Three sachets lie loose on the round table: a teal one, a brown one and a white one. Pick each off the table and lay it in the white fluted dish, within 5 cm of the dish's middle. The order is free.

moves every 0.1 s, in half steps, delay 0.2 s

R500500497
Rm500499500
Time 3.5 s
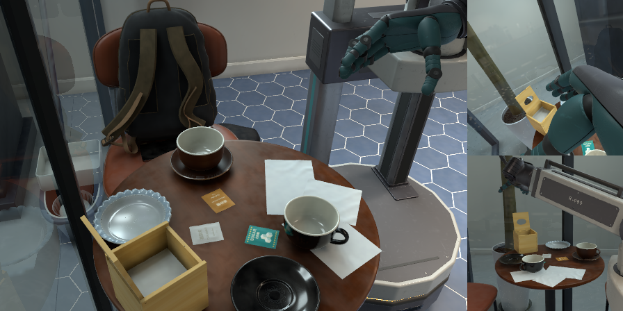C538 R553572386457552426412495548093t515490622i521603619m504605623r487605619l472601598e607558434

Ri498500500m500485501r500493502l500498501
Ri496500500m500461494r500464501l501481507
Ri495500500m501442477r501441485l504457503
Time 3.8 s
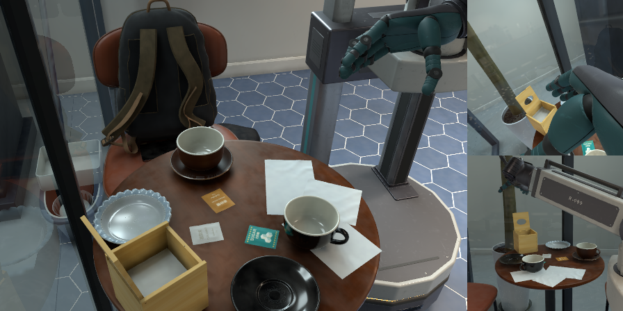C538 R553572386457552426412495548093t515490622i521603619m504604623r487605619l472601598e607558434

Rm502447465r503437465l509439482
Rm502468470r505459461l509450468
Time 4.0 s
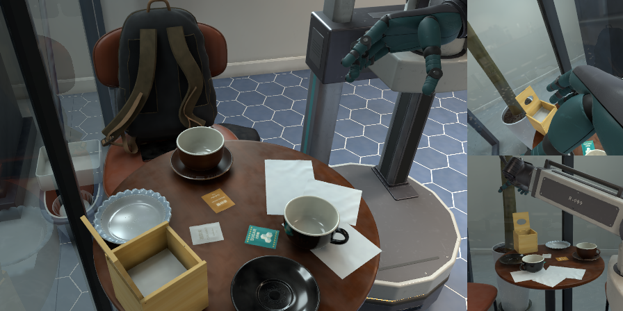C538 R553572386457552426412495548087t515490622i519603619m504580622r487585623l472592603e607558434

Ri499500500r503483470
Rm501497493r501497490l503492483
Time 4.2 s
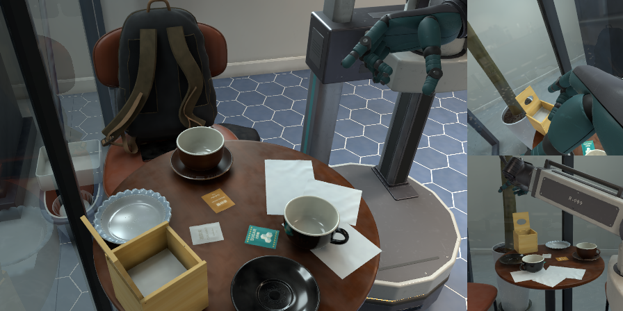C538 R553572386457552426412495548068t515490622i516603619m505543599r490541600l477549597e607558434

Rm500499497r500499493l502498494
R494508499502500499500t500504500i500497501l501499497
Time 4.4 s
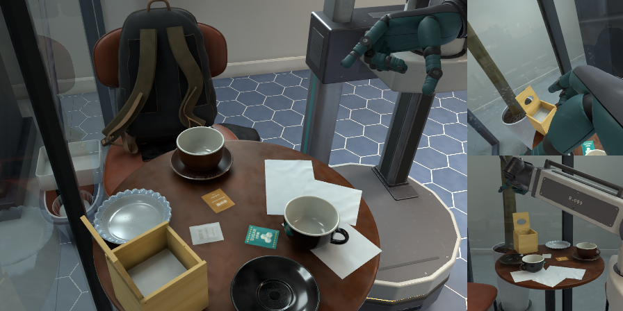C538 R553572386457552426412495548065t515490622i516603619m506537589r491532582l481534575e607558434

R485520504504502499500t500508500i500494502
R470538511509506498500t500510500i499491503
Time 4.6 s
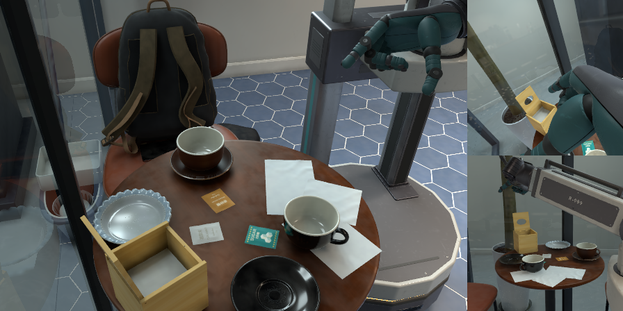C538 R553572386457552426412495548065t515490622i516603619m506537587r491532580l482533572e607558434

R458554519512506495500t500511500i499490503
R451564525514508491500t500510496i499489497
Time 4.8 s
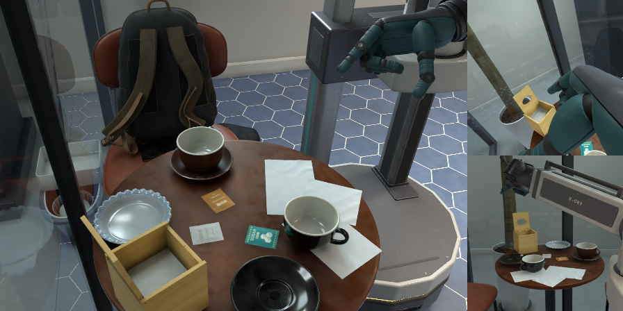C538 R551575387456553428413494548058t515495622i516599620m506536587r491532579l481532571e605559434

R444574530515510490500t500512489i500489491
R443578534516510492500t500510487i501489485
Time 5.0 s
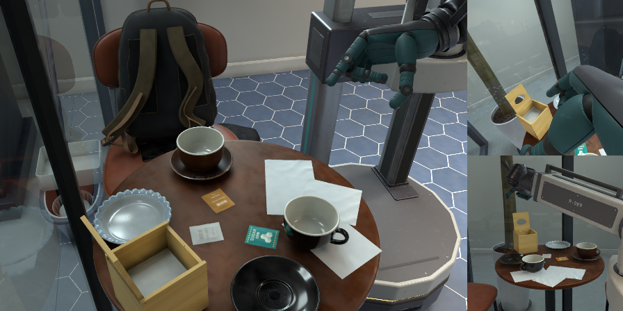C538 R546581390456557431414494550048t515502622i515593621m506536587r491532578l481532571e602563434

R444580536518510490500t501509488i502492486
R445578537517510489500i501497493
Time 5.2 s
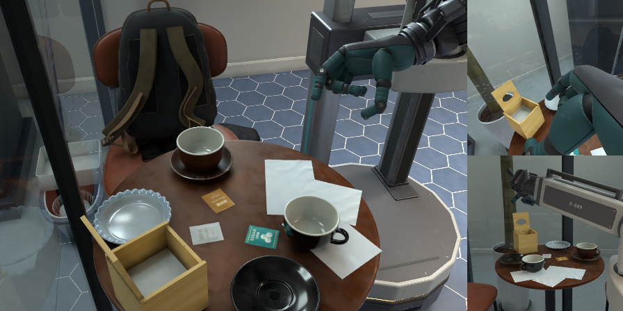C538 R540590393455563436415494553036t515510616i515585617m506536587r491532578l481532571e597567435

R446578539517510489500t500501498i499500500
R447580543517510489500t500507499i500494499m500499498r500499497l501500498
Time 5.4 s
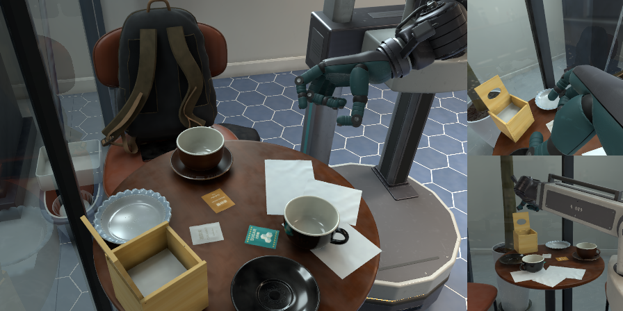C538 R534598397456568442417493555029t516515608i516580607m506536587r491532578l481532571e592572435

R449580545515510487500t500501499i500499498m501500500r500500499l501500500
R452578545514510489500t500505499i500496498m500500499r500499499l501500499
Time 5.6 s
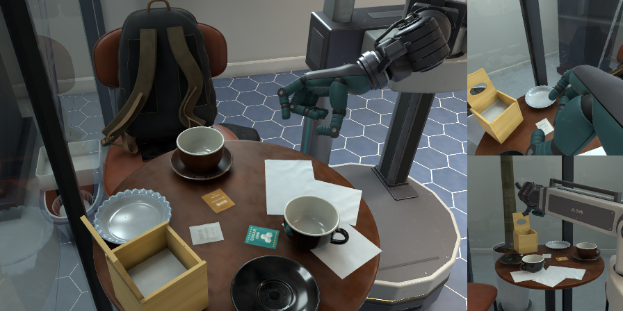C538 R528607402456573447419493558028t516516607i516580607m506536587r491532578l481532571e587576436

R453578547514510489500t501508498i502493497m500499496r500499496l501499497
R454580548515510487500t500499500i500501500m500500501r500500501l500500501
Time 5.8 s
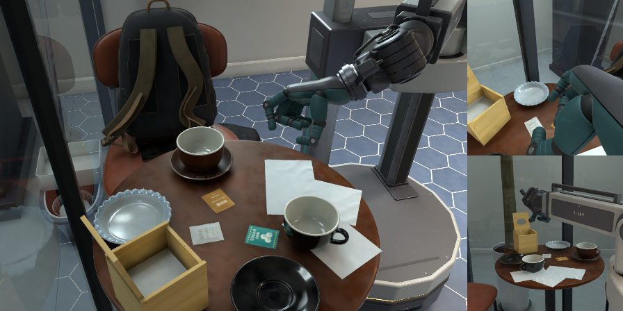C538 R522616407458577452420494560023t516519607i516577606m506536586r491531577l482532570e581581437

R455580550514510486500
R458578553513510487500m500501503r500501502
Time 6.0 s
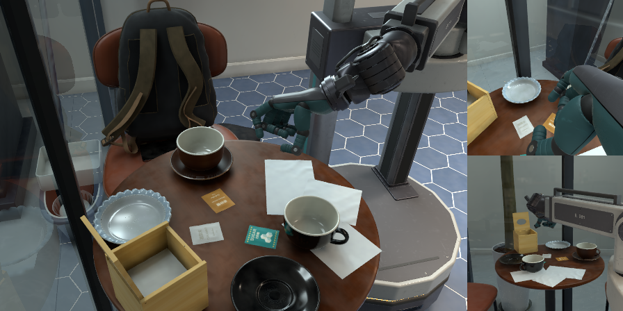C538 R517625413460581458422494563017t516523606i517574605m506536584r491531576l482532568e576586439

R459578554513510487500
R462578555511510485500
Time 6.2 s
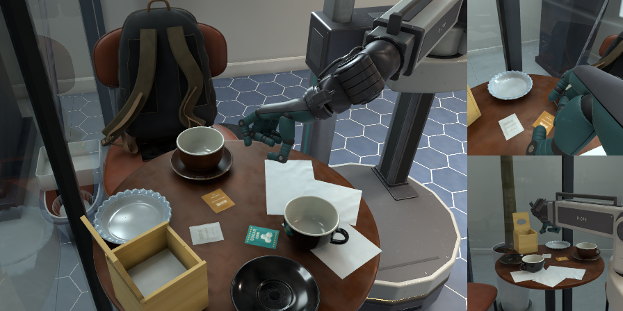C538 R513631417462584462424495564021t516520606i517576605m507536586r491531577l482532569e571591440

R466578556511510485500t500499500
R469574554510510487500
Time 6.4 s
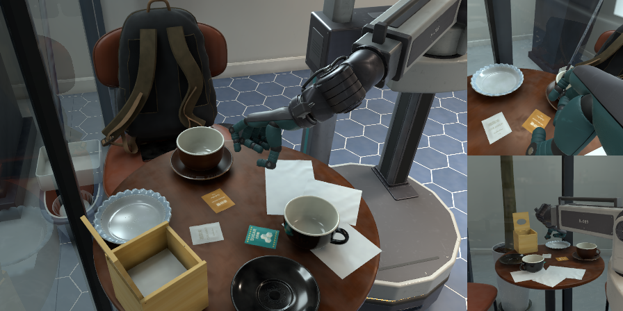C538 R508642425466588468426496567024t516518606i516578605m506536587r491532578l481532570e565597443

R472566548508508488500
R481552539507506489500
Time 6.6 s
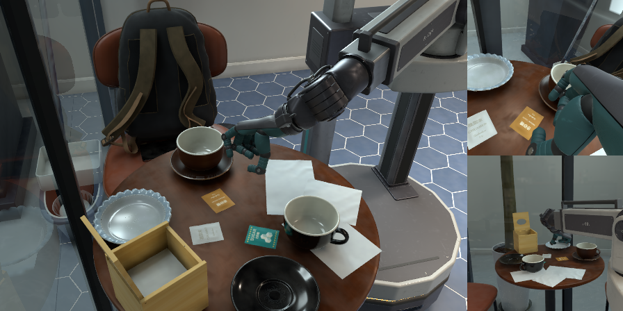C538 R504650431469591472428497570024t516518606i516578605m506536587r491532578l482532570e560602445

R487538529506506492500
R493520516
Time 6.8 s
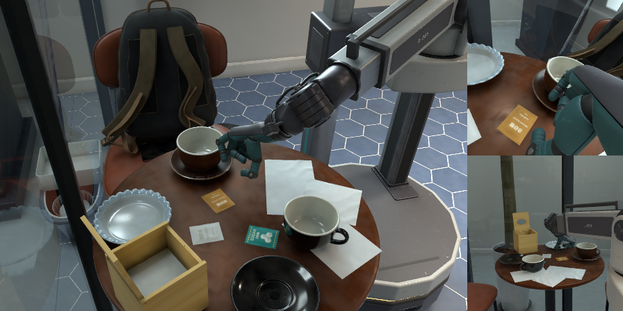C538 R501657436472593475430498572025t516518606i516578605m506536587r491532578l482532570e556607447

R498508507
hold
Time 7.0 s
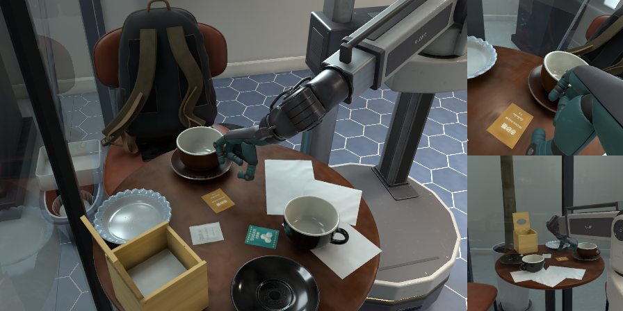C538 R500661439474594477431499573025t516517606i516578605m506536587r491532578l482532570e553610448

hold
hold
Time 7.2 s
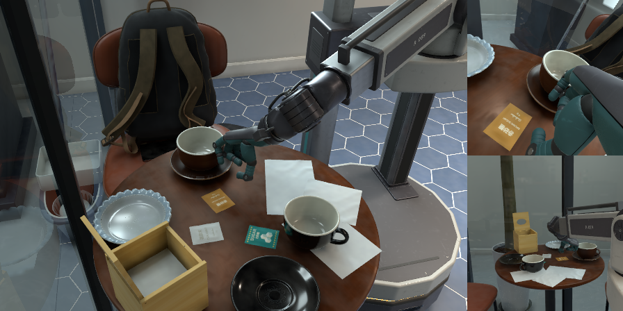C538 R500661439474594478432499573025t516517606i516578605m506536587r491532578l482532570e552611449

hold
hold
R502498496
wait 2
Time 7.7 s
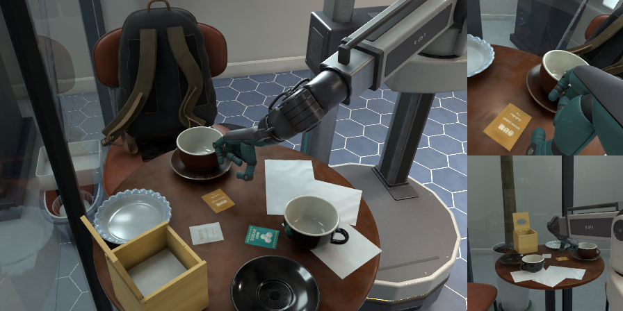C538 R500661439474594478432498573025t516517606i516578605m506536587r491532578l482532570e553611449

R500500497i500499500
R494506489t500503499i500497500
R486516480500502500500t501506499i501494498m500500499r500499499l501500499
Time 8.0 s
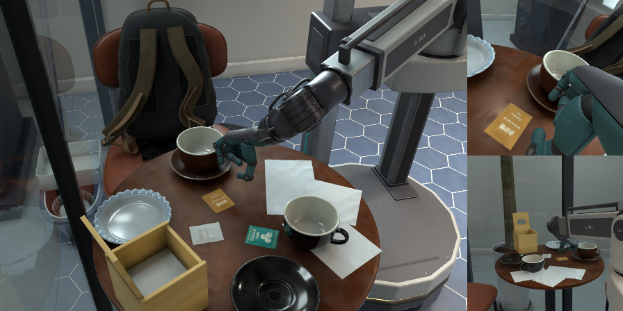C538 R500661439474594478432498573025t516517606i516578605m506536587r491532578l482532570e553611449

R477528469t500501500i500499500m499500500r500499500l501500500
R472536463500504500500t500502500i500498500m499500500
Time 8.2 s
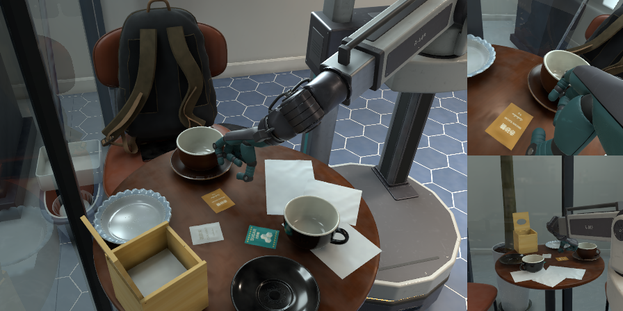C538 R500662438474594478432498573024t516518606i516577605m506536587r491532578l482532570e552611448

R476542468t500499500i500501501m500500501
R484546477t500500499
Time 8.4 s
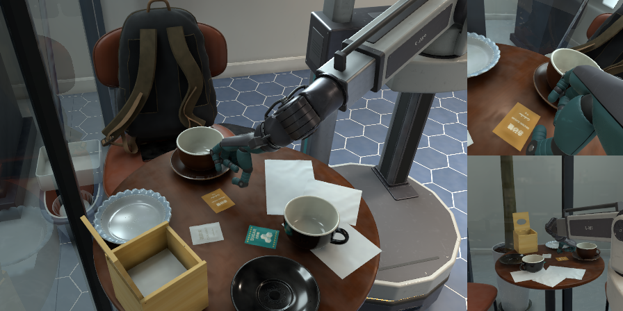C538 R497665435474594478432498574019t517521606i517574604m506536586r492531578l482532570e549613445

R493538488
R499530496r500500499
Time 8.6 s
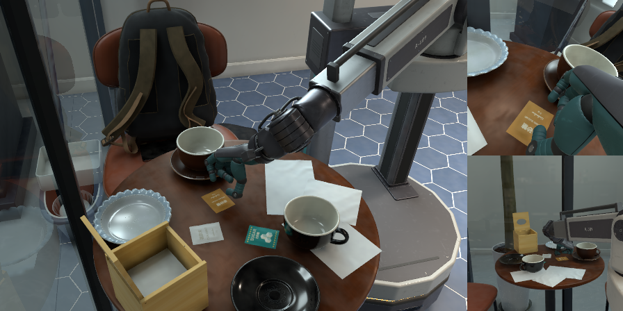C538 R495668432474594479433498574020t516521606i517575605m506536586r492531578l482532570e546617441

R502522499
R502516499
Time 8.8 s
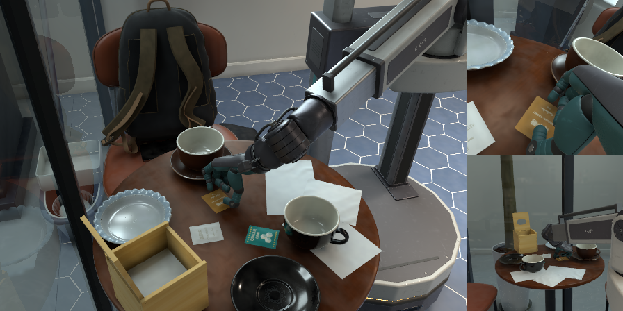C538 R494673430474594479433498575020t516521605i517575605m506536587r492531578l482532570e545621439

R502514499
hold
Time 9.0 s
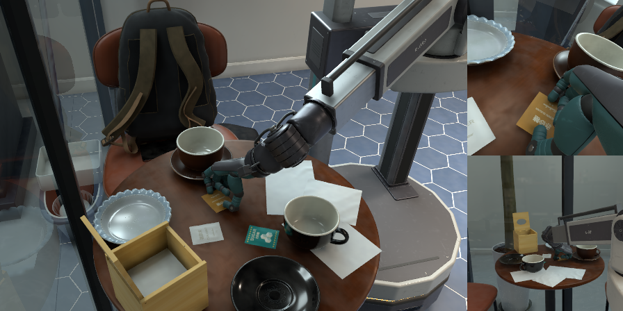C538 R494676430474594478433499574020t517521605i517575605m506536587r492531578l482532570e545623439

hold
Rt499502500i500498500
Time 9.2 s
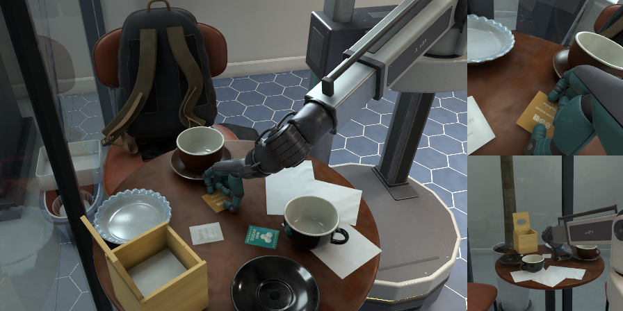C538 R494676430474594478433499574019t518522605i517575605m506536587r492531578l482532570e545623439

Rt499505499i500495500
Rt499504500
Rt498500500
Rt499503499i500498499m500500499
Rt499506498i501495498m500499496r500499497l501500498
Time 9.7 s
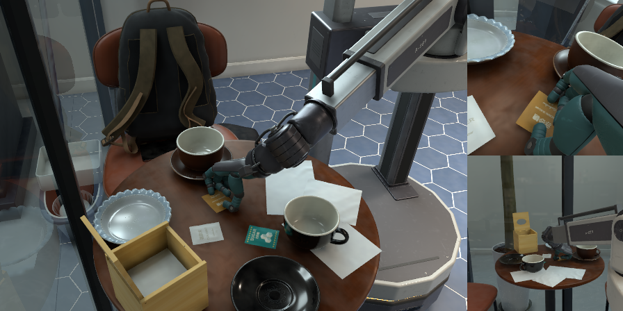C538 R494676430474594478433499574017t518522604i517573605m506536587r492531578l482532570e545623439

Rt499509498i501493498m500498496r500499496l501499496
Ri501493498m500498496r500499496l502499496
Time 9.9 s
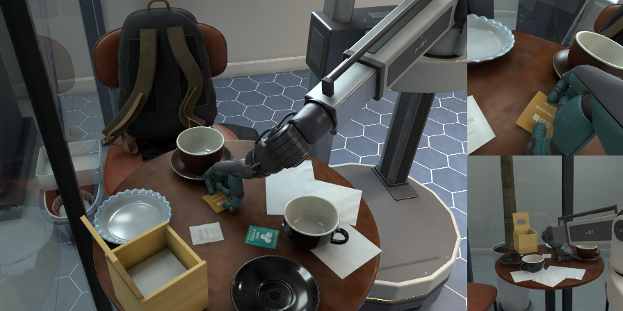C538 R494676430474594478433499574016t519523604i517572605m506536587r492531578l482532570e545623439

Rt499508499i500494499m500498496r500499496l502499496
Ri500496499m500498496r500499496l502500496
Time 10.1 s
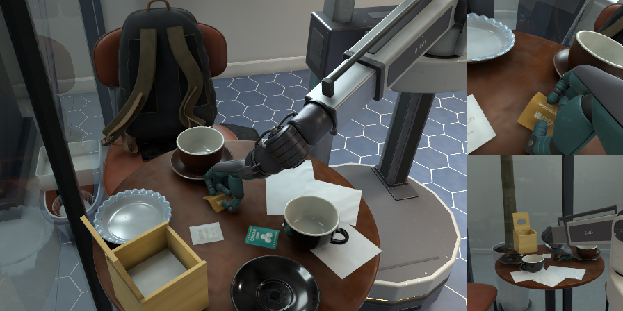C538 R494676430474594478433499574010t519526603i518568603m506535583r492530576l483531567e545624439

Rt499505500i500497500m500499496r500499496l501499496
Rt500505501i500497500m500499496r500499496l501499496
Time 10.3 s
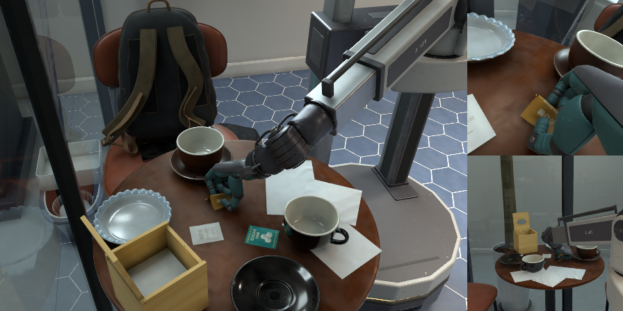C538 R494677430474594478433499574004t518530601i518565603m506534581r492530574l484531565e545624439

Rt500504501i500496500m500499496r500499496l500499497
Rt500504500i500496499m500499496r500499496
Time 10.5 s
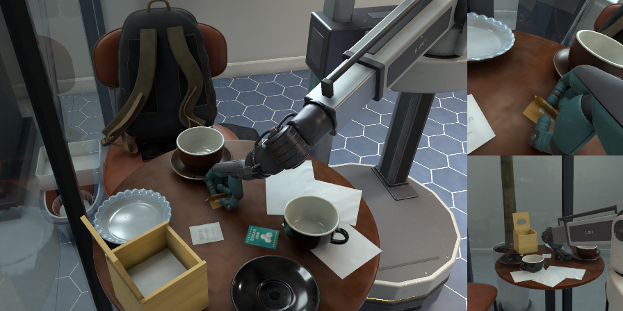C538 R494677430474594478433499574000t518533601i518564602m506533579r492529572l484530562e545624439

Rt501504500i501496499m501499496r500499496l500501498
Rt500504500i500496499m500500496r500500496
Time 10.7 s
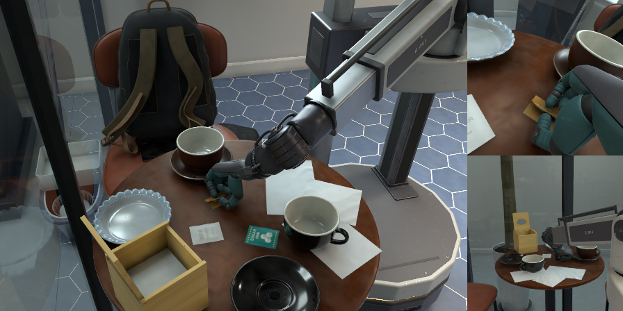C538 R494677430474594478433499574000t518536601i519562602m506532576r492528570l484530560e545624439

Rt500504501i500496500l500501499
Rt500503501i500496499m500501498r500500497l500501499
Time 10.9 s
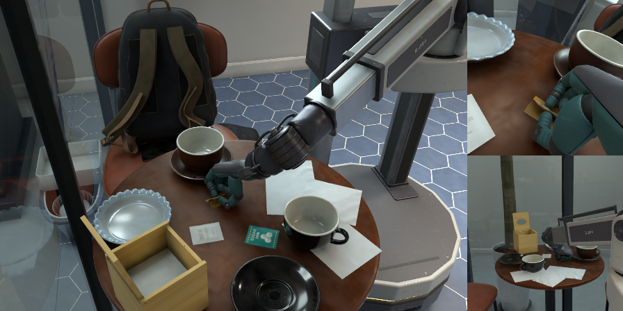C538 R494677430474594478433499574000t518538600i519560602m507532574r492528568l484530559e545624439

R500504500t500504501i501496499m500501498r500500497
Rt500504500i501495498
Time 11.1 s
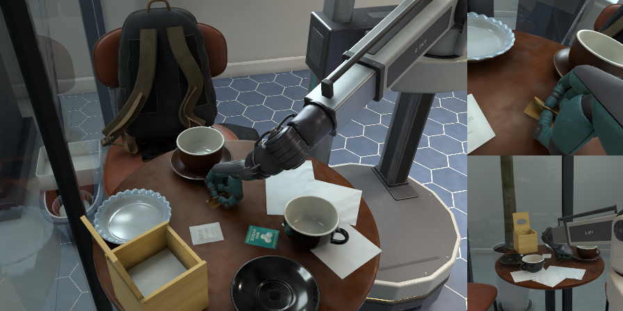C538 R494677430474594478433499574000t518540600i519558602m507532572r492528567l483531558e545624439

Rt500504500
R500496500r500501498
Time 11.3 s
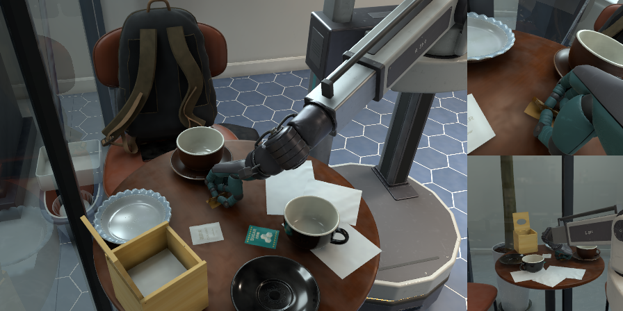C538 R494677430474594478433498574000t518541600i519557602m507532570r492528565l483531557e545624439

R500486500i501495498
R502474499t501504499i501494497
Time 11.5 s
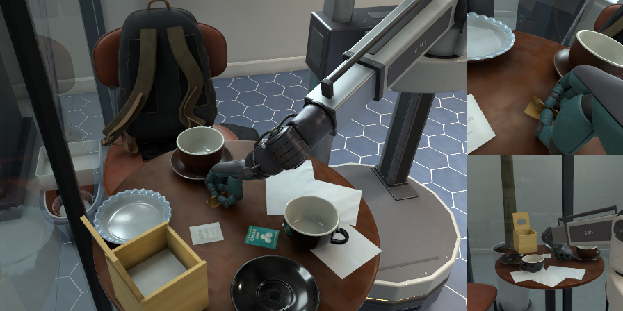C538 R494677430474594478433498574000t518542600i519557603m507533570r492528565l483531557e545624439

R502466499
R502456499t501505499
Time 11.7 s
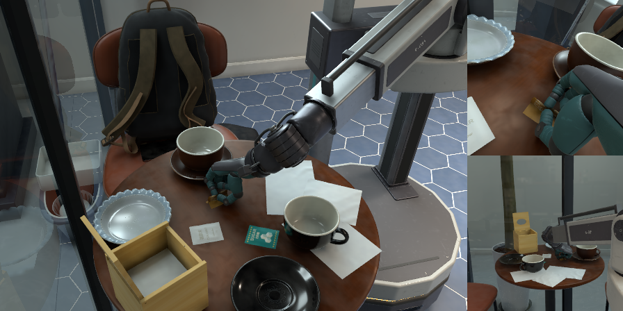C538 R494675430474594478433499574000t517542601i520557603m507533570r492529564l483531557e545623439

R502450499
R502456499
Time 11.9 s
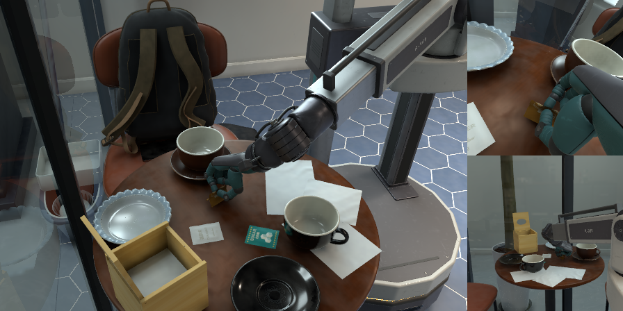C538 R494671430474594478433499574000t518542601i519557603m507533570r492529564l483531557e545620439

R500468497
R499482498
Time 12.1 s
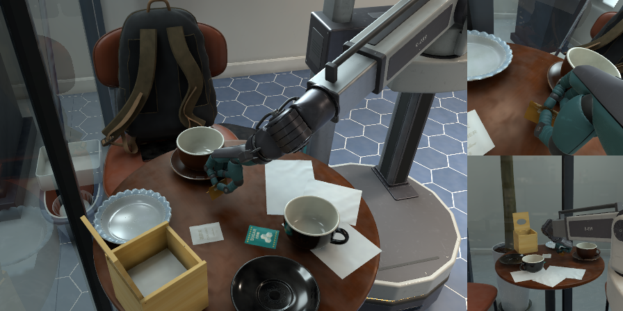C538 R494666430474594478433499574000t518541602i519557603m507533570r492529564l483531557e545616439

hold
R502500499i501494496
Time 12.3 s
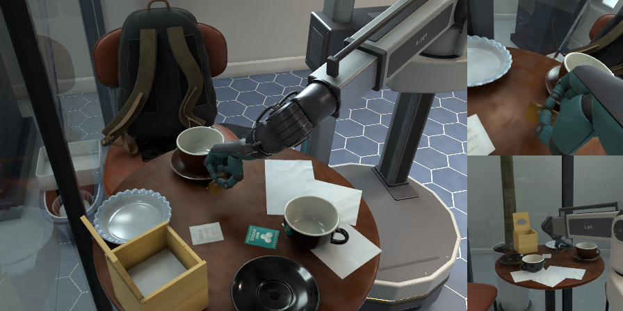C538 R494663430474594478433499574000t518541602i519557603m507533570r492529564l483531557e546613440

hold
hold
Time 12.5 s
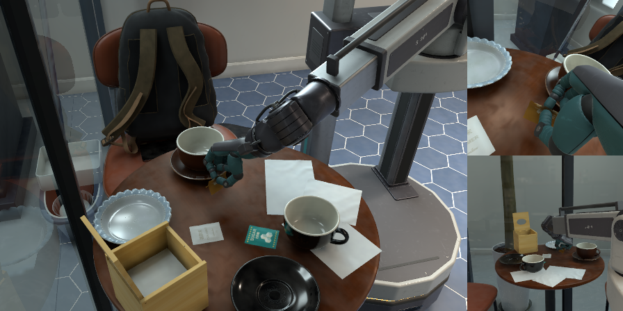C538 R493662430474594478433499574000t518541602i519557603m507533570r492529564l483531557e545612440

hold
hold
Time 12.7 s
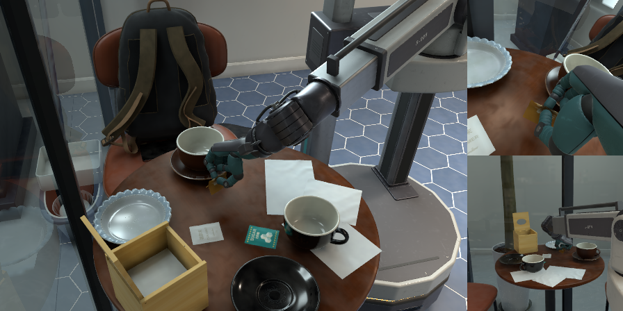C538 R494663430474594478433499574000t518541602i519557603m507533570r492529564l483531557e545612440

hold
hold
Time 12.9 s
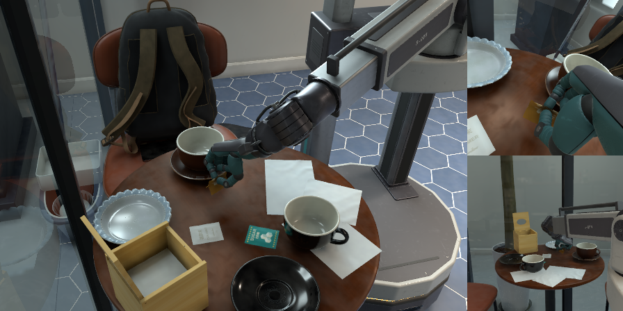C538 R494663430474594478433499574000t518541602i519557603m507533570r492529564l483531557e545612439

hold
R486498493499496498500
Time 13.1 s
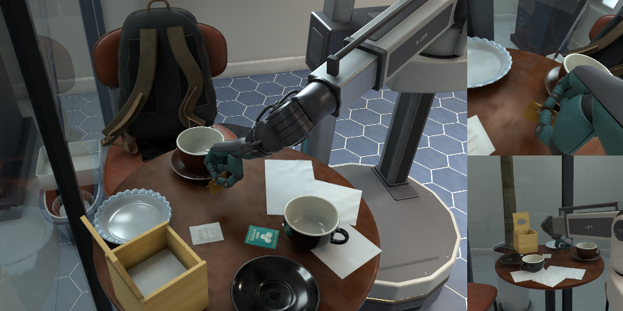C538 R494663430474594478433499574000t518541602i519557603m507533570r492529564l483531557e545612439

R469498484499490496500
R450496477498480494500
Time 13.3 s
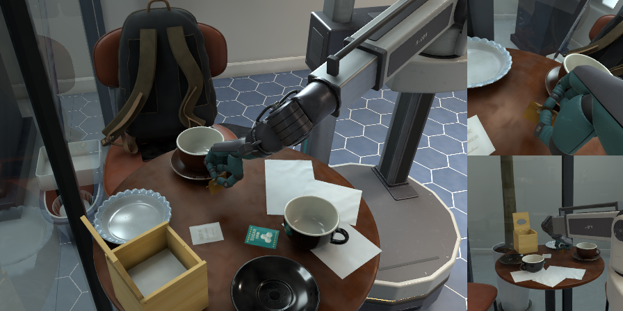C538 R493663430474594478433499574000t518541602i519557603m507533570r492529564l483531557e546612439

R433496469495474494500
R420494465495468497500
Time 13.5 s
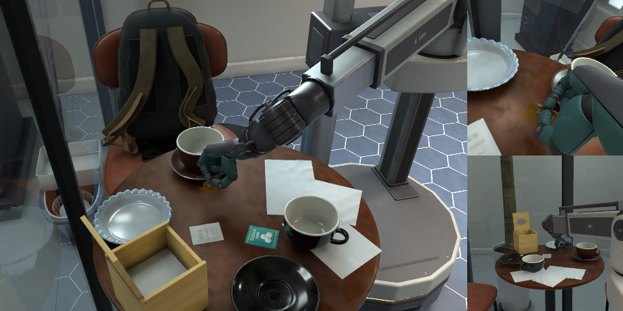C538 R489663428477595477429501571000t518541602i519557603m507533570r492529564l483531557e542611439

R410494460496464498500
R407494460496462501500
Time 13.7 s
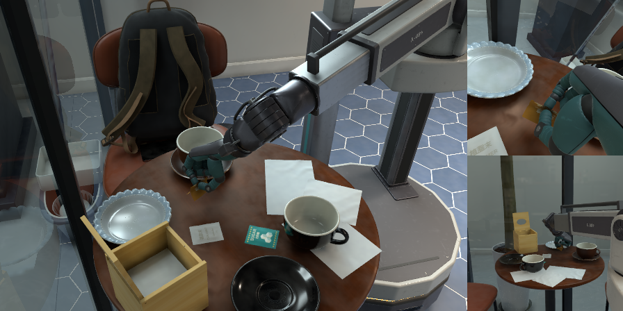C538 R484662425481595474424503565000t518541603i519557603m507533570r492529564l483531557e535611439

R407494460495462504500
R407498460496464508500
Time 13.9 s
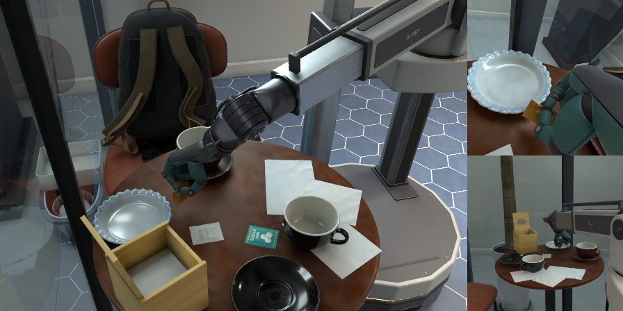C538 R472662420487594469415505552000t518541603i519557603m507533570r492529564l483531557e526610439

R411506461498466510500
R433530472498474510500
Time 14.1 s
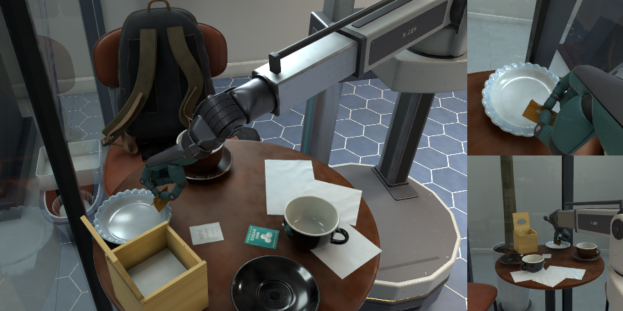C538 R462661415491594466408505539000t518541603i519557603m507533570r492529564l483531557e517610439

R460550483498484507500
R484552493
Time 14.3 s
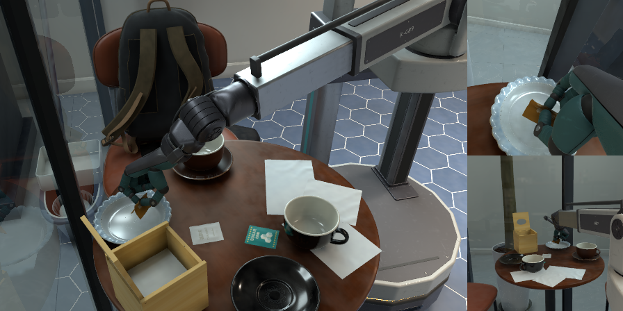C538 R455662412492593465405503531000t518541603i519557603m507533570r492529564l483531557e507612438

R497540497
R503522500
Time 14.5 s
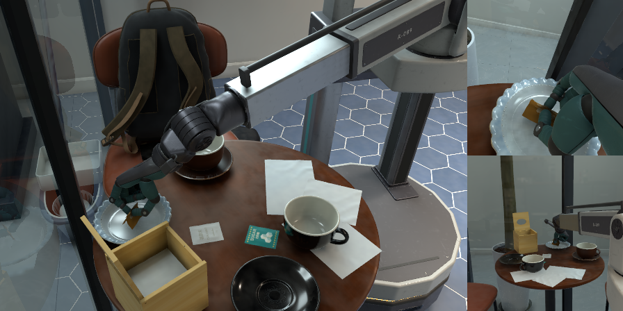C538 R450669410492593464403501524000t518541603i519557603m507533570r492529564l483531557e503617438

hold
hold
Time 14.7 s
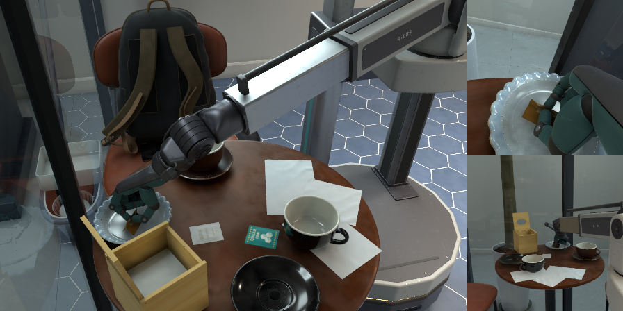C538 R450673410492593464403501524000t518542603i519557603m507533570r492529564l483531557e502621438

hold
hold
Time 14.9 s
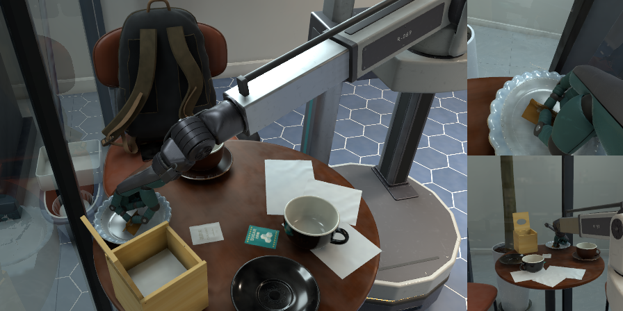C538 R450673410491593464403500524000t518542602i519557603m507533570r492529564l483531557e502622438

hold
hold
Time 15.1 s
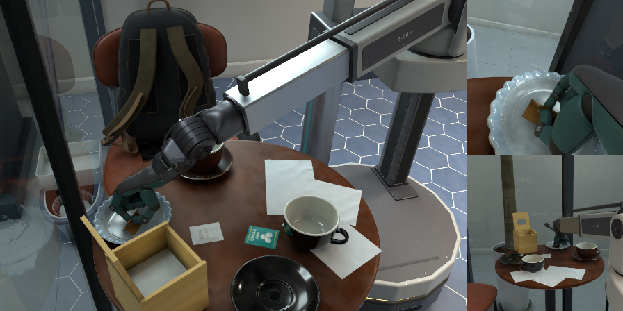C538 R450673410491593464403500524000t518542603i519557603m507533570r492529564l483531557e502622438

hold
Rt501504498i501496498m500500502r499500500l500500502
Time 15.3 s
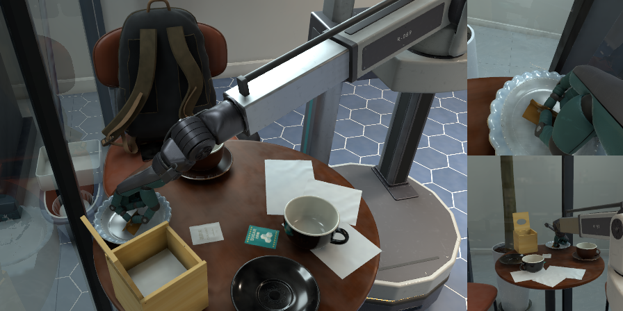C538 R450673410491593464403500524000t517542603i519557603m507533570r492529564l483531557e502622438

Rt501497500i500501500m500502505r499500504l500500506
Rt500491501i499507502m500503513r499501510l500501511
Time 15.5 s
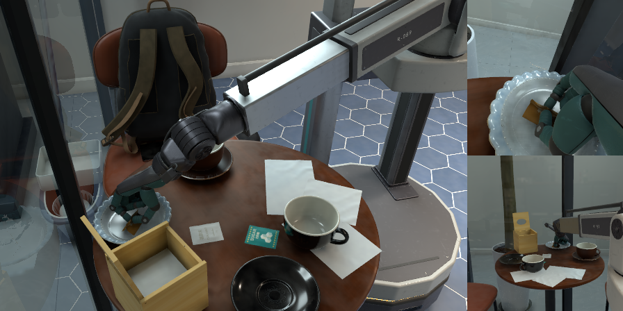C538 R450673410491593464403500524000t517542603i519557603m507533570r492529564l483531557e502622438

Rt500488502i498509502m499503514r500501508l499501511
hold
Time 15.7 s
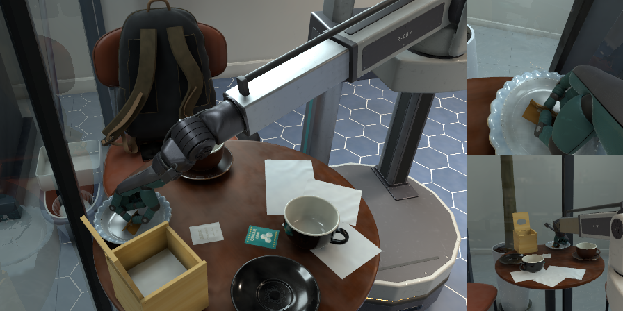C538 R450673410491593464403500524000t518541603i519557603m507533573r492529567l483531559e502622438

Rt500495501m500501505r500501503l500500504
Rt500499499m500501502r500501503l500501503
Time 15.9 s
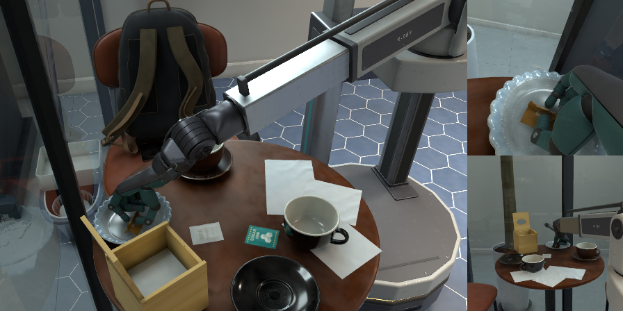C538 R450673410491593464403500524000t518535604i518562604m507535581r492530573l482532565e502622438

Rt500500499m500501502
Rr499501502
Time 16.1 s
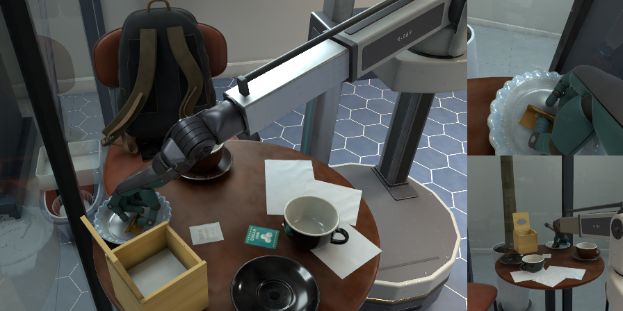C538 R450673410491593464403500524006t518530605i518566605m506536585r492530575l482532568e502622438

Rm500500501l501500501
hold
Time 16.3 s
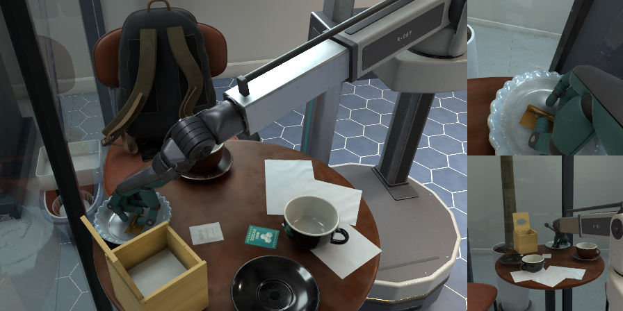C538 R450673410491593464403500524006t518530604i518566605m506536586r492531577l481532570e502622438

hold
R503482497t500497500i500502500
R503462497t499495500i499504500
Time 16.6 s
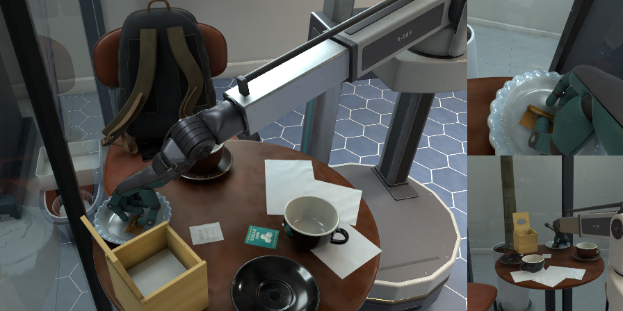C538 R450673410491593464403500524006t518530604i518566605m506536587r491531578l482532570e502622438

R503436497500498500500
R507420496503494500500
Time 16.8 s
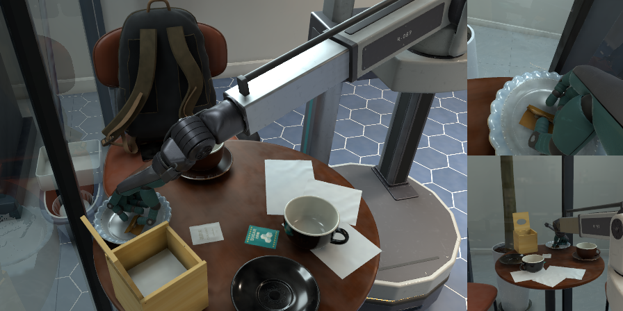C538 R450672410491593464403500524007t518530604i518566605m506536587r491531578l482532570e502621438

R523422494508484501500
R538436487513474500500
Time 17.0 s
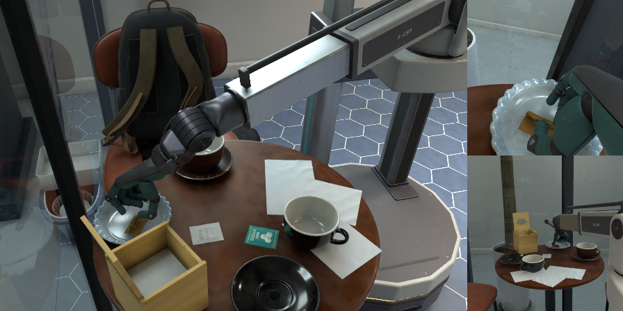C538 R450666410492593463403500524012t517526604i517569605m506536587r491531578l482532570e503616438

R547458485514468499500
R550476485514466499500
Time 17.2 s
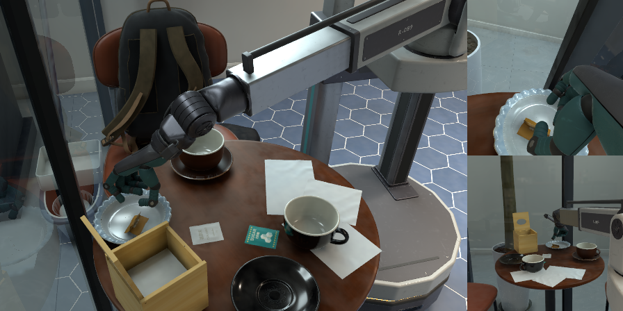C538 R452657409493594466402500519013t517525604i517570605m506536587r491531578l482532570e504608438

R550490485514464499500
R548496486514464499500
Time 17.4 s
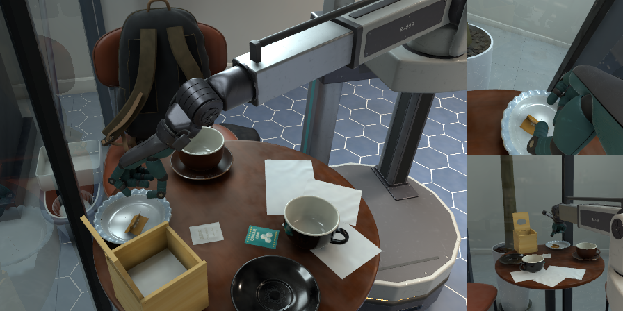C538 R457652408497595470400499507013t517525604i517570605m506536587r491531578l482532570e507603438

R550498488514464501500
R550498488513466503500
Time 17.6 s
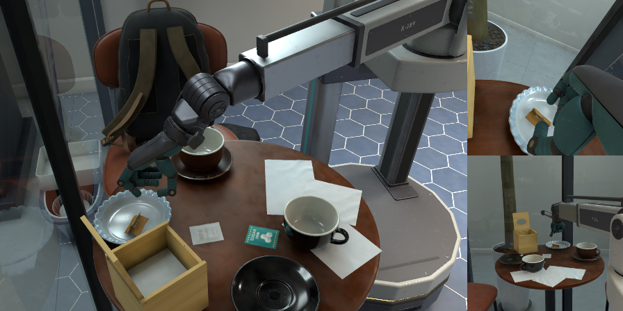C538 R462651407501597475400499494013t517525604i517570605m506536587r491531578l482532570e510601439

R550498488511466501500
R548498489511464501500
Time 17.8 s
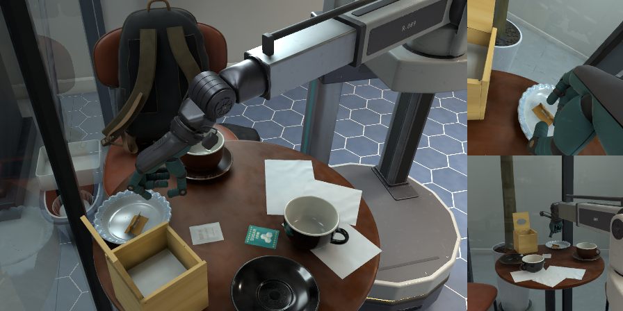C538 R468651406504598481402500481013t517525604i517570605m506536587r491531578l482532570e513600439

R549500491511464504500
R549500491509464505500
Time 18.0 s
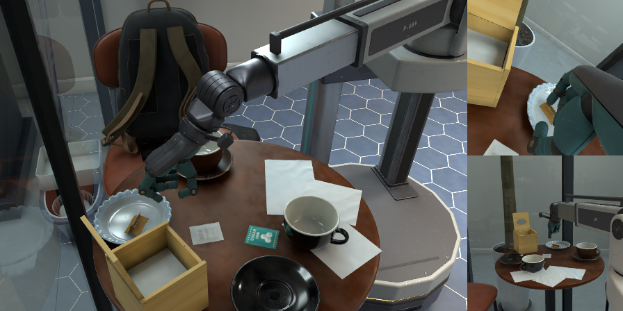C538 R472651405504599484404500472013t517525604i517570605m506536587r491531578l482532570e516600439

R549500491509464505500
R549498493509464505500
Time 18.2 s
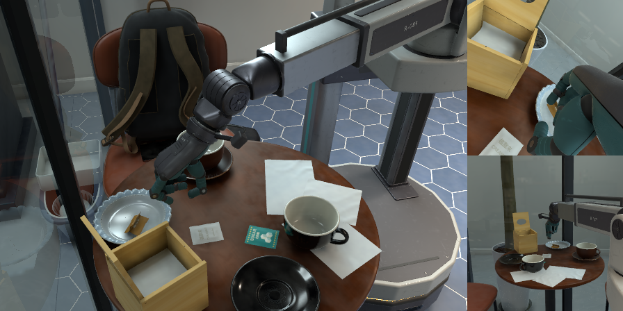C538 R478651404505599490410500456013t517525604i517570605m506536587r491531578l482532570e519599440

R549498493509464505500
R549500493507464505500
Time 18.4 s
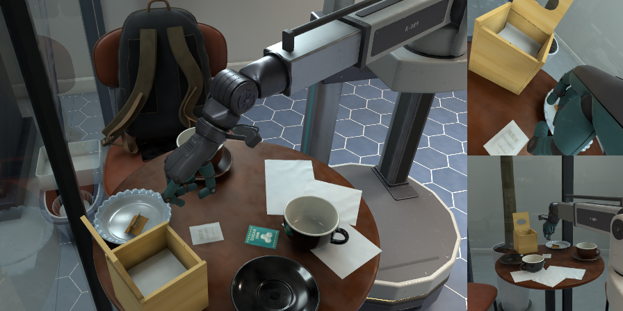C538 R482651404504600493415500447013t517525604i517570605m506536587r491531578l482532570e522599440

R549500496507464505500
R549500496506464508500
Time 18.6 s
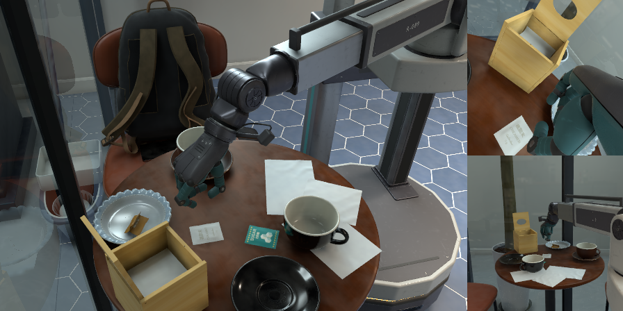C538 R487651404502600497423500436013t517525604i517570605m506536587r491531578l482532570e525599441

R549500496505464509500
R550500498505464509500
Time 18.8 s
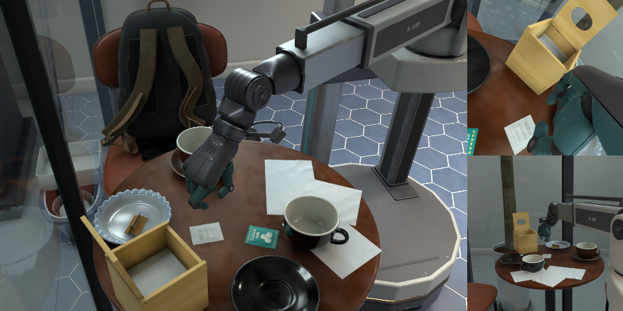C538 R493651403500600500435500424013t517525604i517570605m506536587r491531578l482532570e528599442

R548500499505464509500
R548502499505464509500
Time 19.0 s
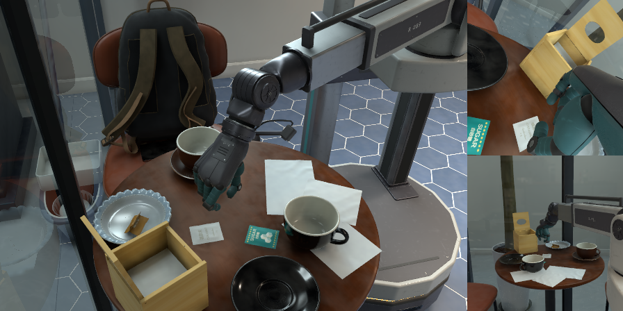C538 R497651403497600501443499418013t517525604i517570605m506536587r491531578l482532570e532599443

R548506502503464510500
R548510502502466512500
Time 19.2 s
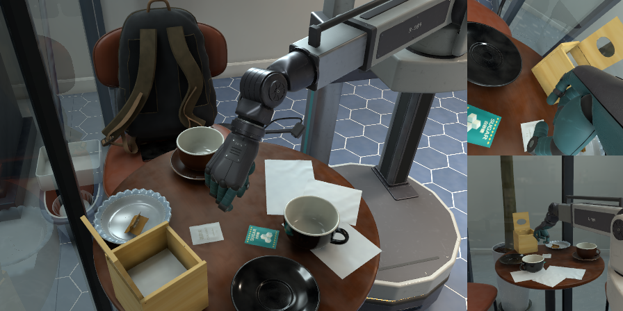C538 R503651403492600502458499409013t517525604i517570605m506536587r491531578l482532570e535599444

R542516501502468512500
R537524501502472509500
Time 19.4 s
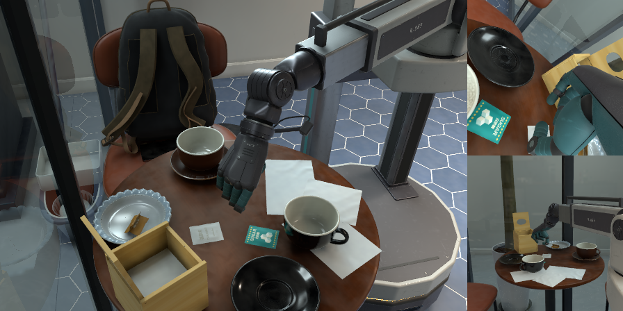C538 R507651403489599503467499406013t517525604i517570605m506536587r491531578l482532570e538599446

R527528501501480504500
R516528500500490503500
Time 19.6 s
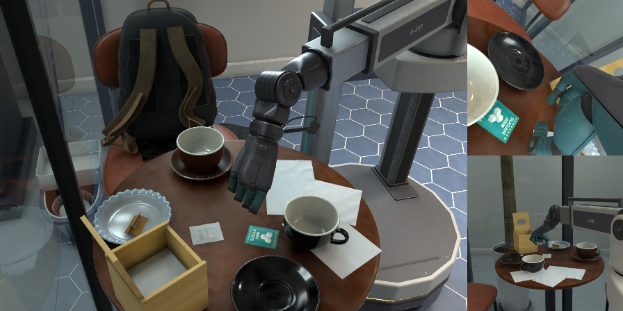C538 R513653404482598501482497402013t517525604i517570605m506536587r491531578l482532570e542601447

R507520499
R504508499500498500500
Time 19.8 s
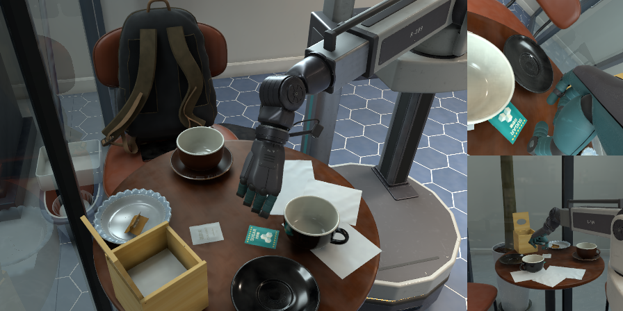C538 R516656404480598499490497401013t517525604i517570605m506536587r491531578l482532570e544603448

R502500499
hold
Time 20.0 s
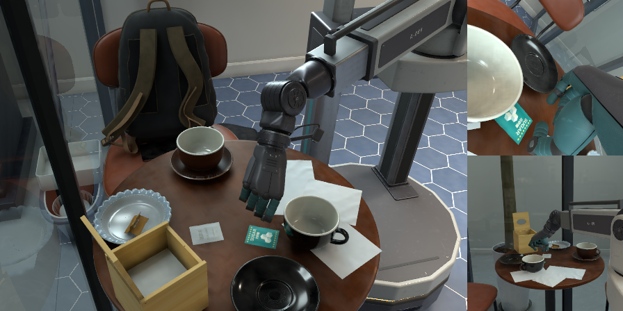C538 R516659404479598499492497400013t517525604i517570605m506536587r491531578l482532570e544606448

R500502497
R500516497
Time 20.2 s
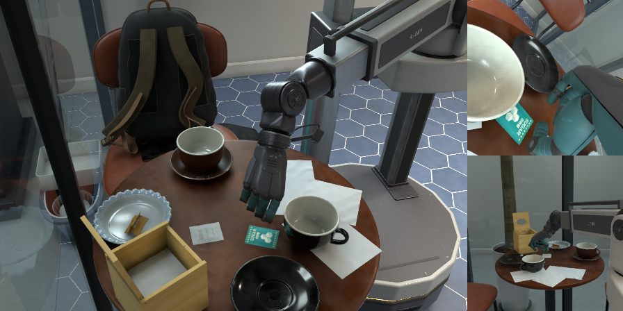C538 R516659404480598499492497400013t517525604i517570605m506536587r491531578l482532570e544606449

R499532496500502500500
R499552493
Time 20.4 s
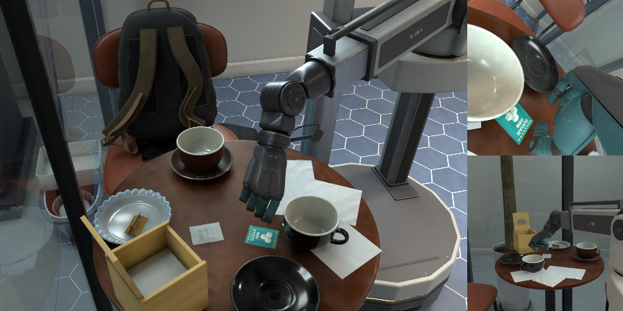C538 R516659404480598499492497400013t517525604i517570605m506536587r491531578l482532570e544606448

R499562493
R499556496
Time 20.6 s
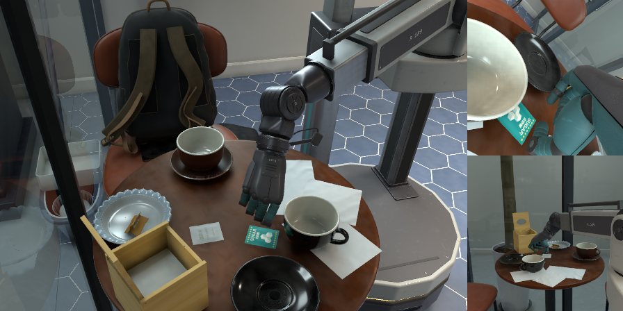C538 R516662404480598499492497400013t517525604i517570605m506536587r491531578l482532570e544609448

R500542497
R502530499
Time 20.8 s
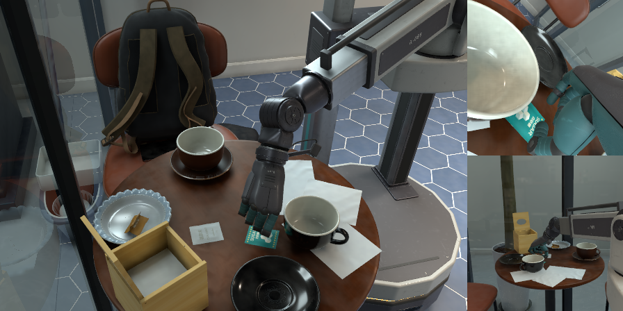C538 R516667403480598499491497400013t517525604i517570605m506536587r491531578l482532570e543614447

R502522499
R502512499
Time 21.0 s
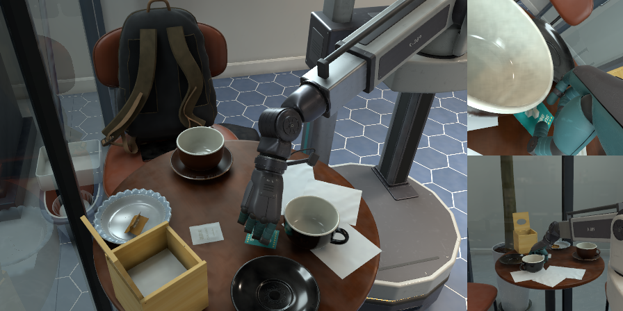C538 R516674403480598499491497400013t517525604i517570605m506536587r491531578l482532570e543618447

R503506500501500502500
Rt501500501i500500502
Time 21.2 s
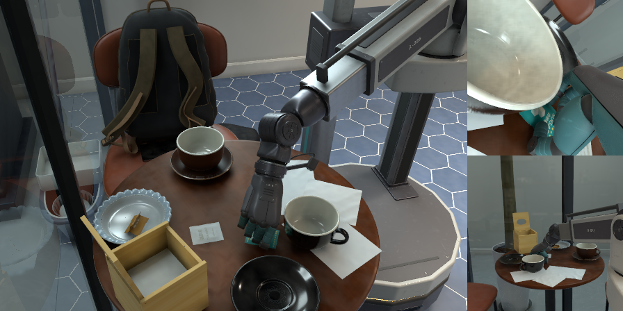C538 R516676403480598499491497400013t517525604i517569604m506536587r491531578l482532570e543620447

R502506499
Rt501501500i500499500m500500499r500500499
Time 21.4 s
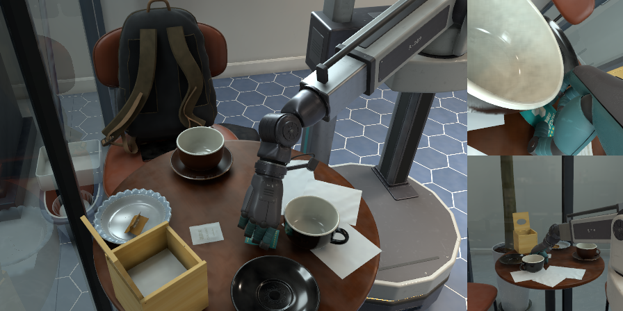C538 R516676403479598499491497400012t516526603i517569604m506536587r491531578l482532570e543620447

Rt502505499i501495499m500499496r500499496l501500498
Rt501507498i501492497m500498496l502499496
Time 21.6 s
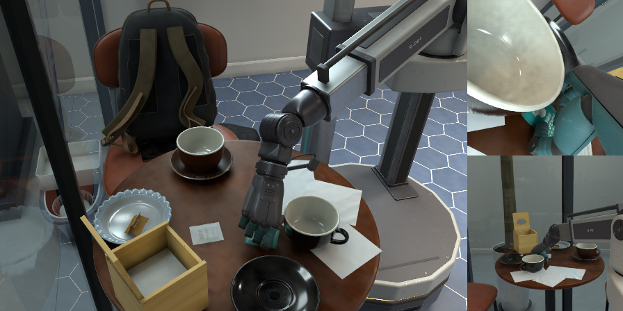C538 R516676403479598499491497400013t516526604i517570605m506536587r491531578l482532570e543620447

Rm500498496r500499496
Rt501505500m500498496r500499496l502499496
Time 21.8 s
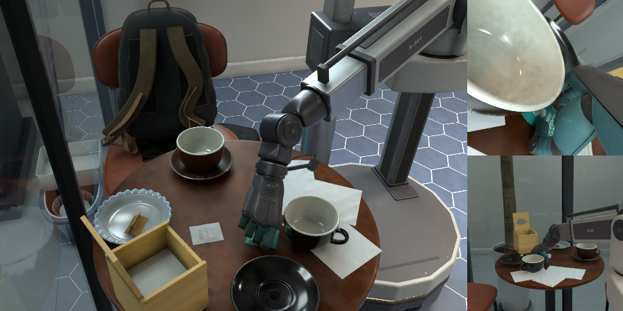C538 R516676403479598499491497400010t516528603i518569604m506536585r491531577l482532569e543620447

Rt501504500i500496500m500498496r500499496l501499496
Rm500499496r500499496
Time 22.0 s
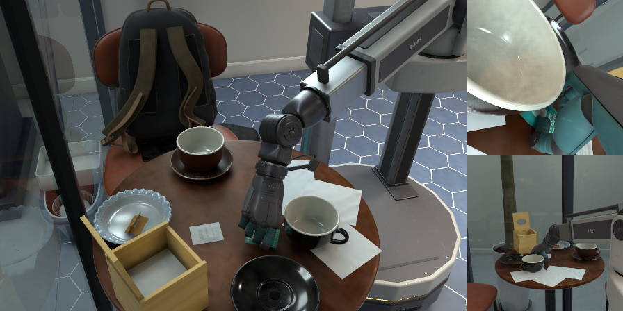C538 R516676403479598499491497400003t517532601i518564602m506534583r491530575l483531567e543620447

Rt501504500i500496500m500499496r500499496l501500496
Rt501505499i500496499m500499496r500499496l501500496
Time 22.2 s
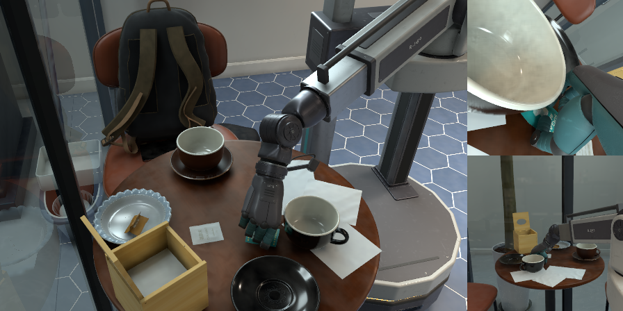C538 R516676403479598499491497400000t517533602i518563602m507534581r491530574l483531565e543620447

Rt501505499i500495499m500499496r500499496
Rt501505499i501495499m500499496r500499496l501500497
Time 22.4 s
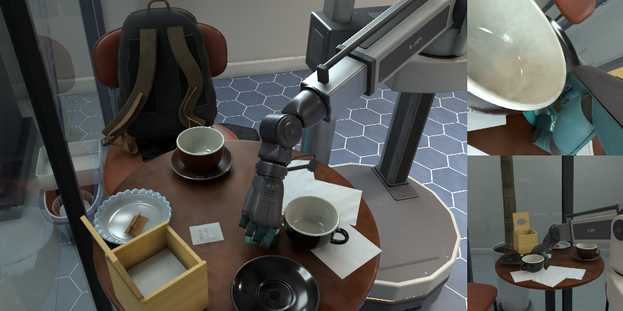C538 R516676403479598499491497400000t517535601i519561602m507533578r491529572l483530562e543620447

Rt501505500m500500496r500500496
Rt501505500i501496499r500500496l500501498
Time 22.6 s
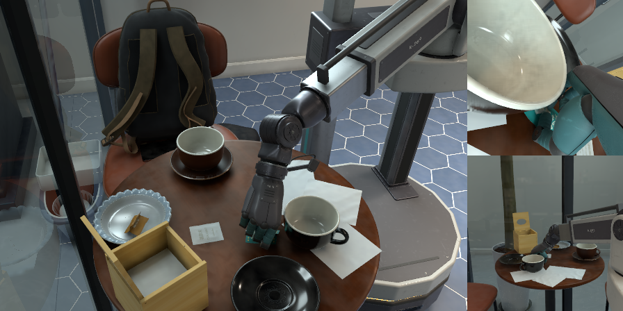C538 R516676403479598499491497400000t517538601i519559602m507532575r491529569l483530559e543621447

R500500500t501504500i501496499m500500497
R500492500m500501498r500500497
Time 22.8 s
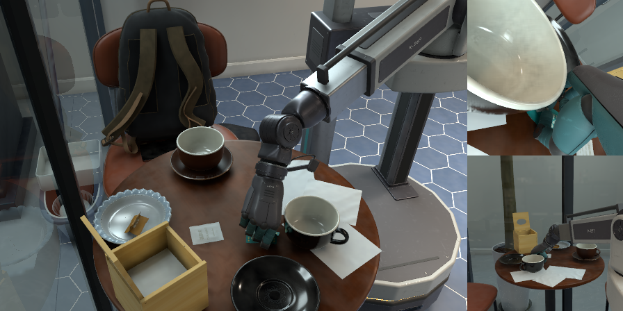C538 R516677403479598499491497400000t517540601i520557602m507532573r492528567l483530558e543621447

R500482500t501504499i500495498r500500497
R500474497
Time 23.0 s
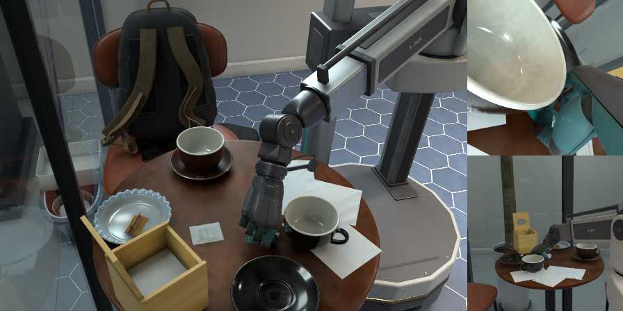C538 R516676403479598499491497400000t517541601i520557602m507532571r492528566l483531557e543620447

R502468499t501505498i501494497
R502458499
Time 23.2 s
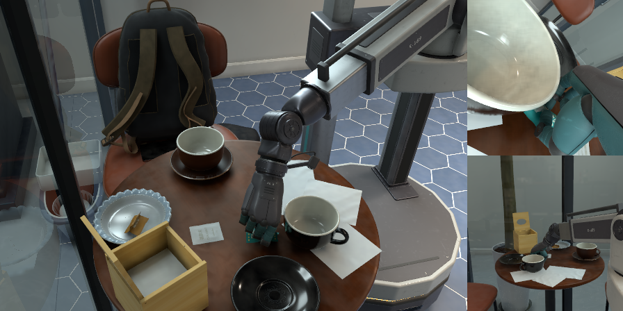C538 R516674403479598499491497400000t517541601i519557603m507533570r492528565l483531556e543619447

R502450499
R502456499
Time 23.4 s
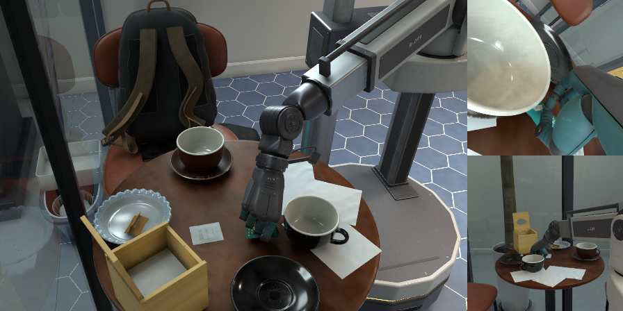C538 R516670403479598499491497400000t517541602i519557603m507533570r492528564l483531556e544616447

R500466497
R502482499
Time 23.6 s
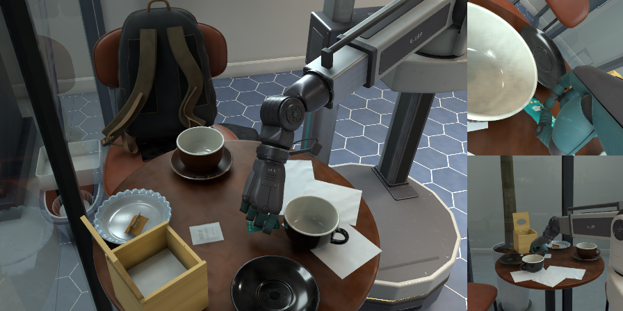C538 R516665403479598499491497400000t518541602i520557603m507533570r492528564l483531556e544612447

hold
hold
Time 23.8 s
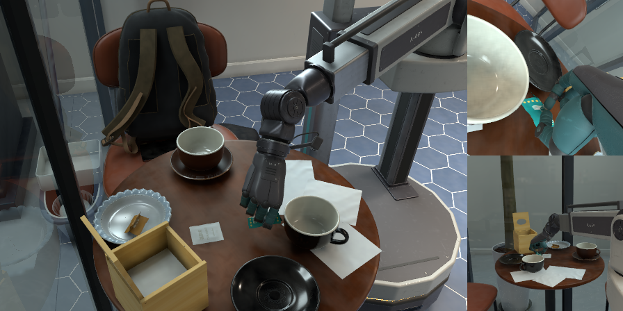C538 R516662403479598499491497400000t517541602i520557603m507533570r492528564l483531556e544609447

hold
hold
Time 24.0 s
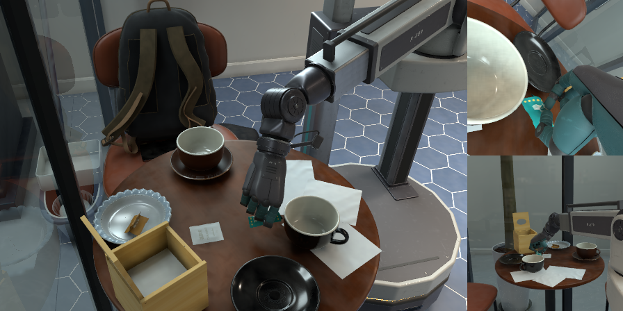C538 R516662403479598499491497400000t517542602i520557603m507533570r492528564l483531556e544608447

Ri500494496
hold
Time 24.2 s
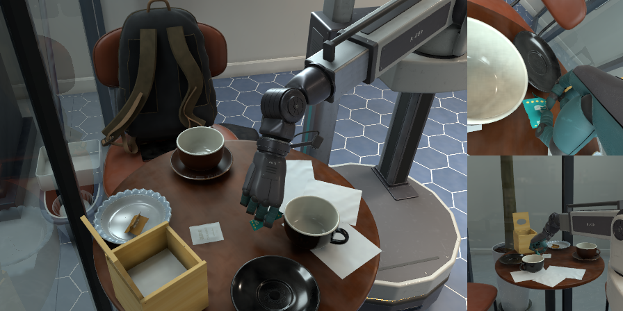C538 R516662403479598499491497400000t516541602i520557603m507533570r492528564l483531556e544608447

hold
R483498498i501494497
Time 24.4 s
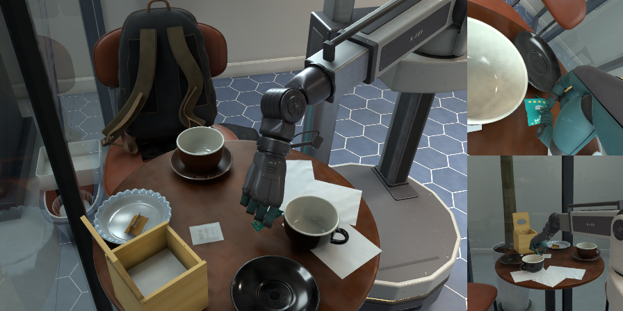C538 R516662403479598499491497400000t516541602i519556603m507533570r492528564l483531556e544608447

R465498498501498502500
R443498500501494504500t502506498
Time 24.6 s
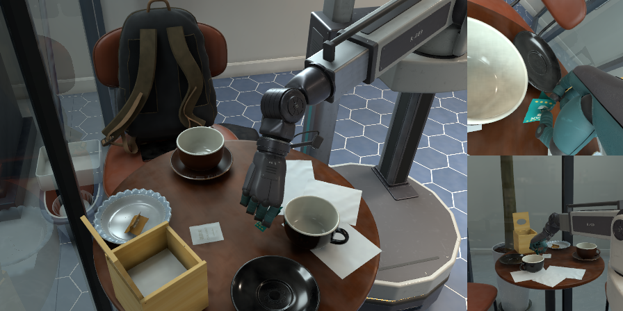C538 R516662403479598499491497400000t516541602i519556603m507533570r492528564l483531556e544608447

R427498503502494506500
R411498505501492507500
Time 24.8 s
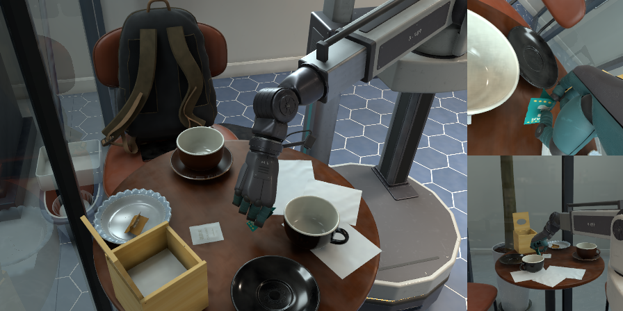C538 R511661403478598499493498400000t517541602i519556603m507533570r492528564l483531556e541608447

R401496509502492509500
R398496511502492509500
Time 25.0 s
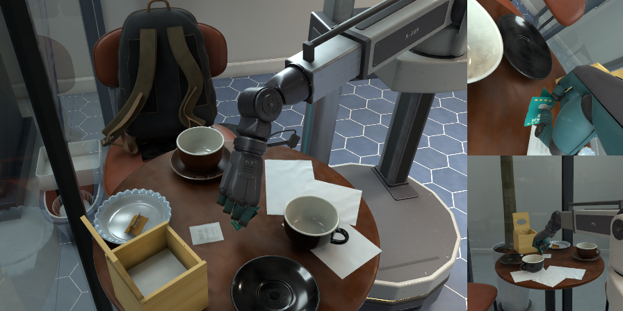C538 R502661403476597499495498400000t517541602i519557604m507533570r492528564l483531556e534608446

R398496514502492509500
R399496518502490509500
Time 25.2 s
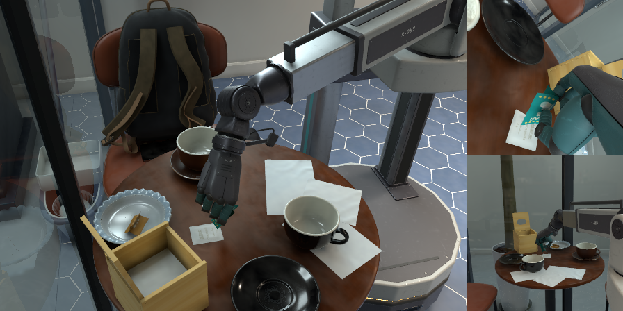C538 R494661404474597499498498400000t517541603i519557604m507533570r492528564l483531556e524608447

R400494523501490507500
R401494527499492508500
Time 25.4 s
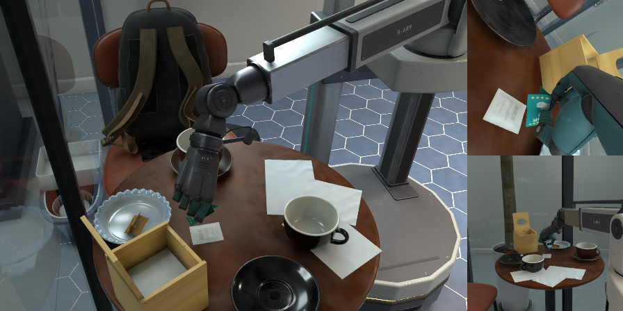C538 R483661405472596498501499400000t518541603i519557603m507533570r492528564l483531556e514608447

R402498529500492510500
R403504530502492509500
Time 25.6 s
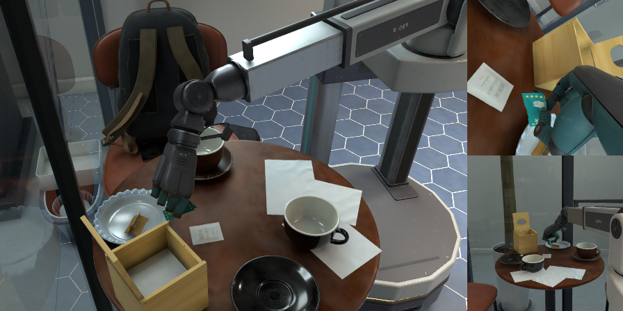C538 R472660407469595497505499400000t518541603i519556603m507533570r492528564l483531556e503608449

R409512531502492509500
R435532525t500507496
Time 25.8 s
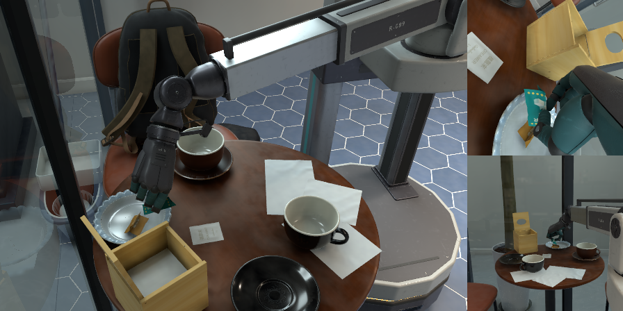C538 R458660411466594496509499400000t519541604i519556603m507533570r492528564l483531556e494608451

R467550514501498504500
R488550505
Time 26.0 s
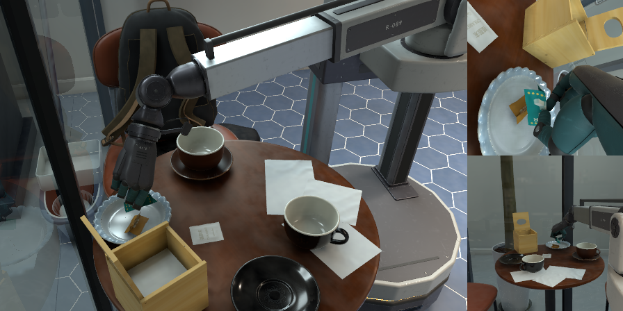C538 R448662414464593496512500401000t518541604i519556602m507533570r492528564l483531556e484609453

R497538500
R502520499
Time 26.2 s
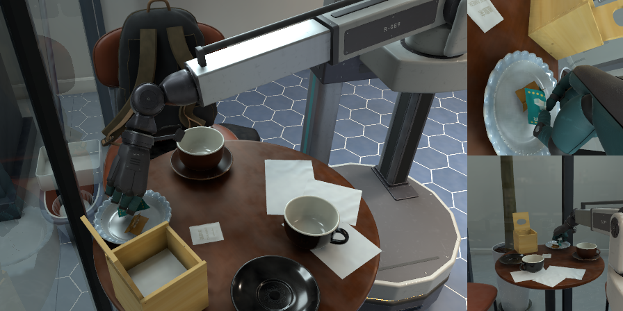C538 R446667415463593496512500401000t518541604i519555602m507533570r492528564l483531556e480614455

hold
hold
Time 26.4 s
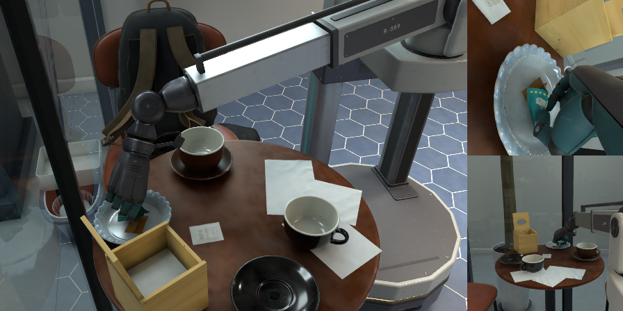C538 R445672416463593496512500401000t519540604i520555602m507533570r492528564l483531556e480618455

hold
hold
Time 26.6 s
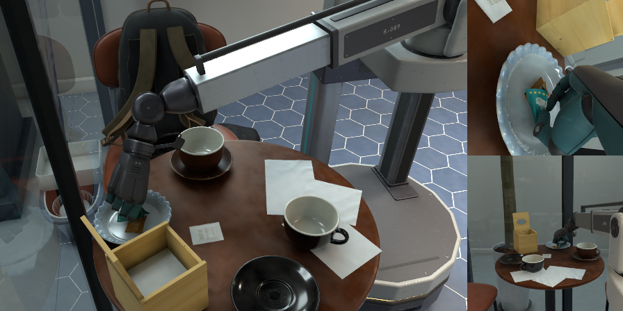C538 R445672416463593496512500401000t519540604i520555602m507533570r492528564l483531556e480619455

hold
hold
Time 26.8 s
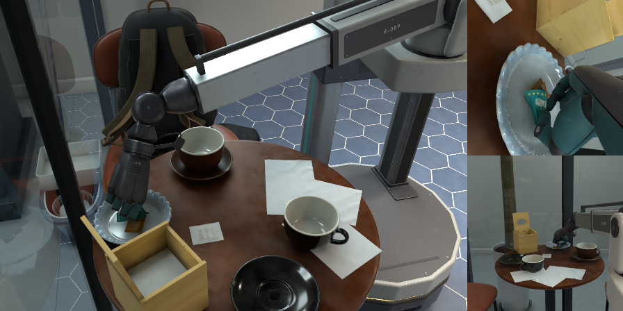C538 R445672416463593496512500401000t518540604i520555602m507533570r492528564l483531556e480619455

hold
Rr500501499
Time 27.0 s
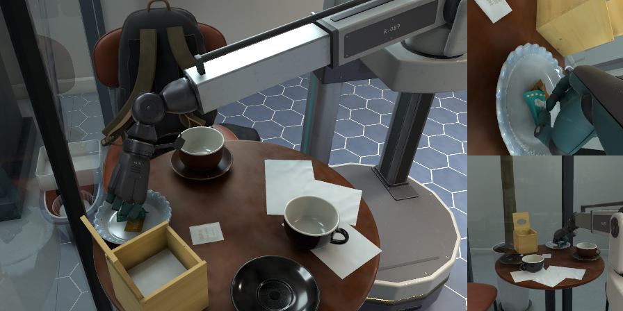C538 R445672416463593496512500401000t518540605i520555602m507533570r492528564l483531556e480619455

Rt501503496i500500501m500500504r500501502l501499504
Rt500496499i499507503m500502507r500501506l501499508
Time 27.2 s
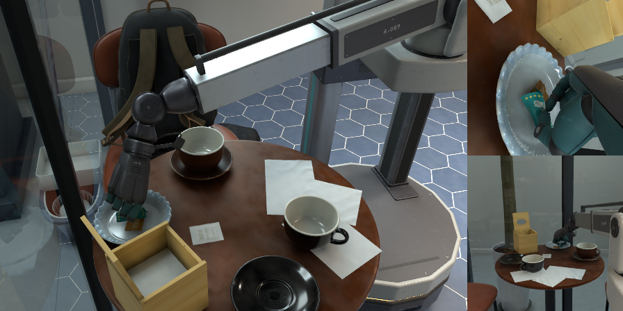C538 R445672416463593496512500401000t518540605i520554601m507533570r492528564l483531556e480619455

Rt500491500i498511504m500503513r499502511l499501514
Rt499489500i498511504m500502508r499502507
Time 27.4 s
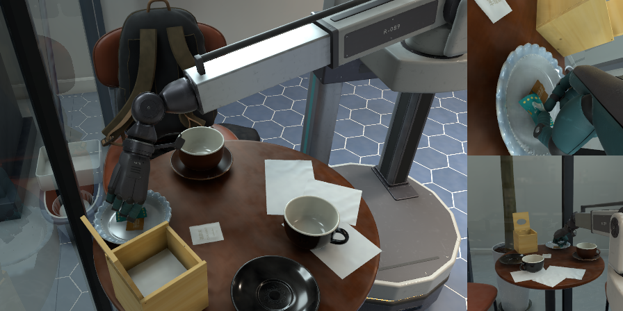C538 R445672416463593496512500401000t518540605i520554601m507533572r492529566l483531558e480619455

Rt500493500i499506502m500501505r499502505
Rm499501503r500501503l500501502
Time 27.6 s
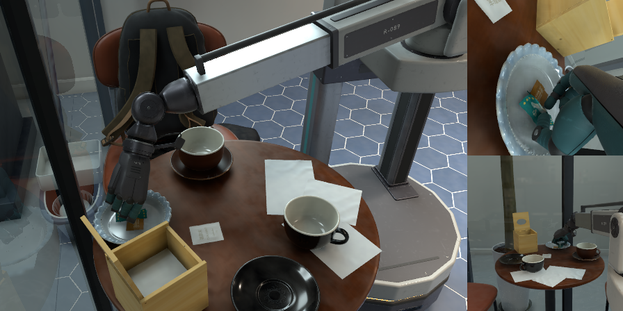C538 R445672416463593496512500401000t518537604i519560603m507534577r492529571l483530563e480619455

Rl501501502
Rm500501503
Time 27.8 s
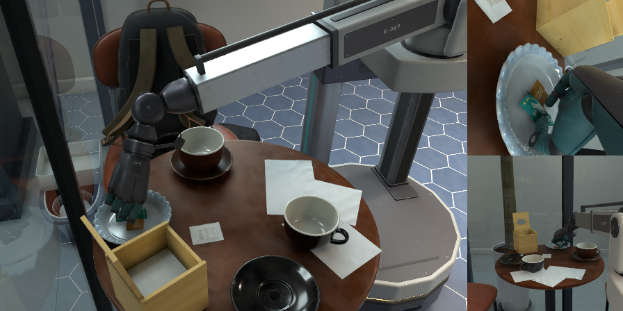C538 R445672416463593496512500401005t518530604i518565605m507535582r491531576l481532569e480619455

Rm500501502
Rm500500502
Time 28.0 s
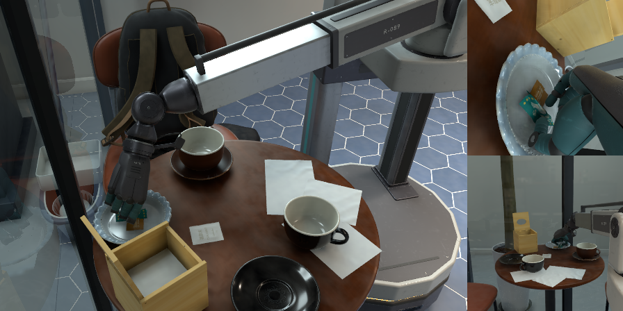C538 R445672416463593496512500401006t518530604i518565605m506536584r491532578l482532570e480619455

Rm500500502
hold
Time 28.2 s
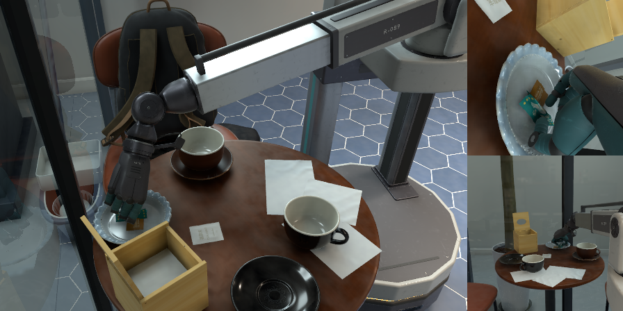C538 R445672416463593496512500401006t518530604i518566605m506536585r491532578l482532571e480619455

hold
hold
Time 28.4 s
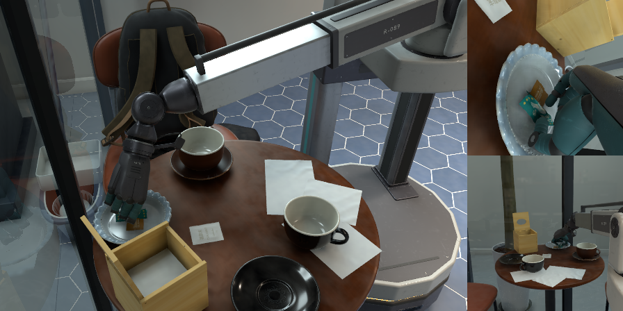C538 R445672416463593496512500401006t518530604i518566605m506536586r491532578l482532571e480619455

hold
R504480499t500498500i500502500
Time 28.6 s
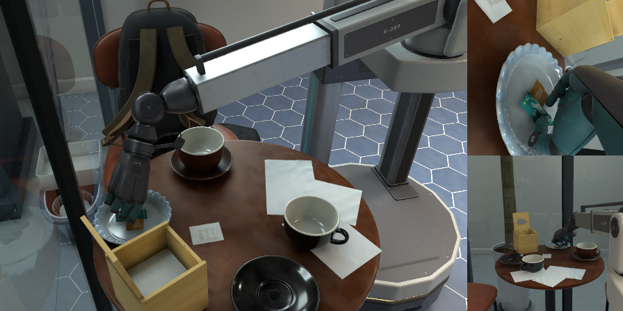C538 R445672416463593496512500401006t518530604i518566605m506536586r491532578l482532571e480619455

R507460496t499495500i499504500
R524442491500498500500t499496500
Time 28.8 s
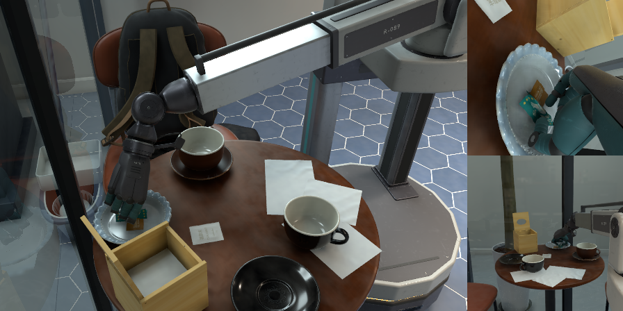C538 R446672416463593496512500401006t518530604i518566605m506536586r491532578l482532571e480619455

R547436485499496498500
R576452476499492498500
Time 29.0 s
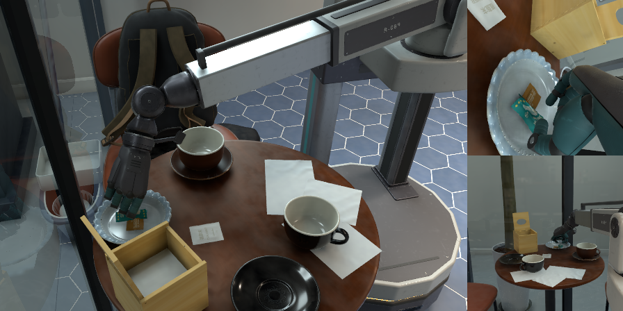C538 R446667415463593496512500401010t518527604i518568605m506536586r491532578l482532571e480615455

R598476471499492498500
R610494470499490498500
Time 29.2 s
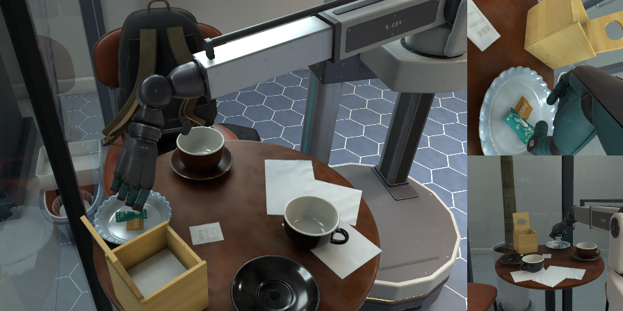C538 R452660413463593494514500401012t517526604i517569605m506536586r491532578l482532571e484610454

R612498473497490497500
R603500477497492497500
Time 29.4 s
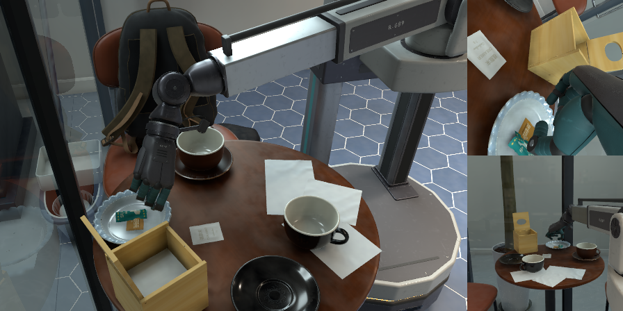C538 R464658410464593493517499402012t517526604i517569605m506536586r491532578l482532571e493607452

R590502483499492498500
R571502488500494497500
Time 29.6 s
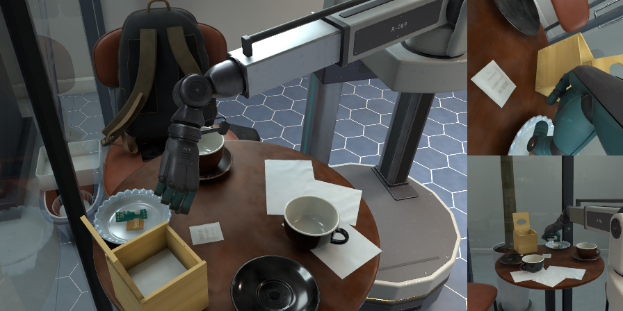C538 R475658408465593491521498402012t517526604i517569605m506536586r491532578l482532571e503607451

R548500492500496497500
R525500495
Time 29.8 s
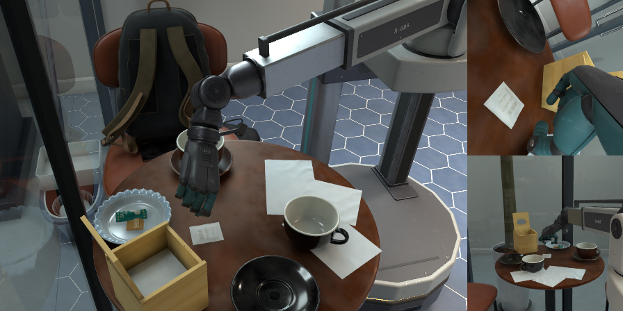C538 R484659407465593489524498403012t517526604i517569605m506536586r491532578l482532571e511607451

R509500498
hold
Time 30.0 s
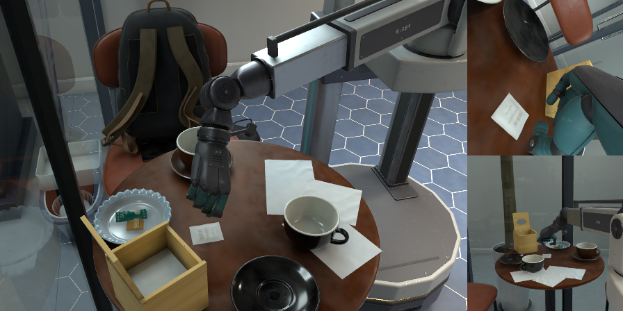C538 R488658406466593489524498403012t517526604i517569605m506536586r491532578l482532571e516607451

hold
R497516497
R495534494
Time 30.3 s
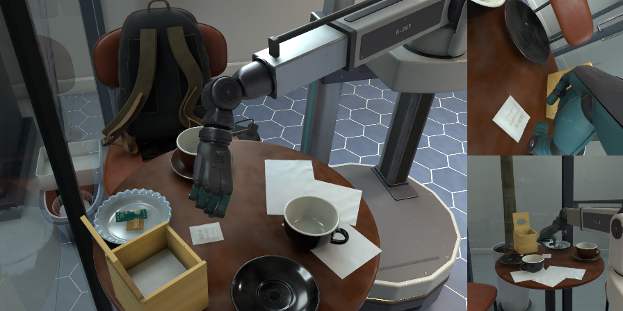C538 R489659406466593489525498403012t517526604i517569605m506536586r491532578l482532571e516607451

R492552491500502500500
R494560492
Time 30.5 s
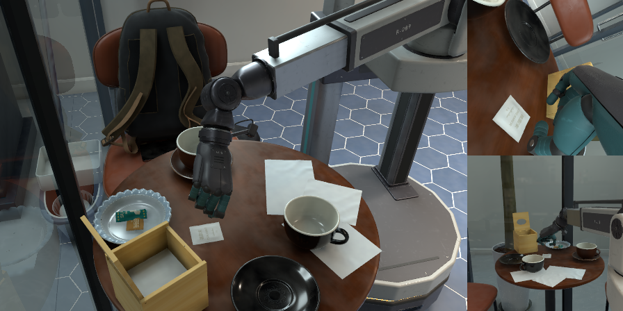C538 R489660406466594489525498403012t517526604i517569605m506536586r491532578l482532571e516608450

R496554495
R499542498
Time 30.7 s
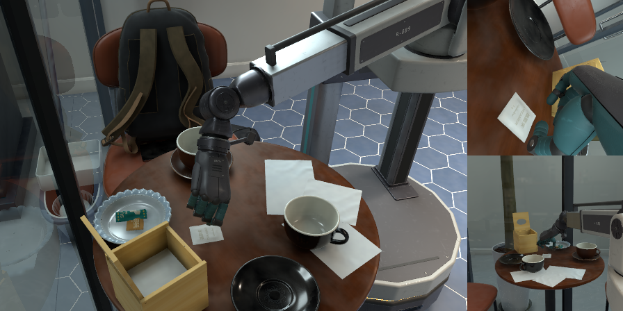C538 R488665405466594489524498403012t517526604i517569605m506536586r491532578l482532571e515613450

R500530500
R503522500
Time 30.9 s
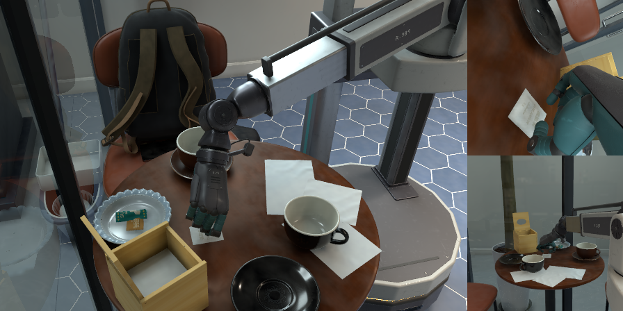C538 R487672405466594489524497403012t517526604i517569605m506536586r491532578l482532571e514618449

hold
R502508499
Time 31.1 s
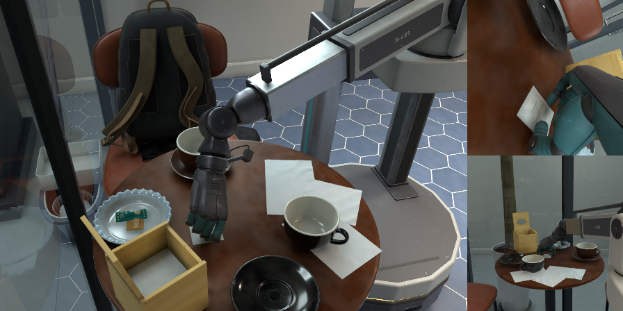C538 R487674405466594489524497403012t517526604i517569605m506536586r491532578l482532571e514621449

Ri500501501
R502506499t501499501
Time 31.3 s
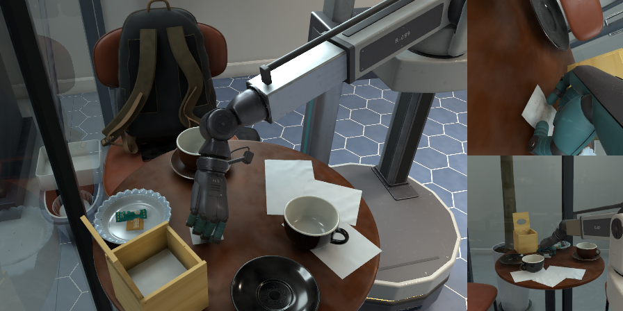C538 R487676405466594489524497403011t516526603i517569605m506536586r491532578l482532571e514622449

Rt501501501i500500501
Rt501504501i500496501
hold
Rt501504500
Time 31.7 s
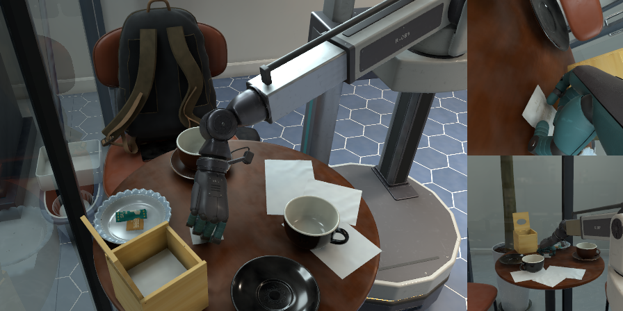C538 R487676405466594489524497403011t516527603i518569604m506536586r491532578l482532571e514622449

Rt501503500i500501500
hold
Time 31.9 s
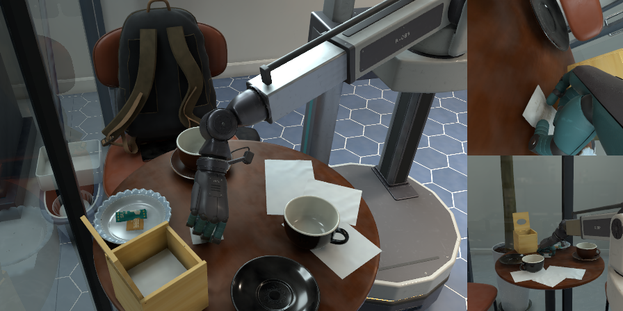C538 R487676405466594489524497403008t516529604i518568605m506536586r491532578l482532571e514622449

Rt501502500
hold
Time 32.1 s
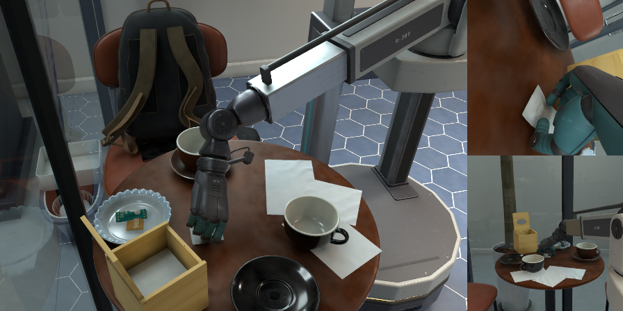C538 R487676405466594489524497403006t517531604i518567605m506536586r491532578l482532571e514622449

Rt501501501i500501501
Rt501501501
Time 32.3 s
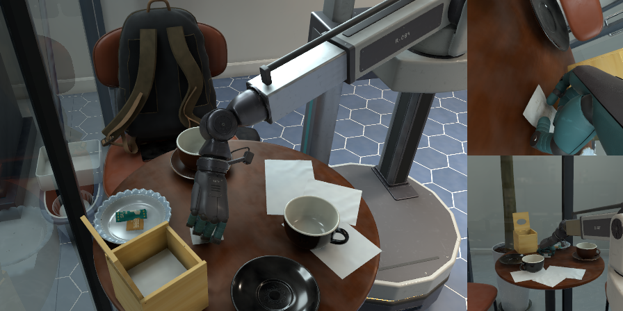C538 R487676405466594489524497403005t516532603i518568604m506536586r491532578l482532571e514622449

hold
Rt501501501
hold
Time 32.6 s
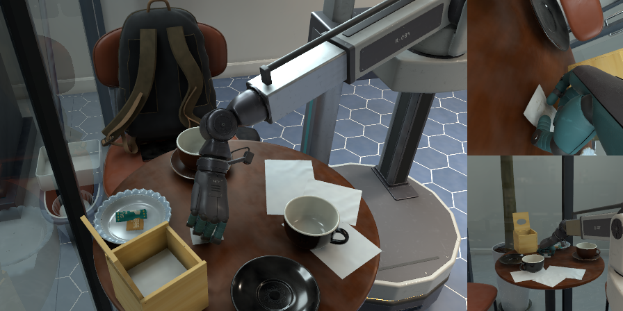C538 R487676405466594489524497403003t516535603i518568604m506536586r491532578l482532571e514622449

Rt501501501
hold
hold
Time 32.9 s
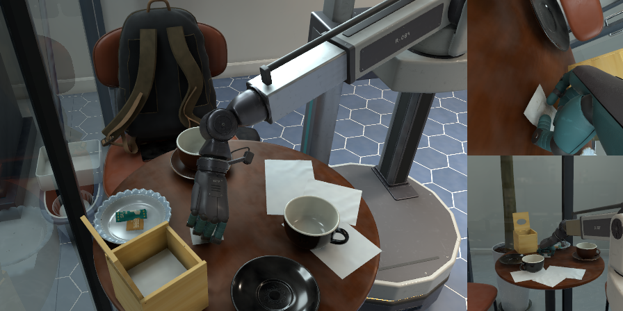C538 R487676405466594489524497403002t516536603i518568604m506536586r491532578l482532571e514622449

Rt501500501i499501501
hold
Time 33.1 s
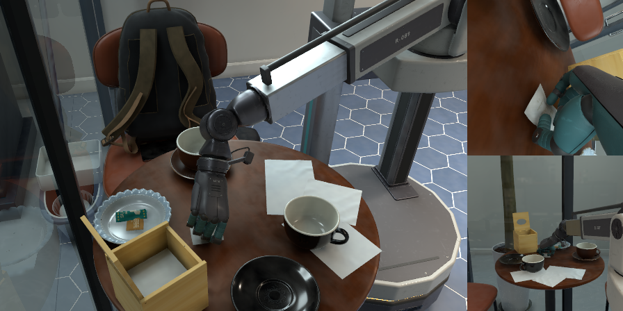C538 R487676405466594489524497403001t516536603i518568604m506536586r491532578l482532571e514622449

Rt501500501i500501501
hold
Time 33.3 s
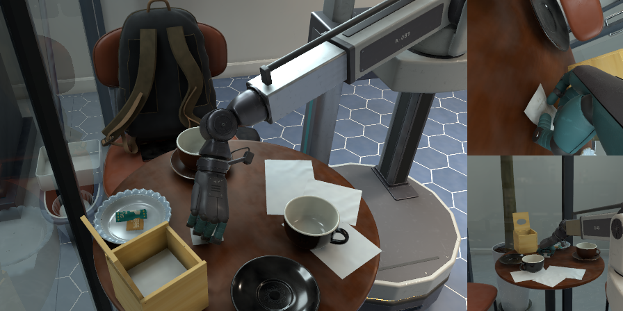C538 R487676405466594489524497403000t516537603i518569604m506536586r491532578l482532571e514622449

Rt501496501i500500501
Rt501499500i500497500m500499498r500499497l501500498
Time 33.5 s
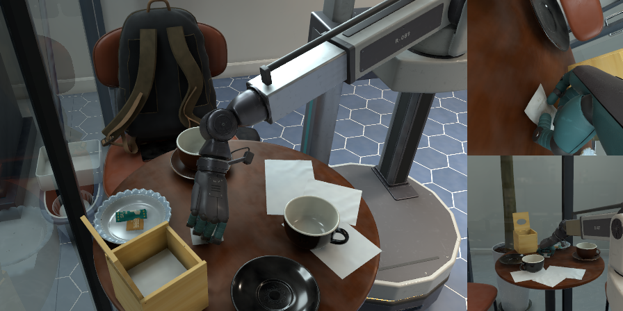C538 R487676405466594489524497403000t517537603i517569604m506536586r491532578l482532571e514622449

Rt502502499i501494499m500498496r500499496l501499496
Rt501504498i501494498m500498496l502499496
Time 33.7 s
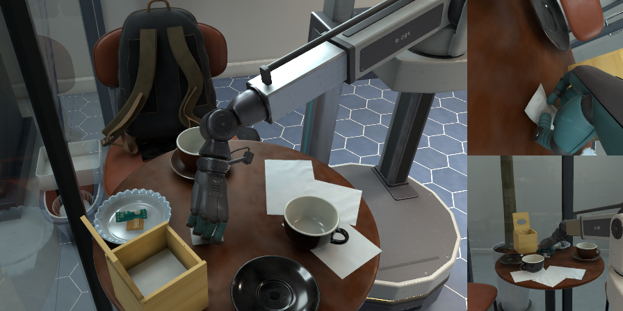C538 R487676405466594489524497403000t517537603i518569604m506536586r491532578l482532571e514622449

Ri501494498m500498496r500499496l502499496
Rt501503499m500498496r500499496l502500496
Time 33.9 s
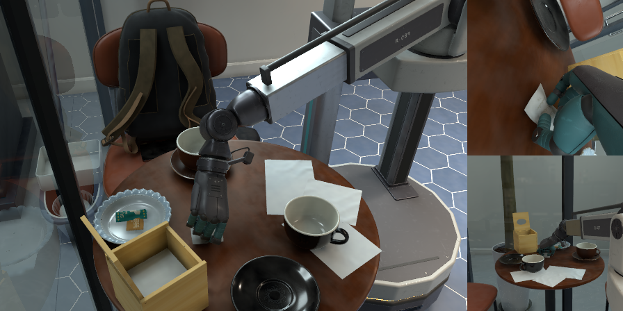C538 R487676405466594489524497403000t517537602i518568604m507535585r491531577l482532569e514622449

Ri501496500m500499496r500499496l501499496
Rt500502500m500499496r500499496l501499496
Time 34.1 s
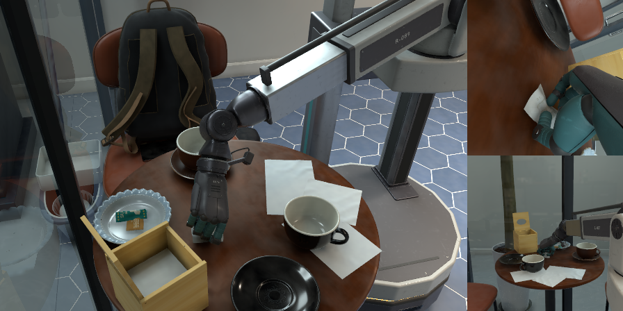C538 R487676405466594489524497403000t518540601i518565603m507534582r492531575l483531566e514622449

Rt500502500i500497500m500499496r500499496l501499496
Rt500503500i500496500m500499496r500499496
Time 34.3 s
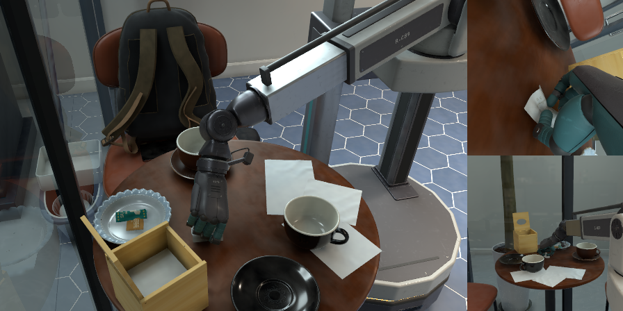C538 R487676405466594489524497403000t518541600i519563602m507533580r492530573l484531563e514622449

Rt500503500m500499496r500499496
Rt500503500i500496500m500499496r500499496l500501499
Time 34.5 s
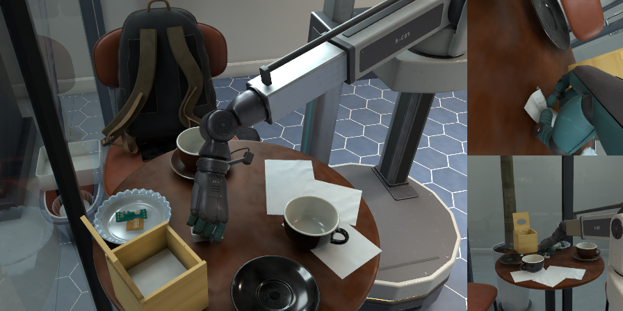C538 R487676405466594489524497403000t518542600i519562602m507532577r492529571l484530561e514622449

Rt501503499i501496499m500500497r500500496l500501499
Rm500500497r500500496l500501499
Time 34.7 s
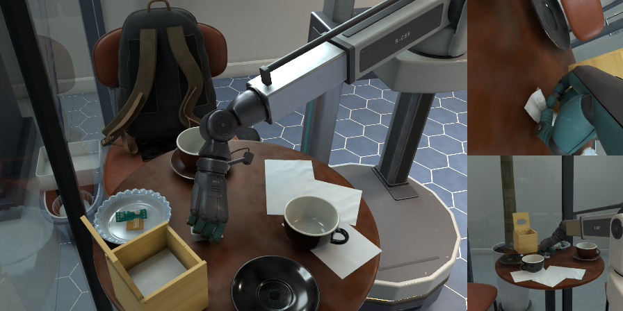C538 R487676405466594489524497403000t518543601i519560602m507532575r492529569l484530559e514622449

Rt501503500m500501498l500501499
R502494499m500501498r500500497
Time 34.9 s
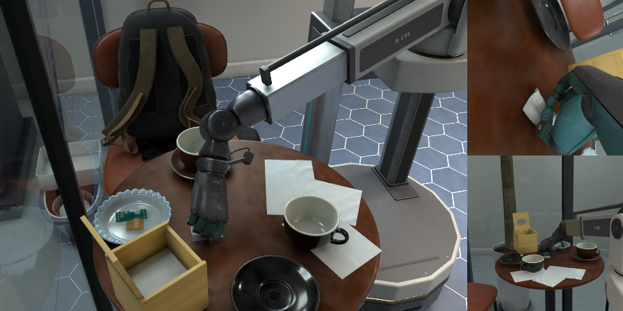C538 R487676405466594489524497403000t518544600i519560603m507531573r492528567l484530558e514622449

R502484499r500500497
R502474499t500502500
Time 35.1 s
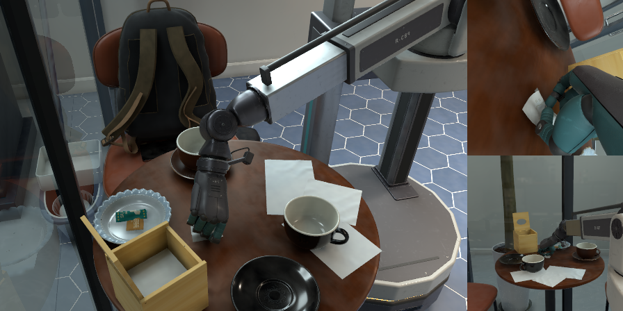C538 R487676405466594489524497403000t518545600i519560603m507532571r492529566l483531557e514622449

R502466499t500500501i500498499
R502456499t500499502i500499500m500500502r499501499l501500502
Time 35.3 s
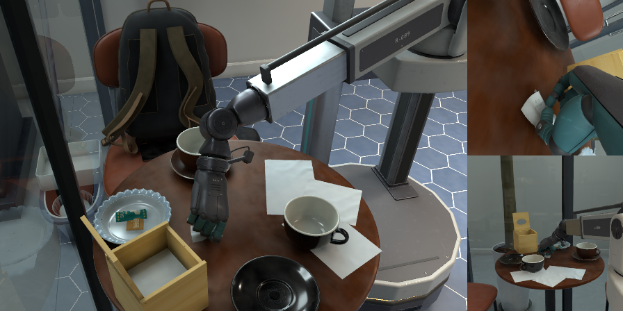C538 R487675405466594489524497403000t518545601i519560604m507532570r492529565l483531556e514621449

R502450499m500500503r499501501l501500503
R502456499m500500504l501500504
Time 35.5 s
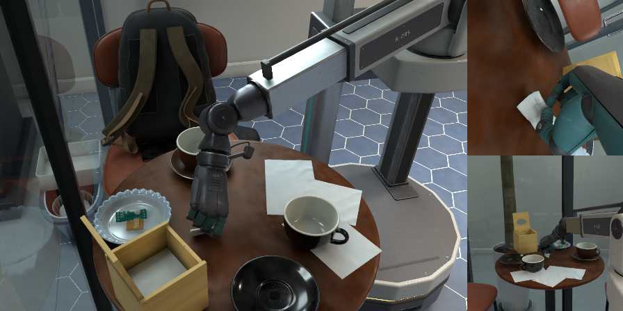C538 R487671405466594489524497403000t518545601i519560604m507532570r492529564l483531556e515618449

R502466499i500499499r500500501
Ri500499499
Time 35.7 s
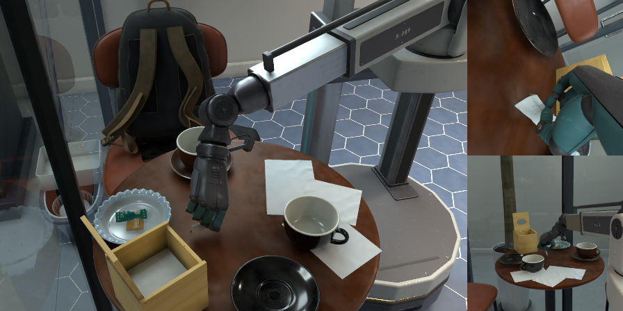C538 R487667405466594489524497403000t518544602i519561604m507532571r492529564l483531557e515613449

R502494499m500501501l500500502
hold
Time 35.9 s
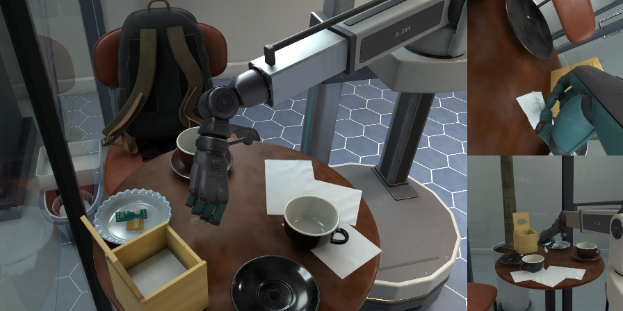C538 R487662405466594489524498403000t518544602i519560604m507532574r492529567l483531559e515610449

Rr500500499
Rm500500501l501500502
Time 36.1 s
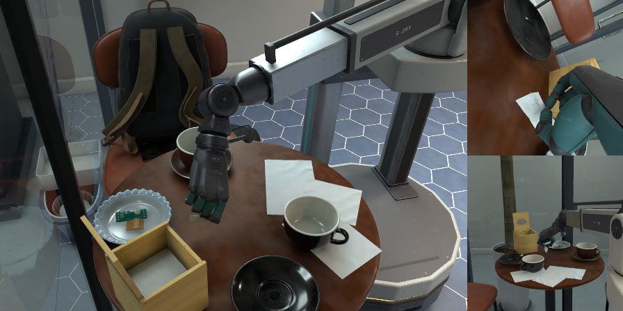C538 R487662405466594489524497403000t518544603i519560603m507533574r492529567l483531559e515610449

hold
hold
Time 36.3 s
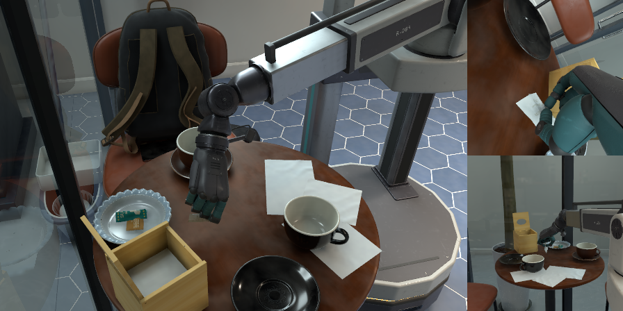C538 R487661405466594489524497403000t518544603i519560603m507533575r492529567l483531560e515610449

hold
R490490500
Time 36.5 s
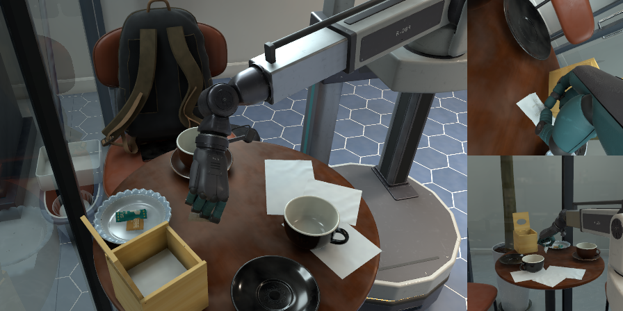C538 R487661405466594489524497403000t518544603i519560603m507533575r492529567l483531560e515610449

R474480503
R449480508501498502500
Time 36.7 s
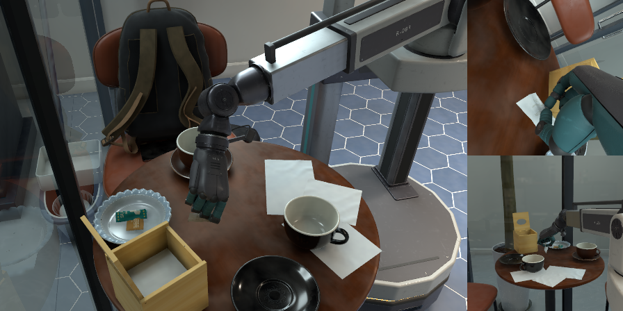C538 R487661405466594489524497403000t518544603i519560603m507533575r492529568l483531560e515610449

R428488513
R412496518503498503500
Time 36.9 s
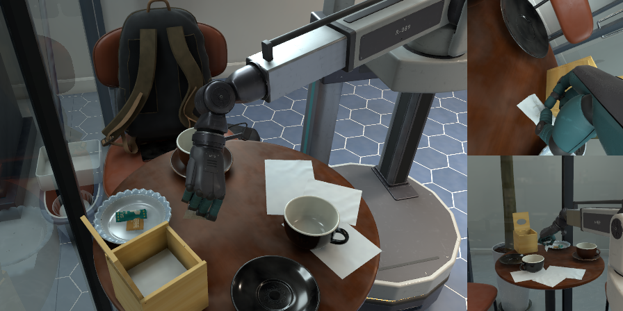C538 R484660405466594489524497403000t518544603i519560603m507533575r492529568l483531560e512608450

R404500525503498503500t500501499i500498499m500500499l501500501
R401504527503496503500t500502499m500500498r499500497l501500499
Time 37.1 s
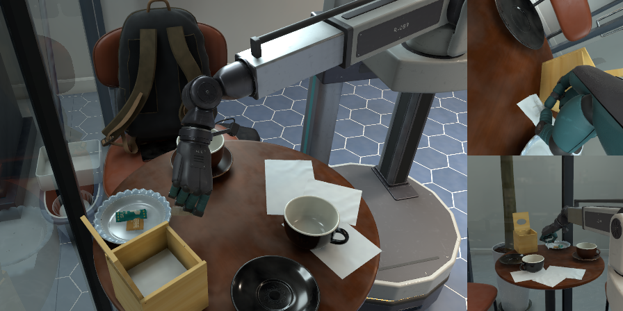C538 R477658407466593489525498403000t518544603i519560603m507533575r492529568l483531560e505607450

R406512528t500503498i500497498m500500497l501500498
R434534521t501503498i501496498m500500497r500500496
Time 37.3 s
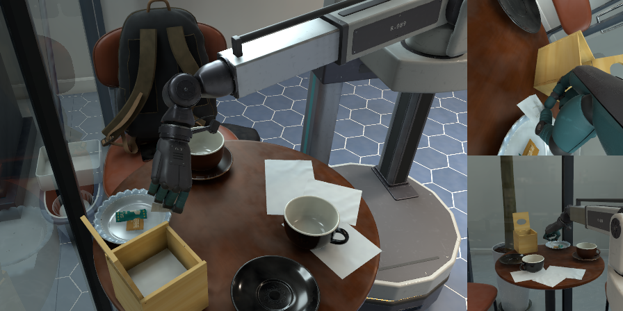C538 R469658408465593490526499403000t518544603i519560603m507533575r492529568l483531560e495607451

R465552511500500503500t501504498m500500497l500500499
R488552505i501495497r500500497l500500499
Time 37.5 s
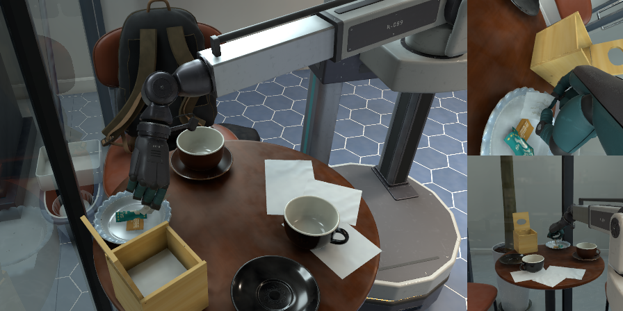C538 R456660412465593490527500404000t517544602i519560603m507533574r492529567l483531559e485608453

R498538501t500501501i500497499
R503520500t500499502i499500500l501500501
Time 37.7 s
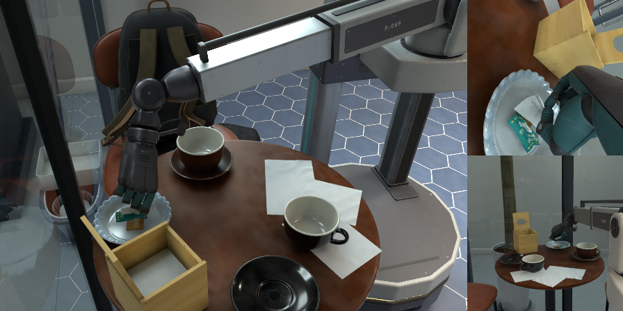C538 R451665413465593490527500404000t517545600i519559604m507533572r492529565l483531558e481613454

Rm500500502r499501500l501500502
Ri500499499m500500503r499501501l501500503
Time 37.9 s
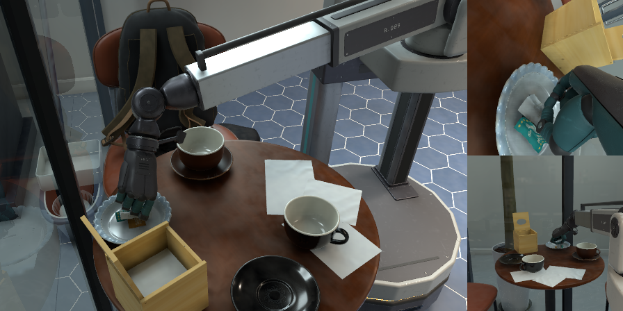C538 R451670414464593490527500404000t518546601i519558603m507533571r492529564l483531557e480617455

Rm500500503r499500502l501500503
Rm500500503r500500501l501500503
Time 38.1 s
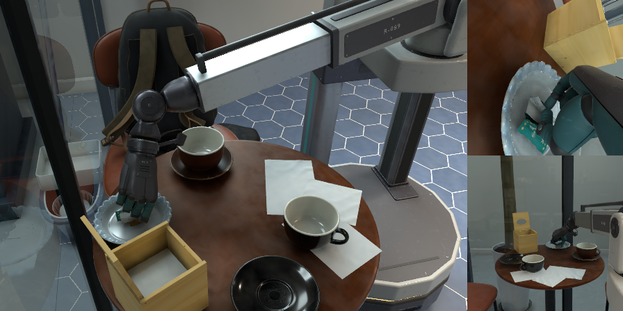C538 R451671414464593490527500404000t517544603i519560604m507533571r492529564l483531557e480618455

hold
hold
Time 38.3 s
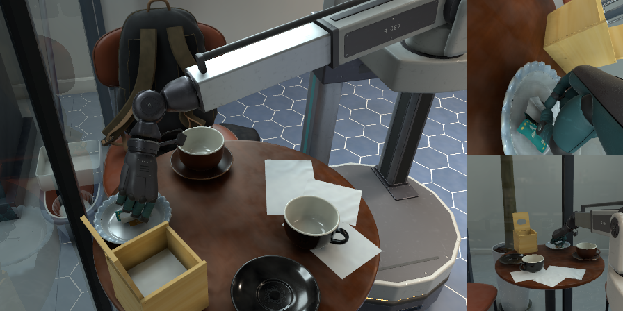C538 R451671414464593490527500404000t517544603i519560604m507533573r492529566l483531559e480618455

hold
hold
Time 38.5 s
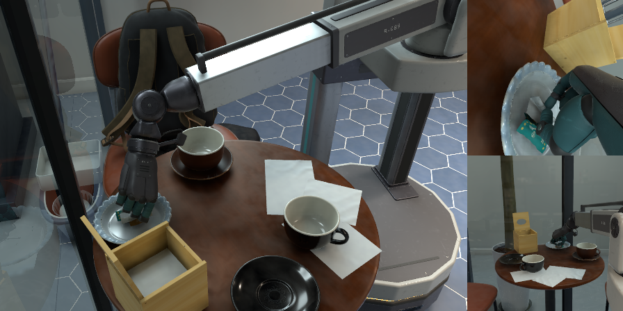C538 R451671414464593490527500404000t517544602i519560604m507533574r492529567l483530560e480618455

hold
Rt501500500i500499499m500500501r499500500l500500502
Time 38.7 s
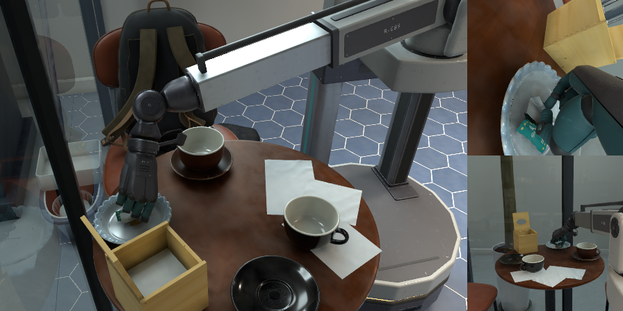C538 R451671414464593490527500404000t517544602i519560604m507533575r492529567l483530560e480618455

Rt501494501i500502500m500500505r499500503l501500504
Rt500489502i499505501m500502506r500500506l500501508
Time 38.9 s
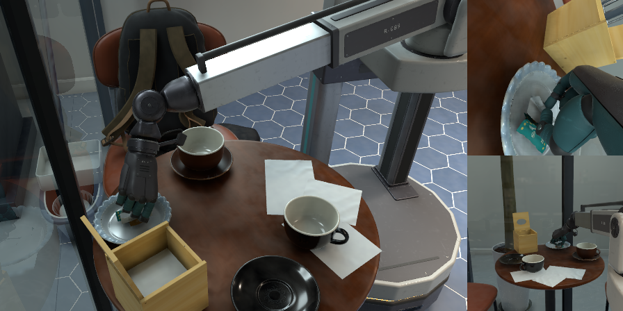C538 R451671414464593490527500404000t517544603i519560604m507533575r492529567l483530560e480618455

Rt500487502i499506502m500502506r500500506l500501506
Ri499504501r500500505
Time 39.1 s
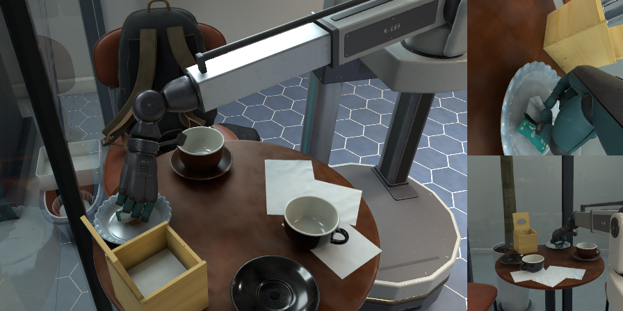C538 R451671414464593490527500404000t517544603i519560604m507533575r492529568l482530560e480618455

Rt500495500m499501503r500501503l500501502
Rm499501503l500501502
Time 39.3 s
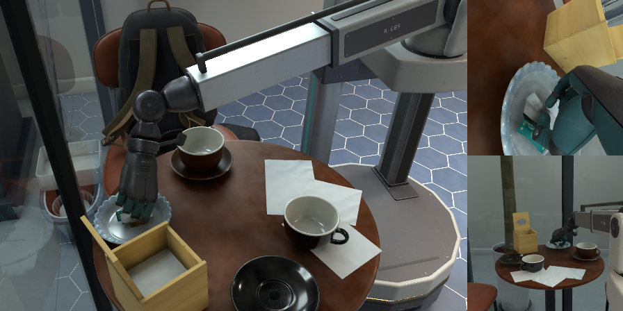C538 R451671414464593490527500404000t518535604i518564605m507534580r492529573l482531566e480618455

Rm499501503r500501502l500501502
R502490499t500497500i500503500m500501503r499501502l500501503
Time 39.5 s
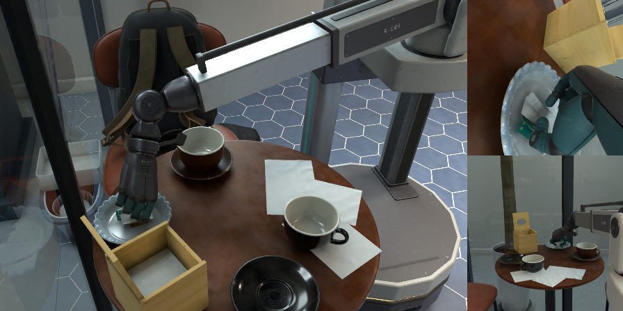C538 R451671414464593490527500404004t518531604i518565605m507535582r492530576l482531567e480618455

R502474499t499493500i499506500m500501503
R506454501t499491502i499509500
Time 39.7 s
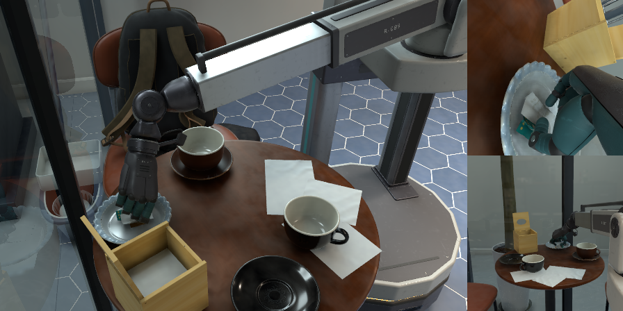C538 R451671414464593490527500404005t518530604i518565605m506535584r492530577l482532568e480618455

R511436504t499490502i499511500
R525422511t500499500i500501500
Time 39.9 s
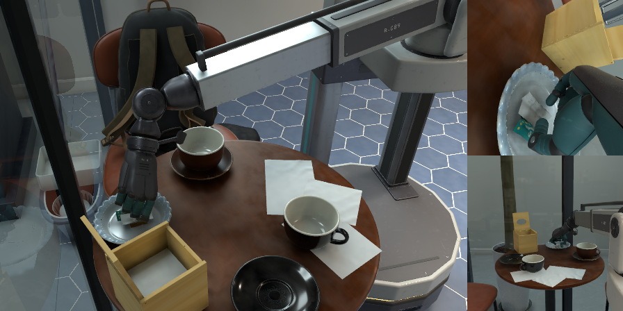C538 R451668414464593490527500404009t518528604i518568605m506536586r491531578l482532570e480616455

R541416521t500499499i500501500
R557420531t499497501i499502500
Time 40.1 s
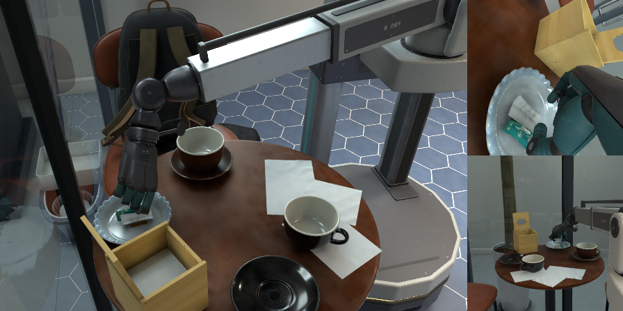C538 R452662414464593490527500404018t517522605i517574605m506536587r491531578l482532570e482610455

R569430537t498492503i498508504
R572442537t498489508i498510509
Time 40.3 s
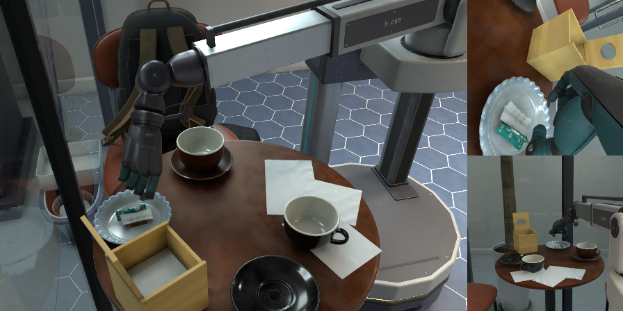C538 R455653416464593490527500404018t517522605i517574605m506536587r491531578l482532570e486602457

R564450533i499507508
R551460528
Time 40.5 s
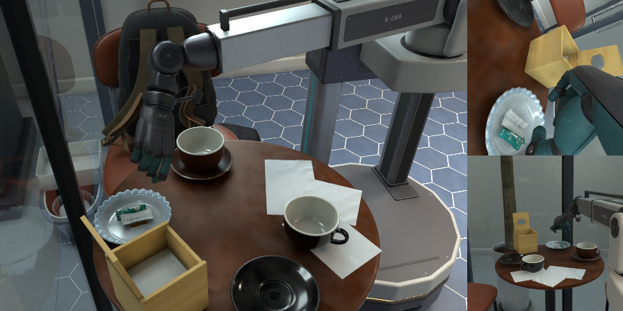C538 R462645420464593490527500404024t516518606i516578606m506536587r491531578l482532570e493596461

R536470519
R523482512
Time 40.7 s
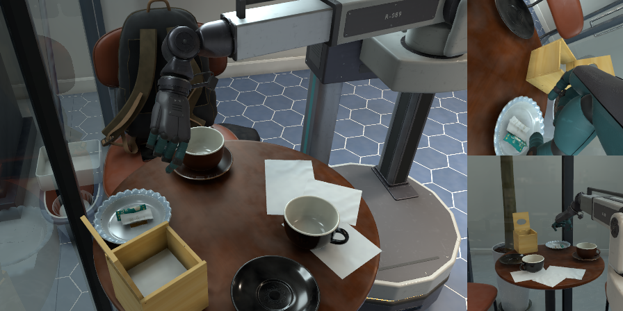C538 R469640424463592489527500404034t515512612i515584613m506536587r491531578l482532570e500591465

hold
hold
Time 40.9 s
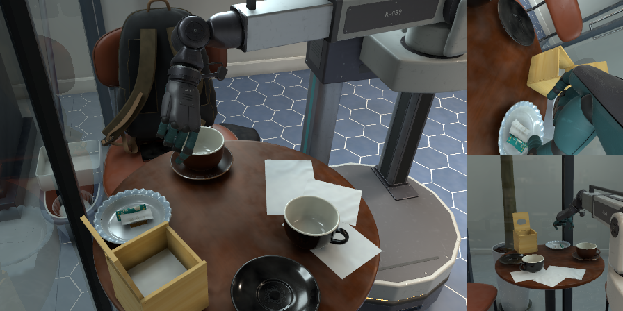C538 R473636427463592489527500404036t515510613i515585614m506536587r491531578l482532570e504588468

hold
hold
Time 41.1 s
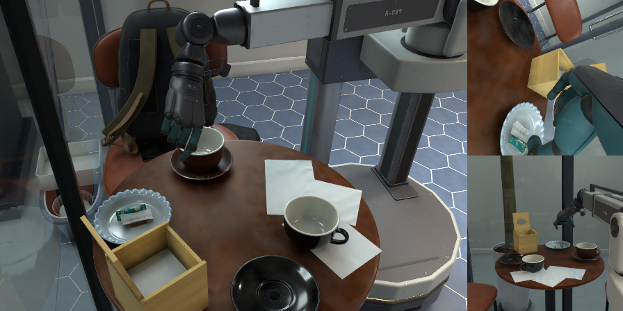C538 R475635428464593490527500404035t515510613i515585614m506536587r491531578l482532570e505587468

hold
hold
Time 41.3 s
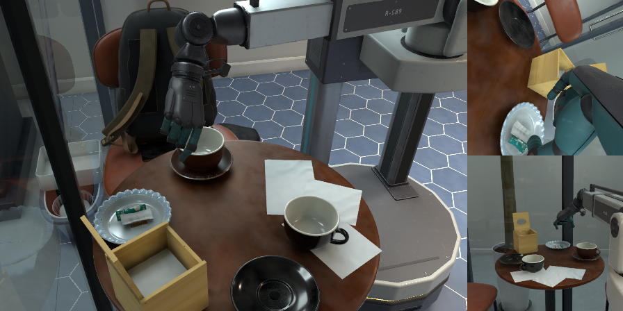C538 R474636428464593490527500404035t515510613i515585614m506536587r491531578l482532570e505587468

hold
hold
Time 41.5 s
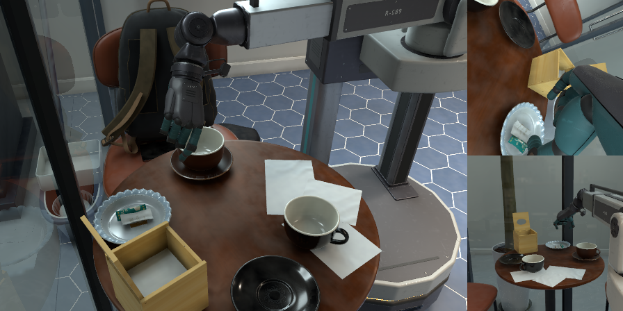C538 R474636428464593490527500404035t515510613i515585614m506536587r491531578l482532570e505587468

hold
hold
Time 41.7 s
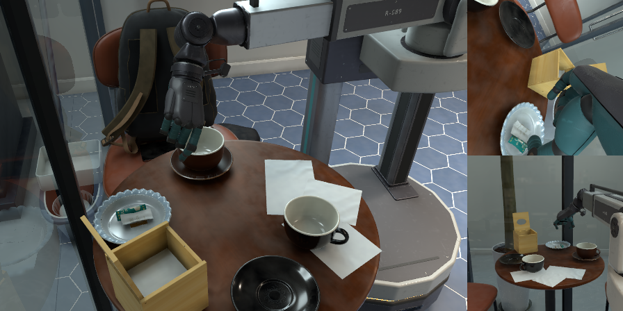C538 R474636428464593490527500404035t515510613i515585614m506536587r491531578l482532570e505587468

hold
hold
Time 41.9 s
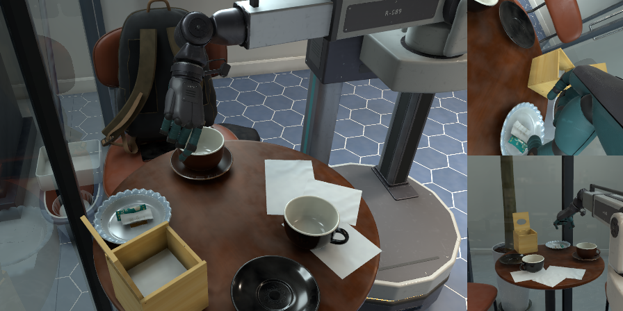C538 R474636428464593490527500404035t515510613i515585614m506536587r491531578l482532570e505587468

done
